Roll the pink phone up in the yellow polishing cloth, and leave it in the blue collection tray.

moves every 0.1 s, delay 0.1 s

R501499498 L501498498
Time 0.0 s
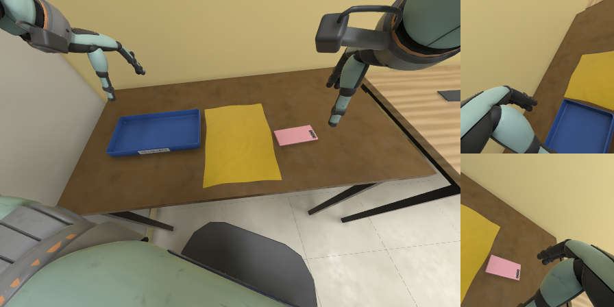C558 R542549307500600500533500594081t513490603i518589604m503590605e605508259 L440553333500600500467500406080t513510603i518411604m503410605e373541279

B501499505
B503496517
B505493532
B507490547
B509488558
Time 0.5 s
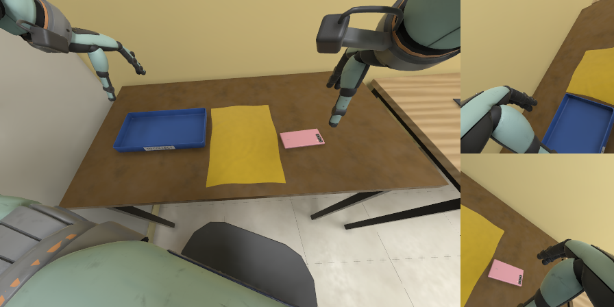C558 R543549307500600500533500594081t513490603i518589604m503590605e606508257 L440553333500600500467500406080t513510603i518411604m503410605e374541281

B511487564
R500498499 B512486566
B511487565
L500499499 B509488559
B508490548
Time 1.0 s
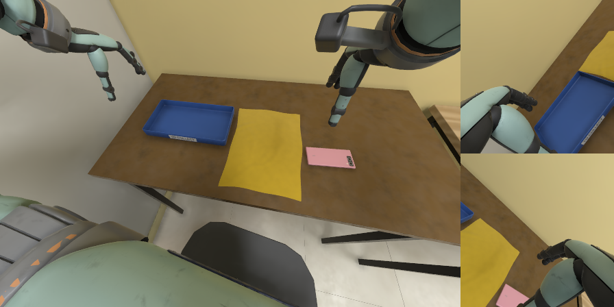C558 R542549307500600500533500594081t513490603i518589604m503590605e605508256 L440553333500600500467500406080t513510603i518411604m503410605e374541281

B506493534
B503496518
R500499499
hold
hold
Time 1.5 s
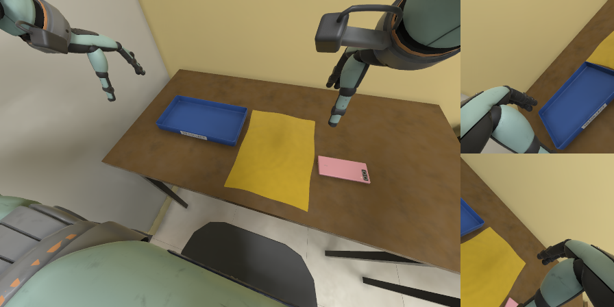C558 R542549307500600500533500594081t513490603i518589604m503590605e605508259 L440553333500600500467500406080t513510603i518411604m503410605e373541278

hold
L501498499
hold
hold
hold
hold
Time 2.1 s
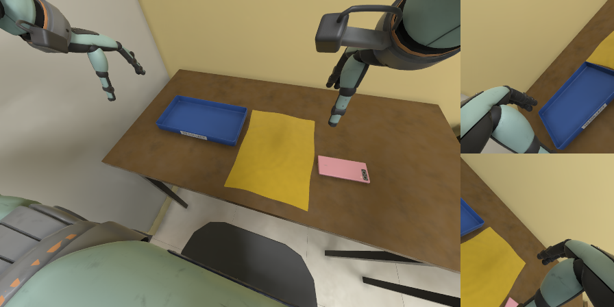C558 R542549307500600500533500594081t513490603i518589604m503590605e605508259 L440553333500600500467500406080t513510603i518411604m503410605e373541279

R499500498500500501500
R497503497498501505500
R493506496496502510500e504505500
R489510494494503515500e505506499
R484512491492504520500e507511500
R479512488488506525500e508514501
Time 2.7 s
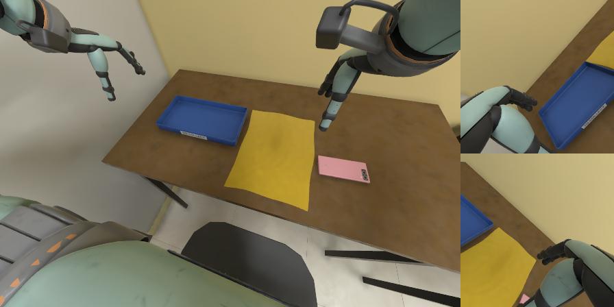C558 R538552305486599494535511593081t513490603i518589604m503590605e607510259 L440553333500600500467500406080t513510603i518411604m503410605e373541279

R474510486484510531500e510516500
R470506484481514537500e511519499
R467500483476518541500e513522498
R467490485470523545500e512524498
R470479491463528548500e515526495
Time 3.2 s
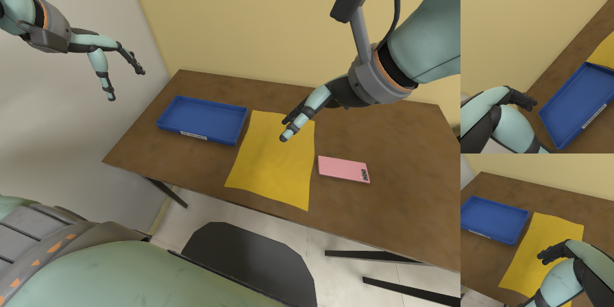C558 R521556297428566477532560573081t513490603i518589604m503590605e612519259 L440553333500600500467500406080t513510603i518411604m503410605e373541279

R477469500456532550500e515527494
R488464511450535551500e516528491
R503463525444537552500e515528489
R518468538439538553500e514528488
R534481547436538554500e514529486
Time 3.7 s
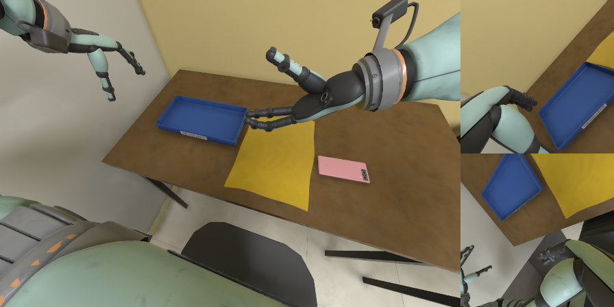C558 R510537303407472523469595491081t513490603i518589604m503590605e620532255 L440553333500600500467500406080t513510603i518411604m503410605e373541279

R549497551435538554500
R560517551435538554500
R566536543437539554500
R569552531440539552500e509521482
R567564516445540548500e507516482
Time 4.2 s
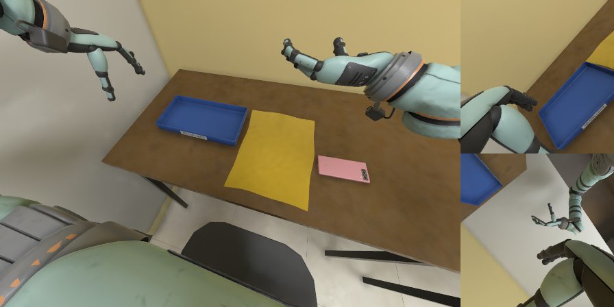C558 R540542332487501599402486487081t513490603i518589604m503590605e626546246 L440553333500600500467500406080t513510603i518411604m503410605e373541279

R561569501450541544500
R554570487455540538500
R547567477460539532500
R539559470465536526500e503510487
R531550466470532520500e503510488
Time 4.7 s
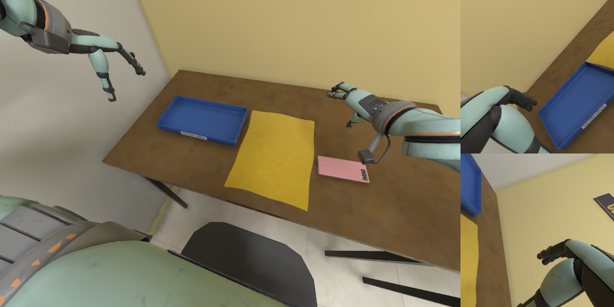C558 R573582330514584553462455581081t513490603i518589604m503590605e629554236 L440553333500600500467500406080t513510603i518411604m503410605e373541279

R524541465474529515500e502507491
R518532468479524511500e501505493
R513523474484518507500e501504494
R509515480488513505500e500504497
R505508488493508503500
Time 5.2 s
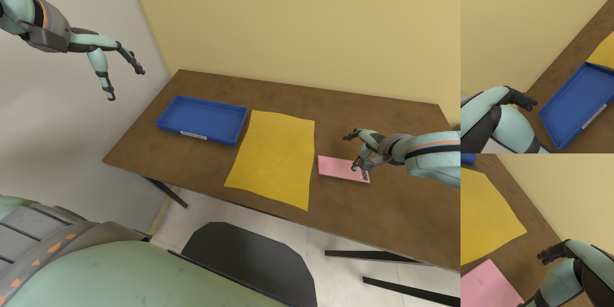C558 R585604312502600507517493598081t513490603i518589604m503590605e630558230 L440553333500600500467500406080t513510603i518411604m503410605e373541279

R502503495
R501499498
hold
hold
hold
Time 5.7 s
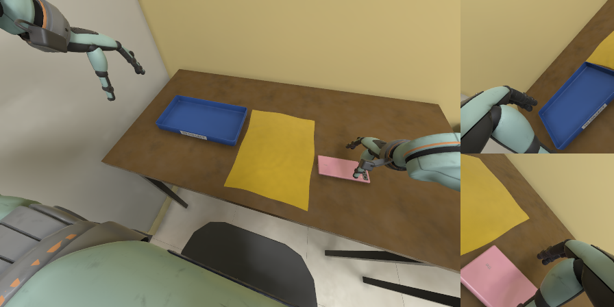C558 R586607308500600500524500597081t513490603i518589604m503590605e630558229 L440552333500600500467500406080t513510603i518411604m503410605e373541279

hold
hold
R500498498
hold
R500498499
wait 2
R498507499
R497516498
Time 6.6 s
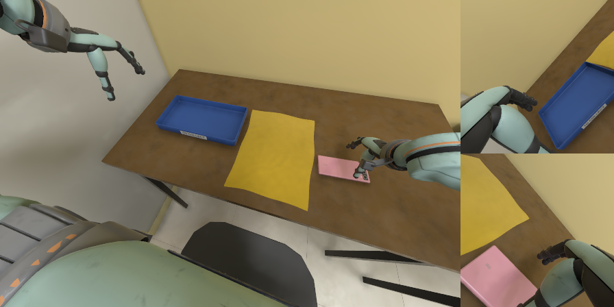C558 R586606308500600500524500597081t513490603i518589604m503590605e630558229 L440552333500600500467500406080t513510603i518411604m503410605e373541279

R498519498
R499519499
R500517499
R500515499
R500508499
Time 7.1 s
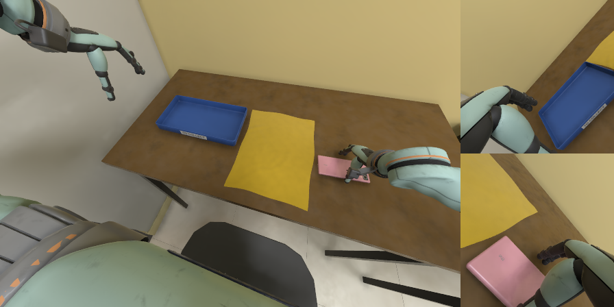C558 R585617308500600500524500597081t513490603i518589604m503590605e629565229 L440552333500600500467500406080t513510603i518411604m503410605e373541279

hold
hold
hold
R500501499499500500500t500505501i500495501m500493501 Lt500495501i500505501m500506500
R500500499t500511501i500489501m500488501 Lt500489501i500511501m500511500
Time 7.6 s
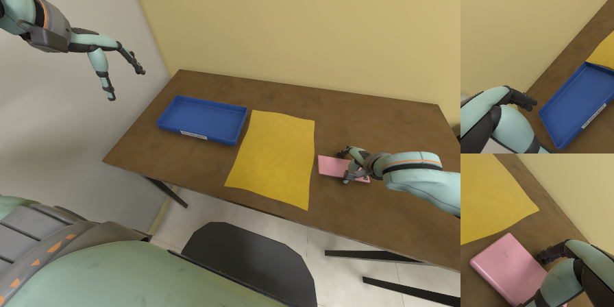C558 R585618308500600501524499597081t513489603i518589604m503590605e629566229 L440553333500600500467500406080t513510603i518411604m503410605e373541279

R500500499500500500500t500511501i500488501m500486501 Lt500489501i500512501m500512500
Rt500513501i500488500m500487501 Lt500488500i500512500m500512500
Rt500507500i500496500m500489500 Lt500489500i500511500m500512500
Rt500502501i500502500m500495500 Lt500488500i500511500m500512500
Rm500495500 Lt500487500i500511500m500512500
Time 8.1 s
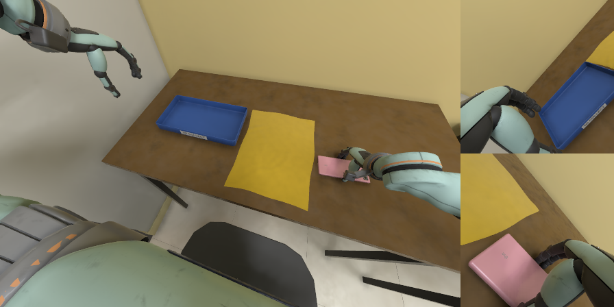C558 R585618308501600502524498597068t512497604i518577605m503579605e629566229 L440552333500600500467500406055t513495605i518428606m503427605e373541279

R501499499t500510501i500494500m500498500 Lt500495500i500502500m500501500
R501493498t501526500i499483500m500493500 Lt501484497i500509498m500505499
R500483499t502540495i499475498m500488499 Lt500499500i500503500m500504500
R499470500t503542493i499473497m500486498 Lt500498500i500503500m500502500
R495463502 Lt501488497i500510498m500506499
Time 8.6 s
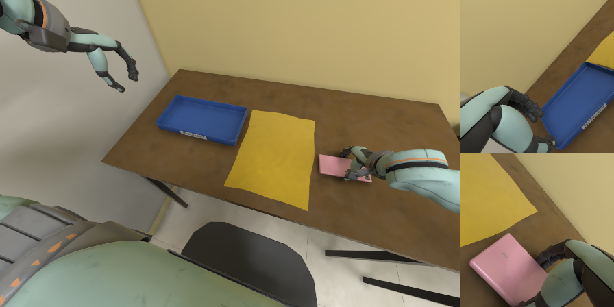C558 R585615308500600501524499597065t513500605i518577605m503578605e629564229 L440552333500600500467500406028t513479604i518440605m504437605e373541279

R482471510500501500500t502540493m501485498 Lt500501500i500501500m500501500
R469483520500502500500 Li500498500
R463493525500502500500
R462498526500502500500
R461499526500502500500
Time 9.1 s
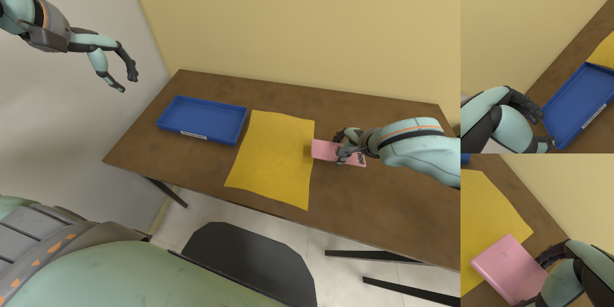C558 R574604316501600501526499597065t513500605i517577605m503578605e625563245 L440552333500600500467500406028t513481604i518440605m504440605e373541279

R461499525500502500500
R461500525501502500500
R461500525501502501500
R462500525501502501500
R465500523501502500500
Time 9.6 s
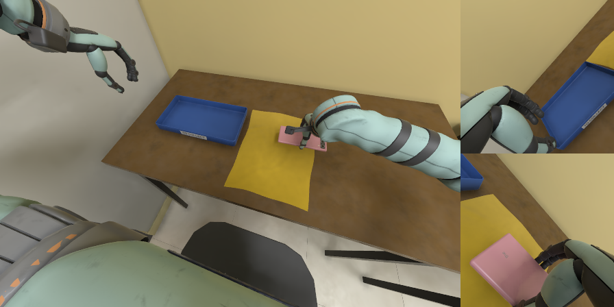C558 R552604331501600501530499595065t513500605i517577605m504578605e608567269 L440552333500600500467500406030t513482604i518439605m504440605e373541278

R472499518
R481498512501501501500
R491498505
hold
R501498499
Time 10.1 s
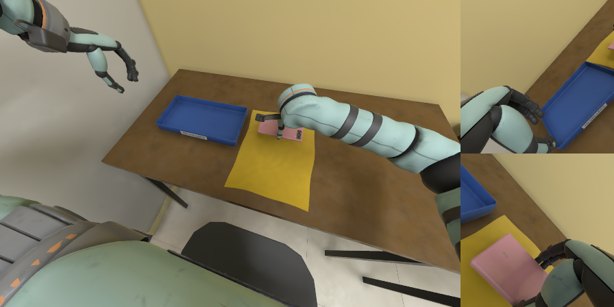C558 R538605340501600501533499594065t513500605i518577605m504578605e595567279 L440553333500600500467500406030t513482604i518439605m504440605e374541278

hold
hold
hold
L500498498
L501497497
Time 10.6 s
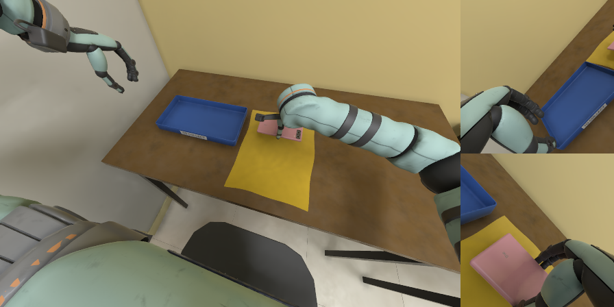C558 R538605341500600501533499595065t513500605i517577605m504578605e595567279 L440553333500600500467500406030t513482604i518439605m504440605e373541278

L501497497
hold
hold
R501509498
R501518497
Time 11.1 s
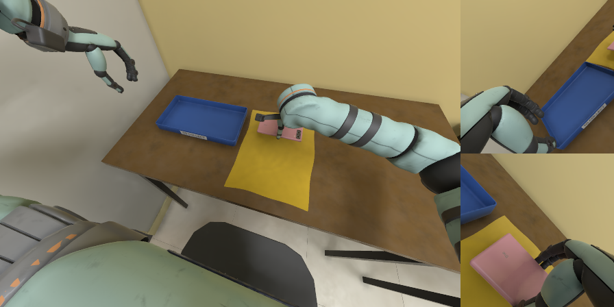C558 R538605341500600501533499595065t513500605i518577605m504578605e595567279 L440552332500600500467500406030t513482604i518439605m504440605e373541278

R501519497 L501498498
R501517498500501500500
R500515499
R500513498500500500500t501531497i500479499m500489499
R500506498t500511500i500493500m500496500
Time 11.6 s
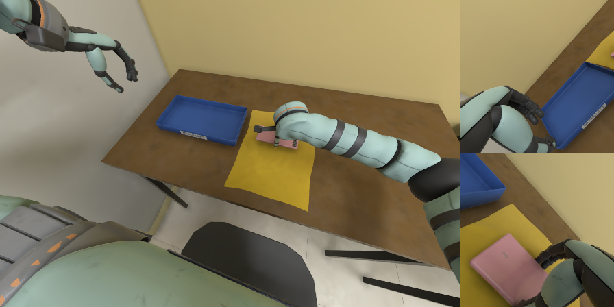C558 R538616340500600501533499594065t513500605i518577605m504578605e594573277 L440552332500600500467500406030t513482604i518439605m504440605e373541278

Rt500499500i500501500m500501500
R501498499t500499500i500502500
Rt500499500i500502500m500502500
Rt500499500i500502500m500502500
Rt500496500i500506500m500506500
Rt500493499i500507500m500507500
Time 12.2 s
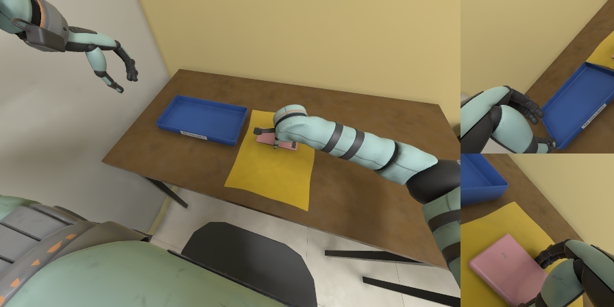C558 R539618340500600501533499594071t512497604i518581605m503581605e594575277 L440552332500600500467500406030t513482604i518439605m504440605e373541278

Rt500495500m500506500
hold
hold
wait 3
R500488498
R501478499t500505501i500498500m500497500
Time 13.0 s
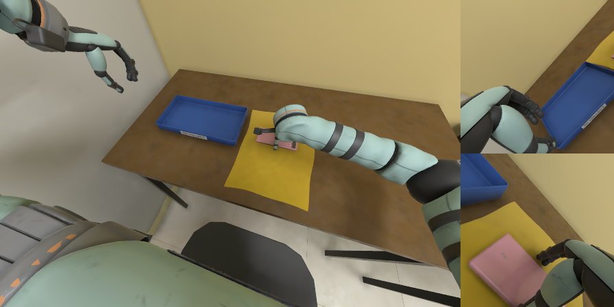C558 R539618340500600501533499594081t512491604i518587605m503587605e594575277 L440552332500600500467500406030t513482604i518439605m504440605e373541278

R505476502500497500500t500511501i500492500m500491500
R509480504500493500500t500514500i500488500m500488500
R511488505500488500500t500511500i500488500m500488500
R511494505500484500500t500510500i500488500m500488500
R512498505500483500500t500512500i500488500m500488500
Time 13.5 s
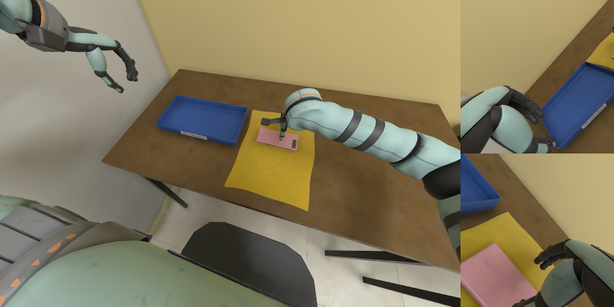C558 R542608342500600501523499597059t513504605i518575605m503576605e598570276 L440552332500600500467500406030t513482604i518439605m504440605e373541278

R513499506500483500500t500512500i500489500m500488500
R513499507500482500500t501510499i500496500m500498500
R513499507500482500500t500499500i500498500m500499500
R515500507500483500500t500501500i500498500m500497500
R514500506500483500500t501510498i500491498m500494499
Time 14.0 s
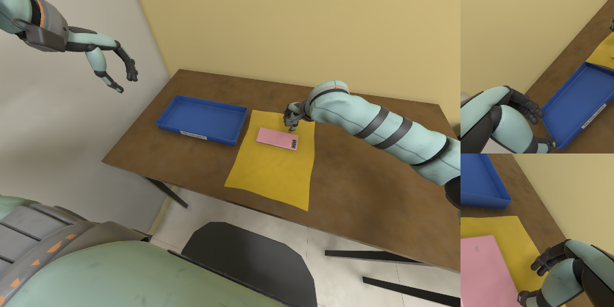C558 R548608346501600500489500599034t513518604i518563605m503565605e604570271 L440552332500600500467500406030t513482604i518439605m504440605e373541278

R514499507500482500500t500501500i500498500m500498500
R514499507500482500500t500506499i500496499m500498499
R514499507500482500500t499496501i500503501m500500501
R514499507500483500500
R514499507500483500500
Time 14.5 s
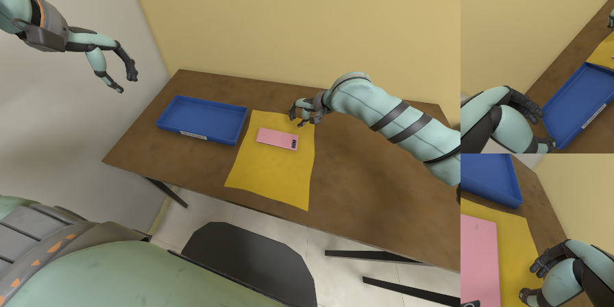C558 R556609351500600500456500590025t513521604i518558605m503560605e607569269 L440552332500600500467500406030t513482604i518439605m504440605e373541278

R514499507500482500500
R513499506501482500500
R514499507501483500500
R514499507500483500500
R513499507500482499500
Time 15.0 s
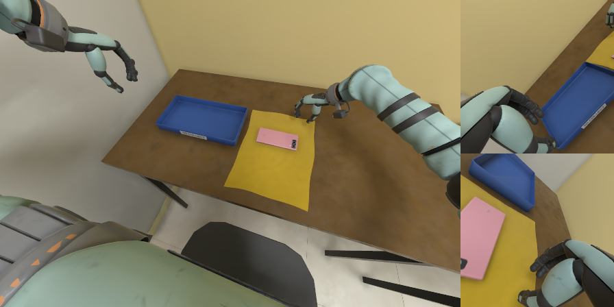C558 R563609355500600500429500571030t512518605i518560605m503561606e604570271 L440552332500600500467500406030t513482604i518439605m504440605e373541278

R513499507500482499500
R513499506500484500500
R511499505501487500500
R507499503501490499500
R504499500500495499500
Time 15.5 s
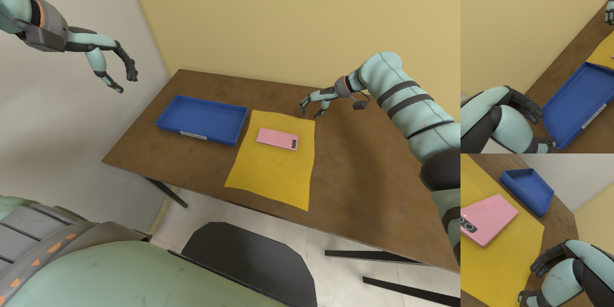C558 R570609360499600500411499545030t512518605i518560605m503561606e594567279 L440552332500600500467500406030t513482604i518439605m504440605e373541278

hold
hold
hold
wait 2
R500498497
hold
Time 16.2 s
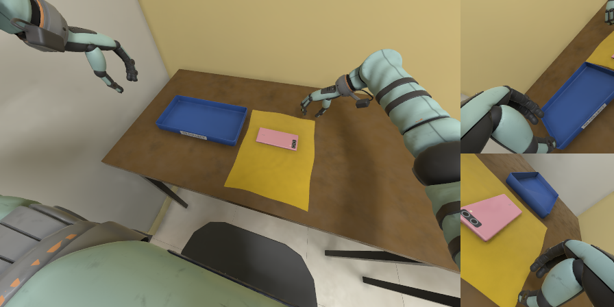C558 R571609360500600500409500541030t512518605i518560605m503561606e592566280 L440552332500600500467500406030t513482604i518439605m504440605e373541278

hold
hold
L500498499
L497499503500500498500
L492500510499501496500e499511502
L486502518498503493500e500521506
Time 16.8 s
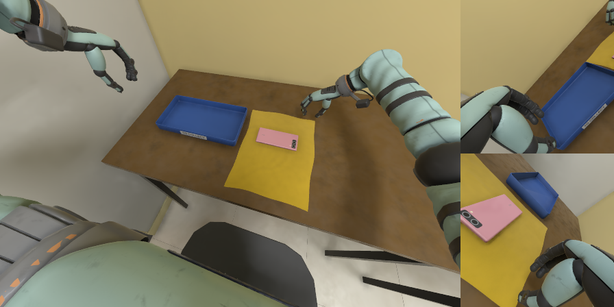C558 R571609360500600500409500541030t512518605i518560605m503561606e592566280 L439552333502600500467500406030t513482604i518439605m504440605e373542278

L483507527497505490500e501530510
L483516534497508488500e506537515
R501499499 L489526540497511487500e512544522
L501537545498515487500e521547530
L519548548499519487500e532548538
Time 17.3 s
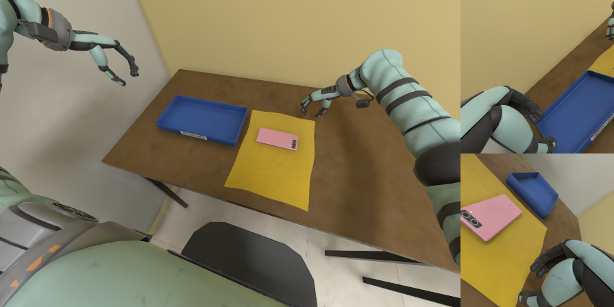C558 R571609360500600500409500541030t512518605i518560605m503561606e593566280 L432560350521597492455502411030t513482604i518439605m504440605e376560285

L542554548499524488500e545543546
L566557544501528491500e557535551
L588554535505531494500e567524551
L602546523508533498500e575512548
L608536511511534501500e579499543
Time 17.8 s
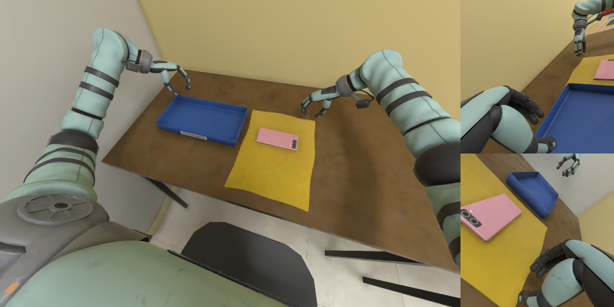C558 R571610360500600500409500541030t512518605i518560605m503561606e593566280 L460590374531592476419512442030t513482604i518439605m504439605e402580309

L604526500514533504500e578489535
L592517493516531507500e573481526
L576510490516528508500e566477517
L560505490515523507500e557477510
L544501491514518506500e545481505
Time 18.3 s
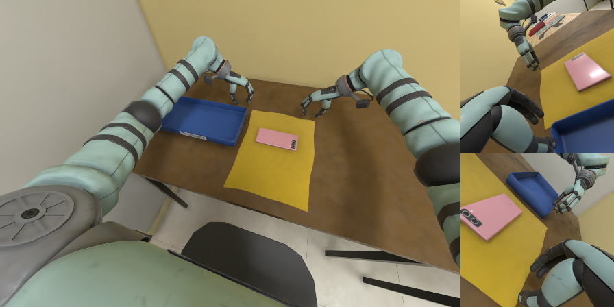C558 R571609360500600500409500541030t512518605i518560605m503561606e592566280 L511605375509598485401510503030t513482604i518439605m504440605e442573326

L529498493511513505500e532485501
L515498496506507503500e520490501
L505498498
hold
hold
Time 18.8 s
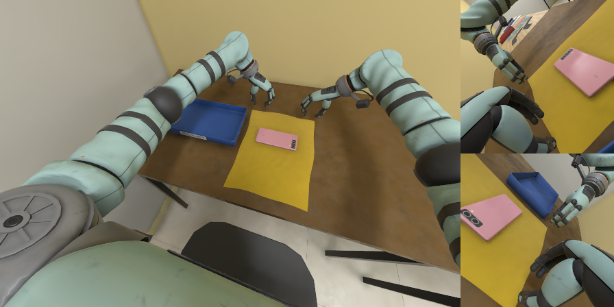C558 R571609360500600500409500541030t512518605i518560605m503561606e592566280 L525606373500600499403500525030t513482604i518439605m504440605e455566327

hold
hold
L499498498
R499501497 L499503498
R498507495501500501500 L499511499500501499500
R498511493 L499517499
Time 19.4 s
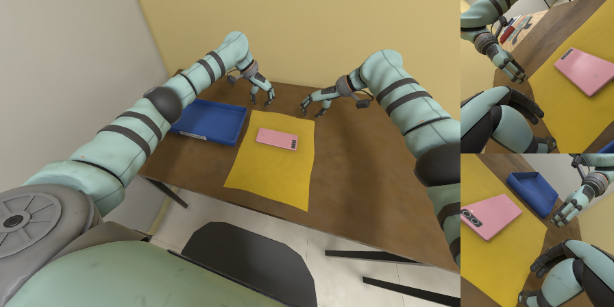C558 R571610359500600500409500541030t512518605i518560605m503561606e592566280 L525606373500600500403500524030t513482604i518439605m504440605e455567327

R498513494500500501500 L500520499500500499500
R498512496500500501500 L500519499
R499511497 L499515498
R499507498t500506500i500495500m500494500 L500510497t500496500i500504500m500505500
R497502498 L501503497
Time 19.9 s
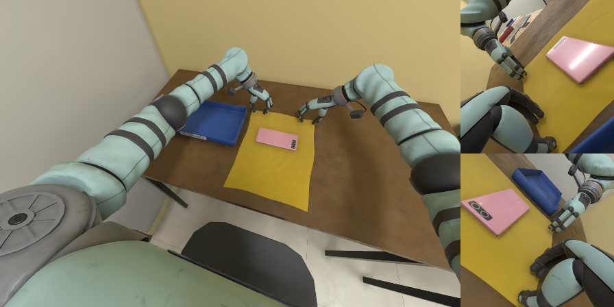C558 R570617358498600500409498541030t512518605i518560605m503561606e593571277 L525617374501600499403502525030t513482604i518439605m504440605e457571325

R496501499i500494500m500494500 L502501498m500505500
R497501500t501506500i500494500m500494500 L503501498t500496500i500504500m500505500
R497501500i500494500m500494500 L503501498500500499500i500504500m500505500
R496502500t501505500i500494500m500494500 L502501498t500497500i500504500m500505500
R496502500t500506500i500494500m500494500 L502501498t500496500i500504500m500505500
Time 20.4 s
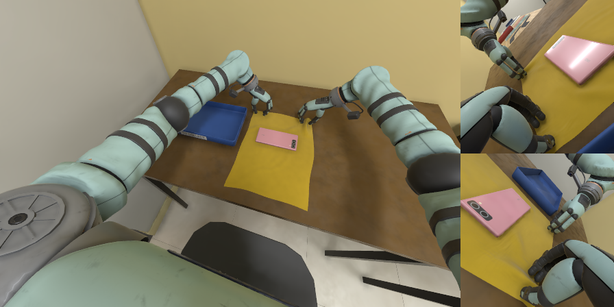C558 R569618359498600501409498541015t512524605i518552606m503552606e592572279 L527618374502600500403502525020t512479604i518445605m504447605e459572326

R497502499t500506500i500494500m500494500 L503502497i500504500m500505500
R497502499t500507499i500494499m500494499 L503502497t501496500i500504500m500505500
R497502500t501508499i500493499m500494499 L503502498t501495500i500504500m500505500
R497502500i500494499m500494499 L503502498i500504500m500505500
R497502500t501506500i500495499m500495500 L503502497t501495500i500504500m500505500
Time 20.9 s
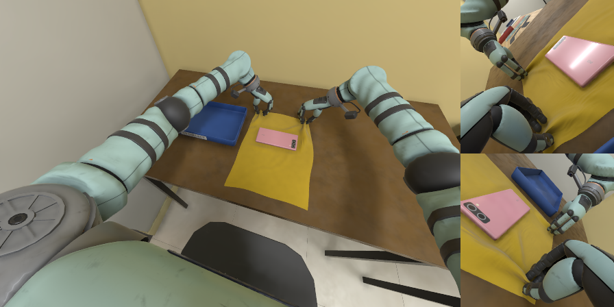C558 R568618359499600501409498541001t512530605i518544605m503543605e592572279 L528618373502600500403502525011t512476604i518451605m504454605e460572326

R497502500t501504499i499498499m500499499 Lt501495500i500505500m500505500
Rt501511497i499494498m500497499 Lt501495500i500505500m500505500
Rt502517494i499491496m501495497 Lt500495500i500505500
Rt502519493i499490495m501494497 Lt500494500i500505499
R498498497 L499498497t500497500i500505499
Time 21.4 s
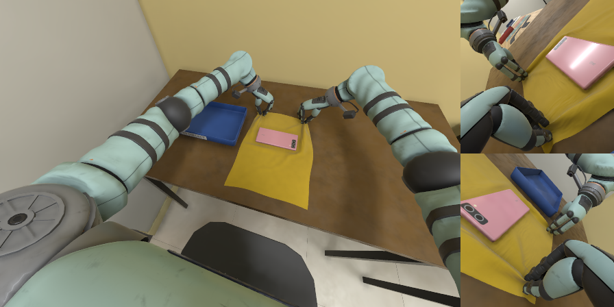C558 R567618359499600501409498541000t512530605i518540605m503541606e591572280 L529618373502600500403502525000t512471605i518457606m503460606e460572326

R497490492i497492496e511497494 L497490493t501493498m500503499
R497482489i496493497 L496482489t502487496i499507497m500505497
R496478486 L495478486t502483494i498509496m501506497
R496483488 L495483488
R498491494i498491496
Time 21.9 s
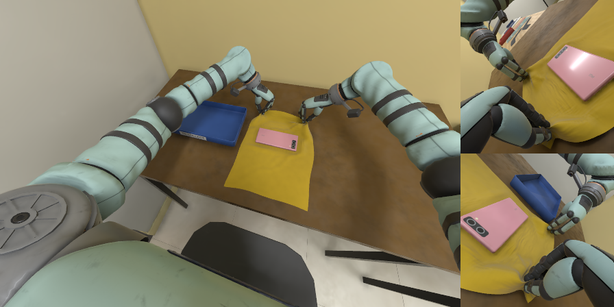C558 R565612355499600501409498541000t511532605i518540605m504541605e598570275 L528612368502600500403502525000t512470605i517460605m503462605e453572326

hold
R500500500 L500499500
hold
hold
hold
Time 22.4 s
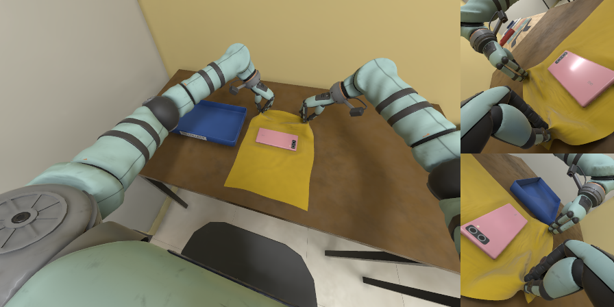C558 R565610354498600500409498541000t511532605i518540605m504541605e599570274 L527610367502600499403502525000t511470605i515460604m505462605e451572326

R499498498 L499498498
R499498499
hold
hold
hold
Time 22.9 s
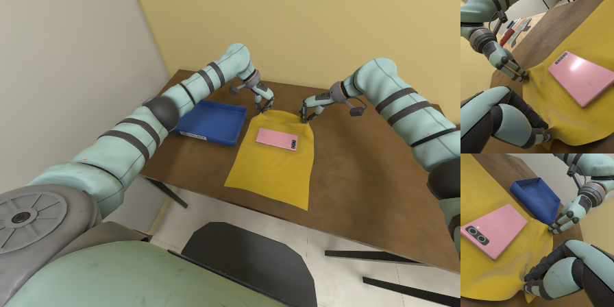C558 R565610354498600500409498541000t511532605i518540605m504541605e599570275 L527610367502600499403502525000t511470605i515460604m505462605e451572326

L499498498
R498496495 L498496495
R495492487 L495492487500500501500
R492490477500500499500 L492490477
R489493469 L489493468500500501500
R488500465499500499500 L488499464500500501500
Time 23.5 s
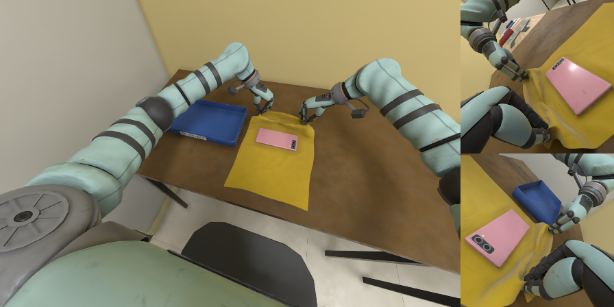C558 R563608349499600501409499541000t511532605i518540605m504541605e603570271 L525608362501600500403501525000t511470605i515460604m505462606e446573326

R488508466 L488509465
R490514470 L489515470
R492516477 L492516477
R494513484t503516495i499492497m500495498 L495513484t503484495i502508497m499504498
R497506492t502506498i500502500m499503500 L497506492t503493497i502500500m499495499
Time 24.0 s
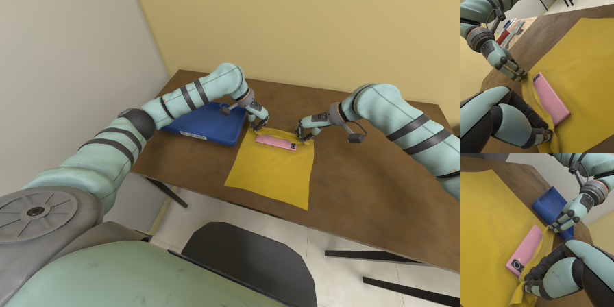C558 R557613333500600500409500542000t511532605i518540605m504541605e612575261 L520613346500600500403500525000t511470605i515460604m505462606e432579323

Rt501493499i500514501m499515500 Lt502505499i502486501m499484500
R500499499t501486500i500519502m499518500 Lt501511499i501480501m500482500
Rt501484500i499520500m500515500 L500499499t501514500i501480500m500482500
Rt500490500i499512499m500509500 Lt500509500m500489500
Li500495500
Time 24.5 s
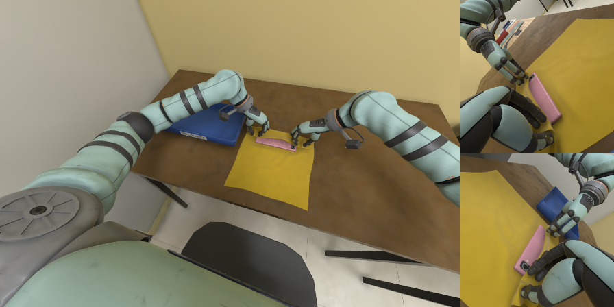C558 R556615331500600500409500541022t512522605i519556606m503557606e612576259 L519615344500600500403500525021t513478604i518444606m503445605e431580322

Lt500501500i500499500
hold
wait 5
L500499500
hold
hold
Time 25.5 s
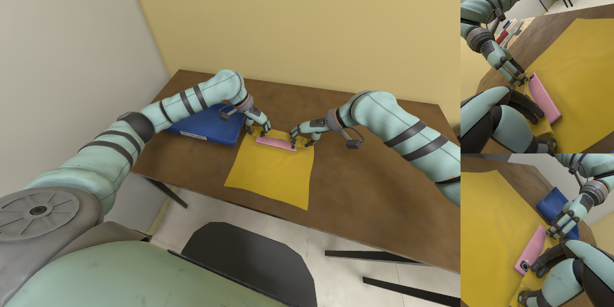C558 R556615331500600500409500541030t512518604i517561605m503561606e612576259 L519615344500600500403500525030t513482604i518439605m503439605e431580322

R498491495 L498491494
R497484491 L496483489
R495481485 L494480485
R494481480 L492481479
R492487471500498500500 L488487471500501500500
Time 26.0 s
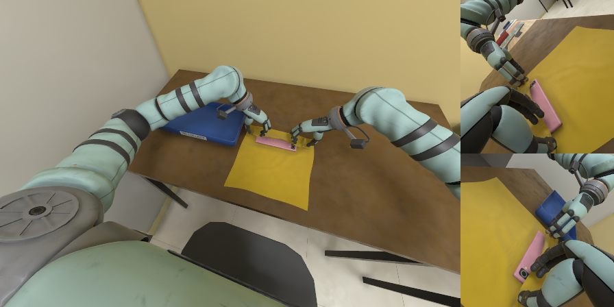C558 R555610327500600500409500542030t512518604i517561605m503561606e614573258 L518610340500600500403500525030t513482604i518439605m503439605e428578323

R491494463500497500500 L484495463500502500500
R490499459 L481499458499503500500
R489500456499498501500 L480500456499503500500
R488501454499497501500 L480501456500503501500
R489501454499497500500 L480501456499503501500
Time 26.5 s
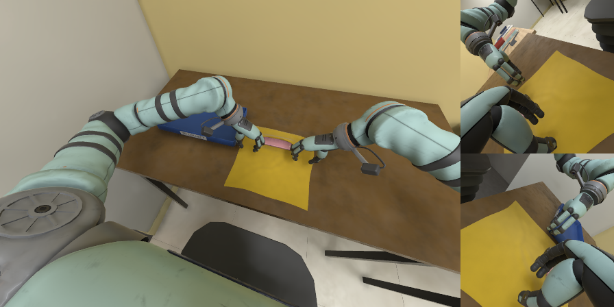C558 R550607308500600500408500538030t512518604i517561605m503561606e621572248 L509607321501600501404500528030t513482604i518439605m503439605e416576319

R489501456499497500500 L481501456499503500500
R489501459500497500500 L482501458
R492500467 L485501467499502500500
R494500476499499500500 L490500477
R497500488 L495500488
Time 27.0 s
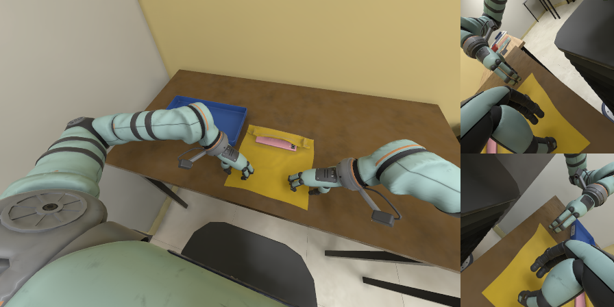C558 R545608286500600501406500534030t512518604i517561605m503561606e626571238 L499608299501600501405500532030t513482604i518439605m503439605e406576315

R499499496 L498499496
hold
hold
R500506500500499501500 L501505502
R500513500 L503512505500500499500
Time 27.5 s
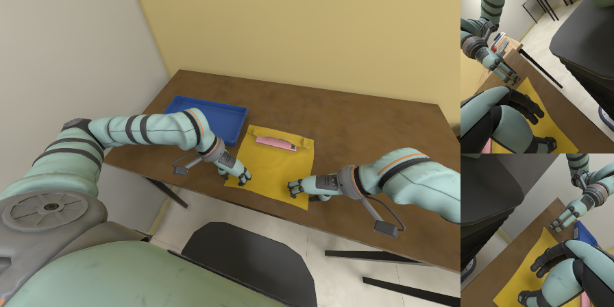C558 R544608282500600500406500534030t512518604i517561605m503561606e626570236 L497608296500600500406500533030t513482604i518439605m503439605e405576314

R500516501501500501500 L503515507
R500516500 L502516506500500499500
R500514500500500501500 L501515503e500515493
R499511499t500503500i500498500m500497500 L500511500t500497500i500503500m500503500
R498506499t500505500i500496500m500494500 L501506499500500500500t500495500i500506500m500505500
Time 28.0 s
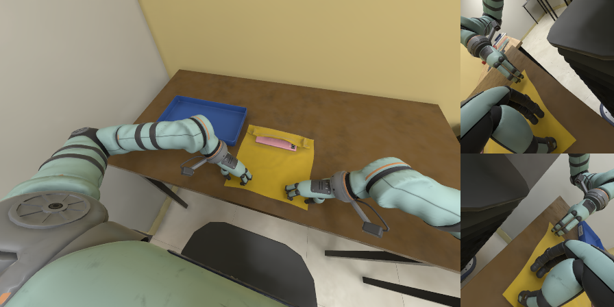C558 R544617283498600500406498533030t512518604i517561605m503561606e625577234 L499617299502600499406502533030t513482604i518439605m503439605e405583311

R497502500t501501500i500496500 L502501498m500505500
R497502501t501500500i500496500m500494500 L503501499i500506500m500505500
R497502501i500496500m500494500 L503501499t500496500i500506500m500505500
R497502501i500496500m500494500 L502501499t500496500i500506500m500505500
R497502501t501501500i500496500m500494500 L502501499t500496500i500506500m500505500
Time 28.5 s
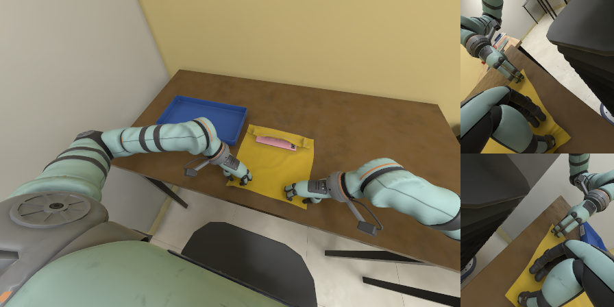C558 R543618284499600500406499533026t512516604i517555605m503553606e624578235 L500618299502600499406502533020t513479604i518446606m503446605e406584311

R496502501i500496500m500494500 L503501499t500496500i500507500m500505500
R496502501i500496500m500494499 L502502499t500496500i500507500m500505500
R497502501i500495500m500494500 L502502499t500495500i500507500m500505500
R497502501i500495500m500494500 L502502499t500495500i500502499m500505500
R496502501i500495500m500495500 L502502499t500495500i500500499m500506500
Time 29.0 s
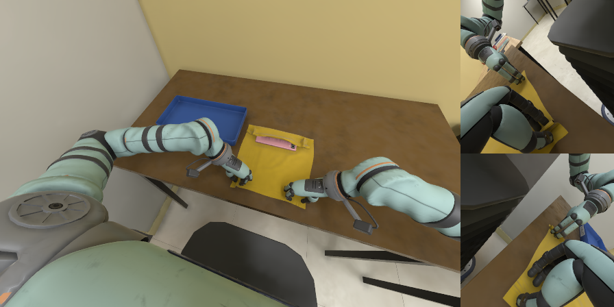C558 R541618284499600500406499533021t512514605i517550605m503545605e623579237 L502618299502600499406502533006t513473604i518455606m503453606e408585312

Ri500495500m500495500 L502502499t500494500m500506500
R498502500i500495500 Lt500493500i500497500m500506500
Ri500495499 Lt500492499i500497500m500505499
Ri500495499 Lt500494499i500498500m500502499
R500501500t501508499i500498499m500498499 L500501500t501491497i500507497m501504498
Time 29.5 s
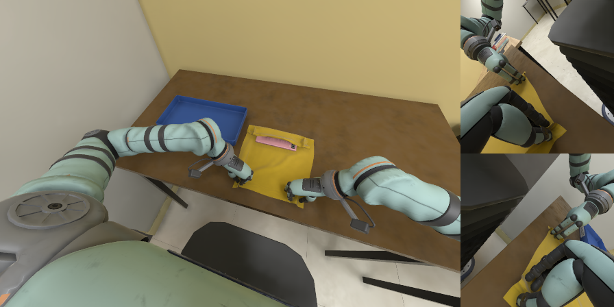C558 R540618285499600500406499533013t512514605i517542605m503538605e623579238 L503618298502600500406502533000t512470606i517458605m503459606e409585313

R501494504t501513498i500496498m501497498 L501494504t501486495i499510496m501506497
R503486508t501518497i499493497m501495497 L503486508t502482494i499512495m501507497
R504481510t501515497i499493497 L503481510
R503480509 L502481509t502482494m500505497
R501487504i500494497 L501487504
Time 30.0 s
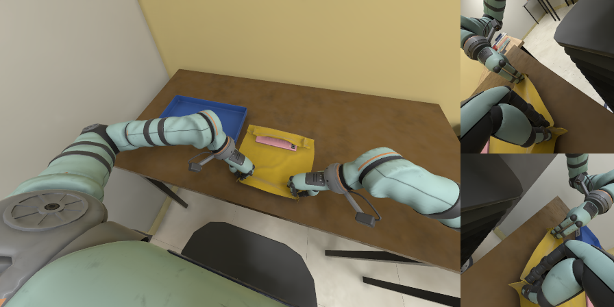C558 R541613288498600500406498533000t513526603i517537604m504535603e623576239 L504613301502600499406502533000t512470605i518459605m504461606e410581314

Rt501510497i500493497
hold
Rt501511497
hold
L500499499
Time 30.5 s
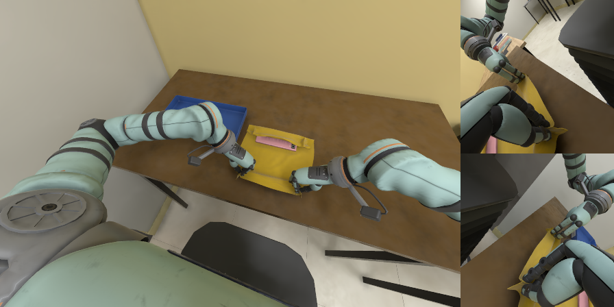C558 R542610289498600500406498533000t514527604i520536604m504535604e624574241 L504610302502600499406502533000t512469605i518460605m503461605e411579316

hold
L500500499
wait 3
R502490505500503500500e499498503 L502490505500498500500
R504481513500505499500 L505481512500495500500
R506472520500507499500 L507472520500492501500
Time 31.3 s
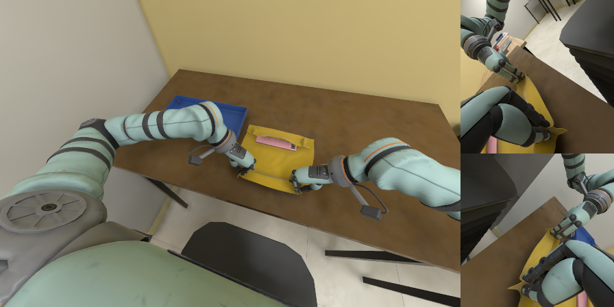C558 R542609290498600500406498535000t514527604i520536604m504535604e624573241 L505609304502600499405502532000t512469605i518460605m503461605e411578317

R508465526500510499500 L509465527501490501500
R510466531500512499500 L511466531501488501500
R511472533500513499500 L512472532500487501500e513484510
R511480533500515500500 L512480532500485500500
R511486533501517500500 L512487532501483500500
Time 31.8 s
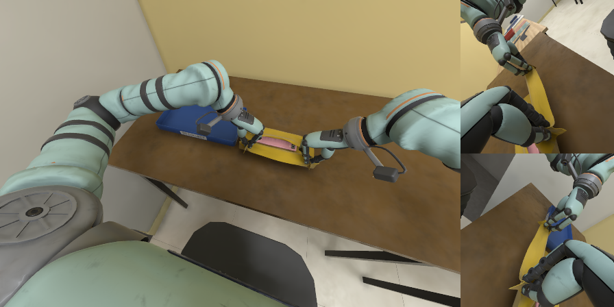C558 R547593305500600500415500552000t513527604i520536604m504535604e623562249 L510593319500600499401500512000t512469605i518460605m503461605e417566323

R511491533501517500500 L512491533501483500500
R511494534501517500500 L512494534501483499500
R511498534501517499500 L512498534501483499500
R511502533501517499500 L511502532501483500500
R510508532501517500500 L511508531501483500500
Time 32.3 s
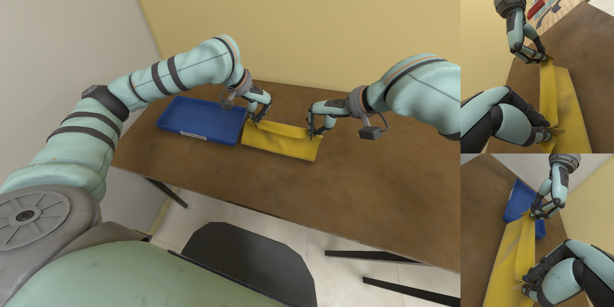C558 R553589325500600500436500577000t513527603i520536604m504535604e619558256 L517589338500600499402500480000t512469605i518460605m503461605e424562326

R510513532501518500500 L512513531501483500500
R510517530501517499500 L511517530501483500500
R509520528501517499500 L510520528501483500500
R508521525501516500500 L509521524501484500500
R507521522501514500500 L508521521501486499500
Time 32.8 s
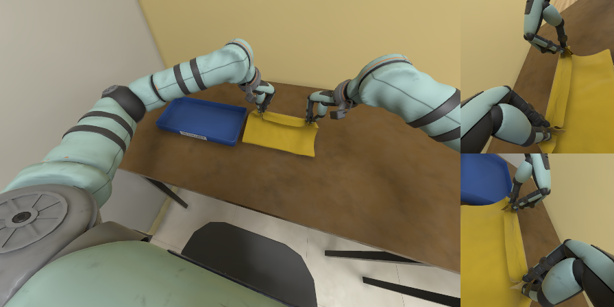C558 R559597343500600499464500593000t513527603i520536604m504535604e613561263 L524597355499600499414499450000t512469605i518460605m503461605e433565328

R506522520500512499500 L507522520501488500500
R506523519500511499500 L506522519501489500500
R506524518501511499500 L506523518501489500500
R505524517501511500500 L506524516501489500500
R505522514501509500500 L506522514501490500500
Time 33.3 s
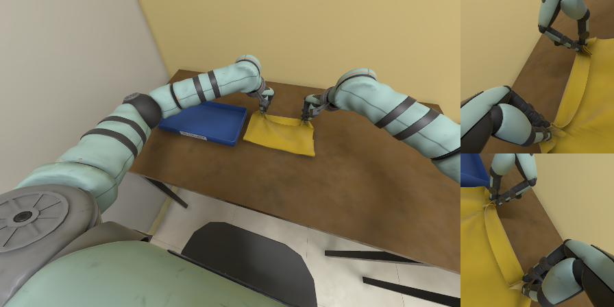C558 R563609355500600499487501599000t513527603i520536604m504535604e607567269 L528609367500600499428499431000t512469605i518460605m503461605e441571327

R504518511501507499500m500498499 L505518511501492500500
R502509506501505499500t500506499i497501500m499505501 L502509505t502490496i500504498m501498499
Rt500497500i498512502m499512501 L500502501501499500500t501503499i500490501m500487501
Rt499491501i498522502m499521502 Lt501512499i500482501m500477502
Rt500489501i499522501m500517501 Lt501515500i499481501m500481501
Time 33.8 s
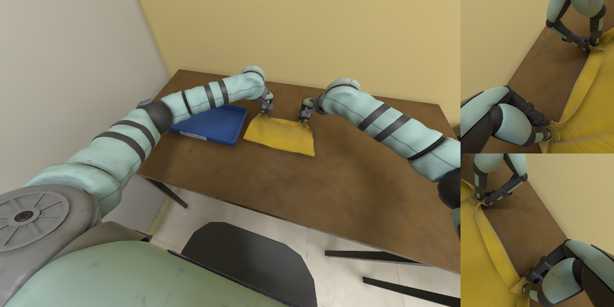C558 R565617360500600500499500600000t513528603i519540604m504539604e602571271 L530617373500600500436500423000t512468605i518458605m503458605e446574326

Rt500492501m500514501 Lt500512500i500486499m500489499
Ri500507500m500508500 Lt500505500i500494499
Rt500499500i500502500
hold
hold
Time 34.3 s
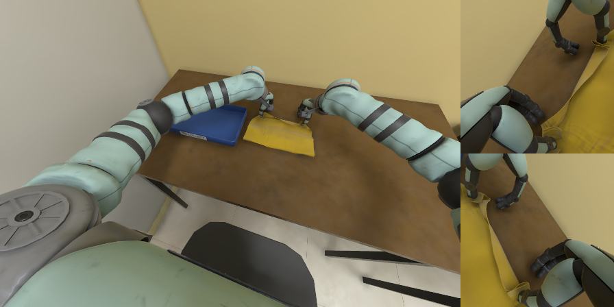C558 R565617360500600500499500600030t513518605i518561606m503560605e602571271 L530617373500600500436500423030t513482604i518439605m503440605e447574326

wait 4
L499497498
hold
hold
hold
R500490500 L500490500t500502500i500499500m500498500
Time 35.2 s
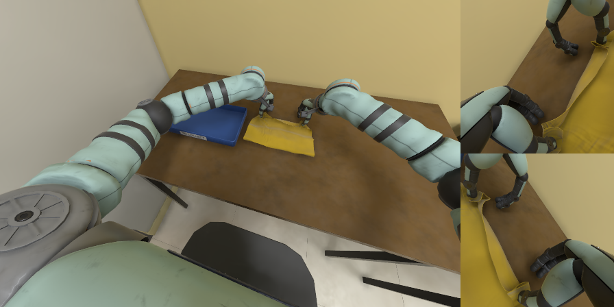C558 R565617360500600500499500600030t513518604i518561606m503561605e602571272 L530617372500600500436500423030t513482604i518439605m503440605e446574326

R500481500 L500481500t500507500i500493500m500492500
R502475498 L500475498t500513500i500488500m500487500
R505473494 L502474493500499500500t500502500i500498500m500498500
R510476484 L505481482500495500500t500504500i500497500m500497500
R516481472 L507490471500490500500t500506500i500494500m500494500
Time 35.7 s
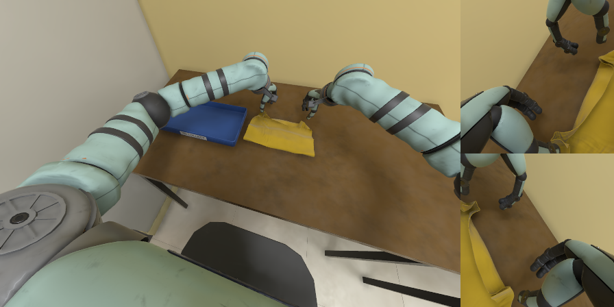C558 R567606359500600500499500600030t513518604i518561606m503561605e604566271 L531607370500600500438500422045t513490605i518432605m503431605e446570327

R520484464 L509494462500487500500t500513500i500486500m500487500
R522486461 L510496456500486500500t500517500i500483500m500483500
R523487460 L509497455500487500500t500515499m500485500
R522486460 L509497457500488500500t500510498i500492498
R521487461 L507498466499490501500
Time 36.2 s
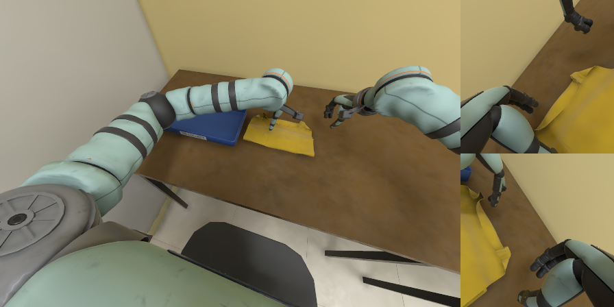C558 R578598339500600501499499600030t513518604i518561606m503561605e619561256 L536605349501600501458501409080t513507604i518414605m503413606e450570327

R520488463 L504498477499493501500
R516490470 L502498488500496500500
R511492479
R505495489
L498499500
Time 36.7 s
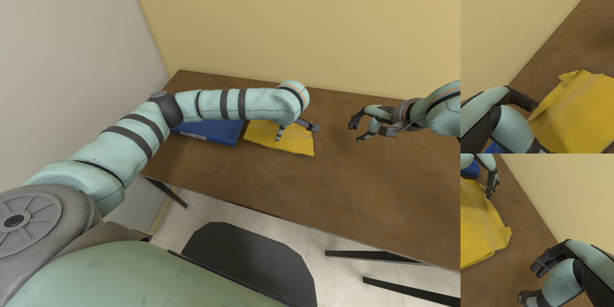C558 R587594324500600501499499600030t513518604i518561606m503561605e628555238 L538604341500600501467501406080t513511603i518414605m503411605e456569327

hold
hold
hold
Li500495499
Lt500505498i500490496m500496498
Lt500512494i500484492m500489494
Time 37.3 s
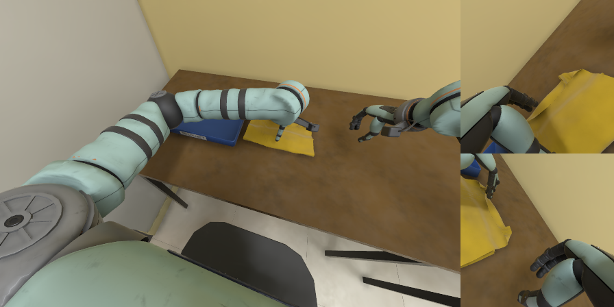C558 R587593323500600500499500600030t513518604i518561606m503561605e628554237 L538604341500600500467500406080t513511603i518412605m503411605e456569327

Lt499516490i500484490m500486491
Lt498515489i500487490m501486490
Lt500510492i500490491m501488491
Lt501505494m500492493
Lt501503497m500495496
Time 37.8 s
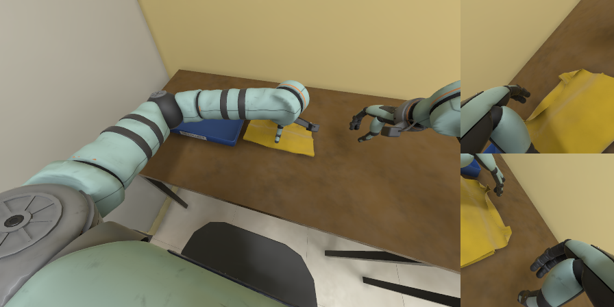C558 R587593323500600500499500600030t513518604i518561606m503561605e628554237 L538604341500600500467500406080t512529591i518392592m504392593e456569327

hold
L498503499t500495504i500505504m500506505
L498513498501499499500t500490508i500511509m500512509
L499520497502499499500t500489508i500511509m500512509
L499522498502499499500t500492506i500512508m500511508
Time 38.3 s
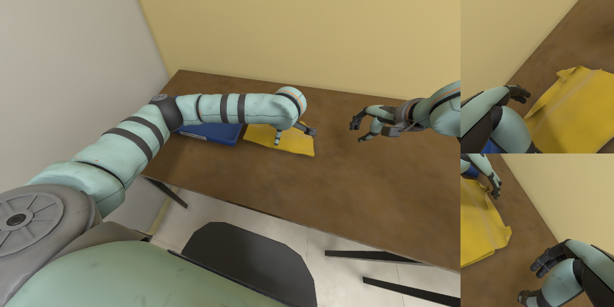C558 R587593323500600500499500600030t513518604i518561606m503561605e628554237 L538609340501600501468501405080t512525594i518397596m504397597e455571326

L498521498t500495503i500507504m500505503
L498518499501500500500t500496502m500504502
L499513499t500496502m500501500
L499505499t500499501i500506503m500504502
Lt500506497i500501501m500501501
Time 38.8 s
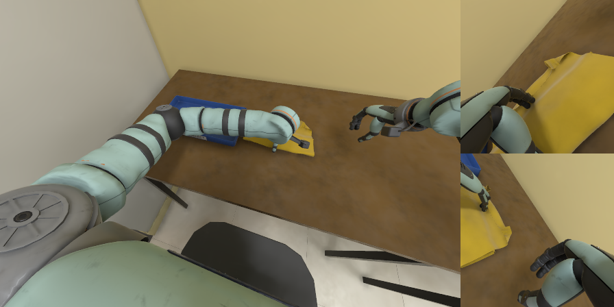C558 R587593323500600500499500600030t513518604i518561606m503561605e628554237 L538619340501600503468503405080t513516600i518405601m504405602e455578324

Lt500499500
Lt500492503i500505502m500503501
Lt500478506i500514504m500508502
Lt500502499i500502501m500501501
Lt500501500i500503501m500505501
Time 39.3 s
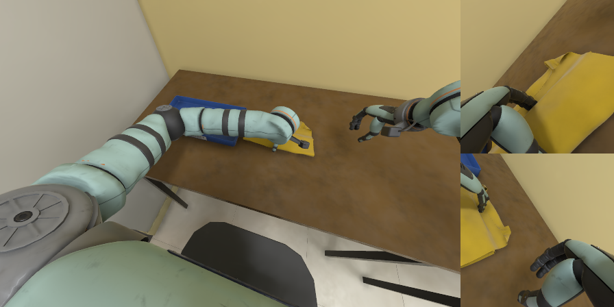C558 R587593323500600500499500600030t513518604i518561606m503561605e628554237 L538619340501600503468503405080t512510602i518415605m504410604e455578324

Lt500498502i500505500m500508501
Lt500491503i500513501m500510501
Lt500490503i500513500m500512501
Lt500490502i500505500m500513501
Lt500488501i500505500m500511500
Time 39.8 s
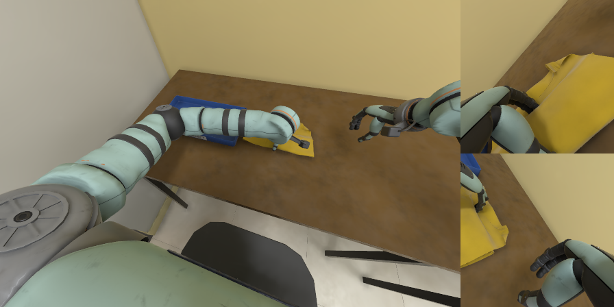C558 R587593323500600500499500600030t513518604i518561606m503561605e628554238 L538618340501600503468504405074t512508604i518424605m504419605e455578324

Lt500485501m500505500
Lt501493501m500505500
Lt501483502i500510500
Lt502468500i499520499m500511499
Lt503455496i499528496m500515498
hold
Lt503455496
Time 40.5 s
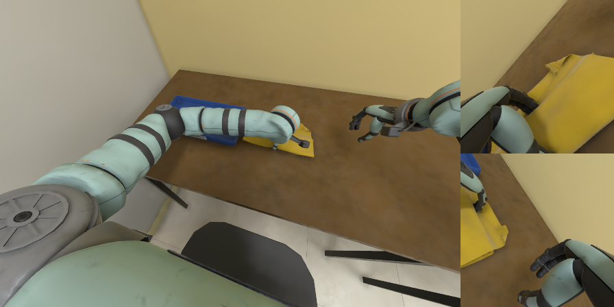C558 R587593323500600500499500600030t513518604i518561606m503561605e628554238 L538618340501600503468503405068t512506604i518425605m504424605e455578325

hold
hold
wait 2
L499493500
L498484500
L498473500499500500500
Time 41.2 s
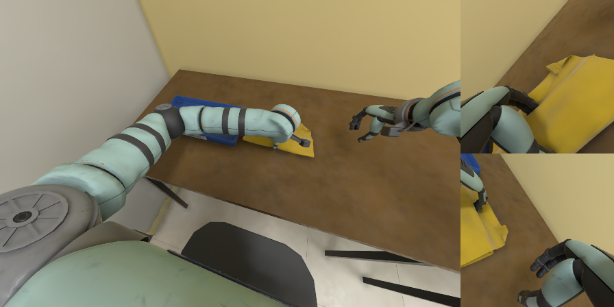C558 R587593323500600500499500600030t513518604i518561606m503561605e628554237 L538617340501600503468503405068t512505604i518425605m503424605e455577324

L497463499498500500500m500514498
L496454498497500501500
L493450498496500501500
L483453498495500502500
L472460497494500502500
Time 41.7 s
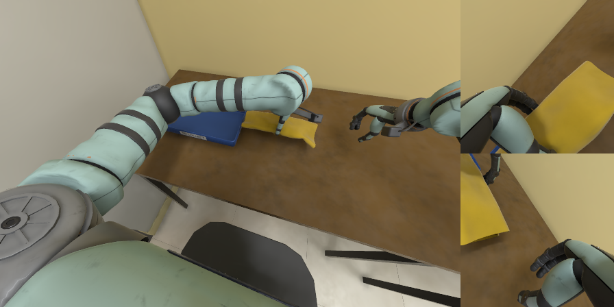C558 R587593323500600500499500600030t513518604i518561606m503561605e628554237 L535595340499600497468497405067t513505604i517425605m503424605e455566328

L460473496493500502500
L451486495491500503500
L448494495491500503500
L448496495492500503500
L448497495492499504500e454496491
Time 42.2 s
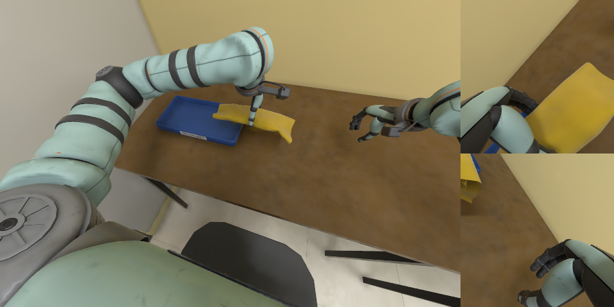C558 R587593323500600500499500600030t513518604i518561606m503561605e628554237 L511585337495599484468483407067t513505604i517425605m503424605e436555330

L448498494492499504500
L448498494492500503500
L448497495491500503500
L448497495491500503500e457494477
L448498494491500503500e460494474
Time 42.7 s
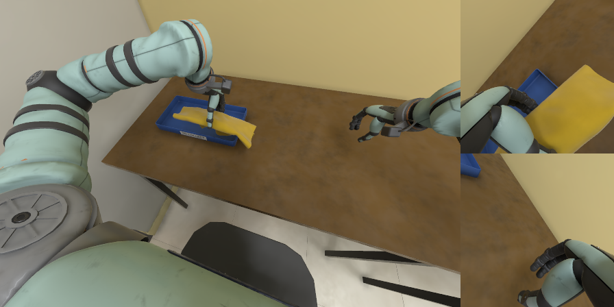C558 R587593323500600500499500600030t513518604i518561606m503561605e628554237 L483584334490595469470468410066t513504604i517425605m503424605e409551322

L448497494492500503500e461489470
L451496494494500503500e463488468
L460496495496500503500e473488473
L472497497496500502500
L486497498
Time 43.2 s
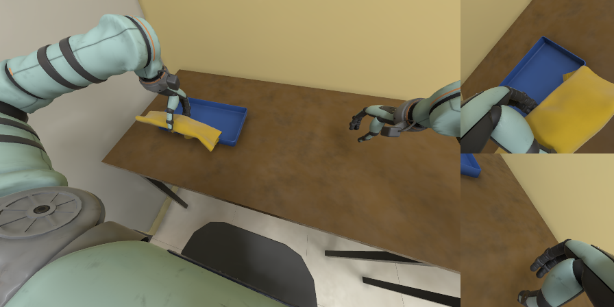C558 R588593323500600500499500600030t513518604i518561606m503561605e629554238 L459583332487590459471457415066t513504604i517426605m503424605e389545306

L496498499
hold
hold
hold
L499508502502500500500
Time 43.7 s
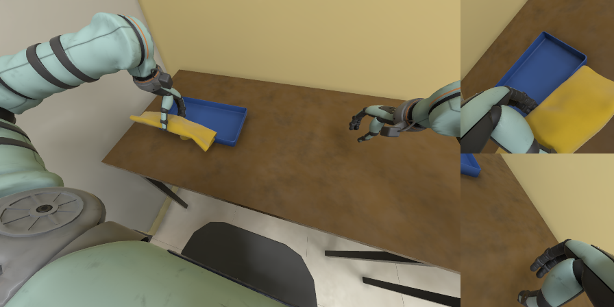C558 R588594323500600500499500600030t513518604i518561606m503561605e629554237 L456583332486589457472455415066t513504604i517426605m503424605e387543303

L500520507505500499500
L501529511507500498500
L503533515508500497500
L505527520511500496500
L507518524513500496500
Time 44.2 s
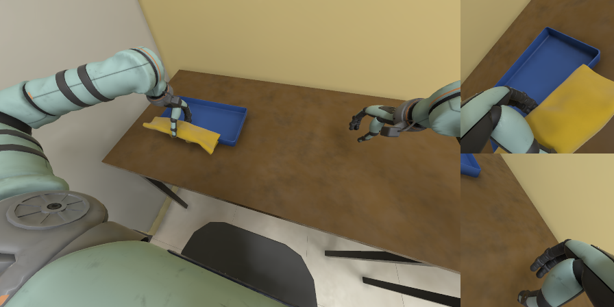C558 R588594323500600500499500600030t513518604i518561606m503561605e629554238 L457597338489594467470466411066t513504604i517426605m503424605e386551302

L508511527514500496500
L509508528514500496500
L510507529514500495500e509528504
L510506529514500495500
L508507525512500496500
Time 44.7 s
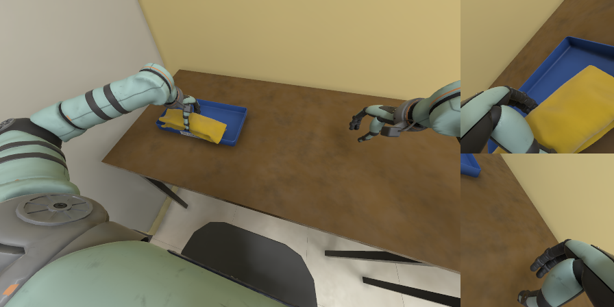C558 R588593323500600500499500600030t513518604i518561606m503561605e629554237 L462604355497600492469491405066t513504604i517426605m503424605e389564304

L507508522510500497500
L507511519
L506514516
L505515513
L504513511
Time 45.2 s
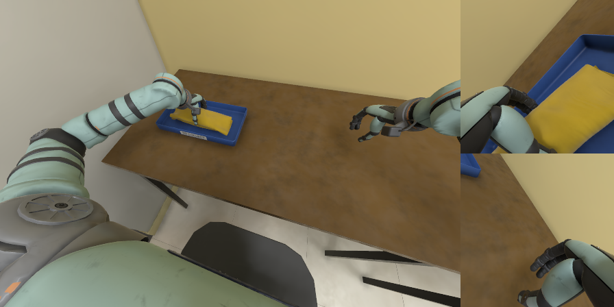C558 R588593323500600500499500600030t513518604i518561606m503561605e629554237 L466611367501600502468502405066t513504604i517426605m503424605e394575305

L503511508501500500500
L502509504t502458496
L501504501t501469500i500516500m501508500
L500500500t500492501i500497501m501494500
Lt500508498i500486499m500485499
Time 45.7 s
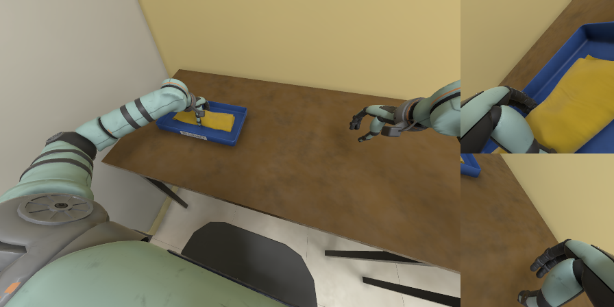C558 R587593323500600500499500600030t513518604i518561606m503561605e629554237 L467617370501600503468503405066t513503604i518425605m503423605e397579306

Lt500512497i500483497m500484498
Lt500514496i500485496
Lt500507498i500494498m500495499
Lt500501500m500499500
Lt500499500
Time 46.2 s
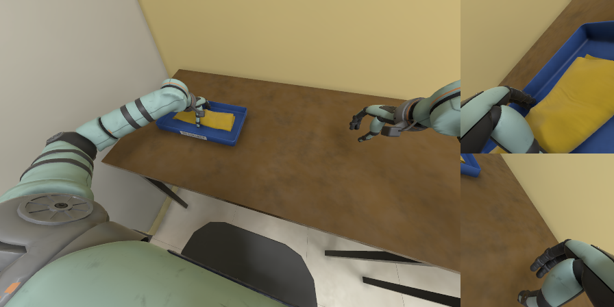C558 R587593323500600500499500600030t513518604i518561606m503561605e629554237 L467617370501600503468503405080t513515602i518407602m503407604e397579306

Li500501500m500501500
hold
hold
hold
L500491499
L500482499
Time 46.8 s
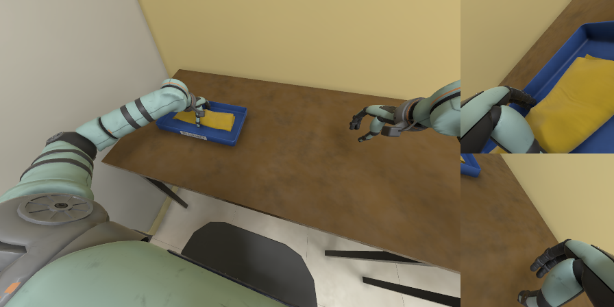C558 R587593323500600500499500600030t513518604i518561606m503561605e629554237 L467617370501600503468503405080t513513602i518408603m503408604e397579306

L499473498
L499468497
L498466494
L497465489
L495464484
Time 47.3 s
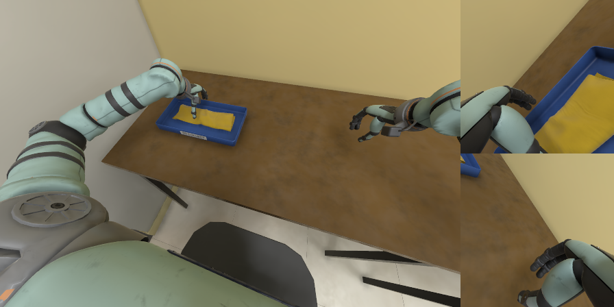C558 R587593323500600500499500600030t513518604i518561606m503561605e629554237 L467601369501600503468503405080t513513602i518408603m503408604e395571308

L494466481
L495472483
L496481488
L498490494
hold
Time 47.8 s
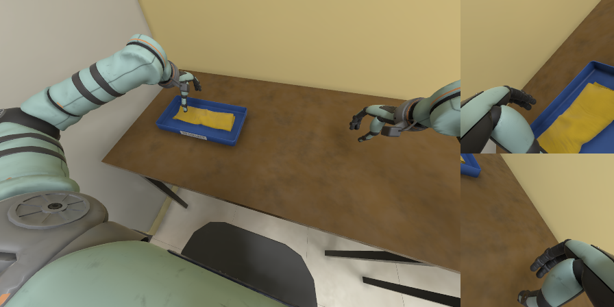C558 R588593323500600500499500600030t513518604i518561606m503561605e629554238 L464587361501600503468504405080t513513602i518408603m503408604e390560306

hold
hold
hold
hold
hold
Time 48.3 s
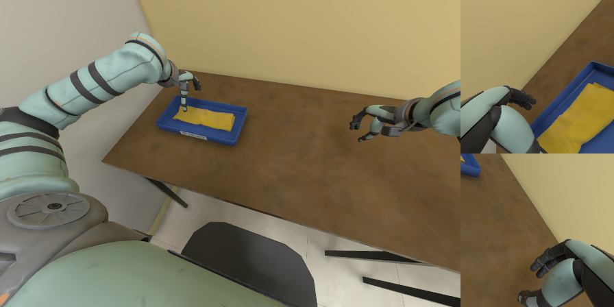C558 R587593323500600500499500600030t513518604i518561606m503561605e629554237 L464587361501600503468503405080t513513602i518408603m503408604e390559306

hold
hold
hold
hold
hold
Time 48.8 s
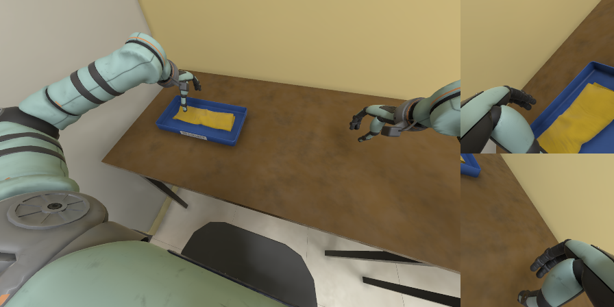C558 R588593323500600500499500600030t513518604i518561606m503561605e629554237 L464587361501600503468503405080t513513602i518408603m503408604e390559306

done
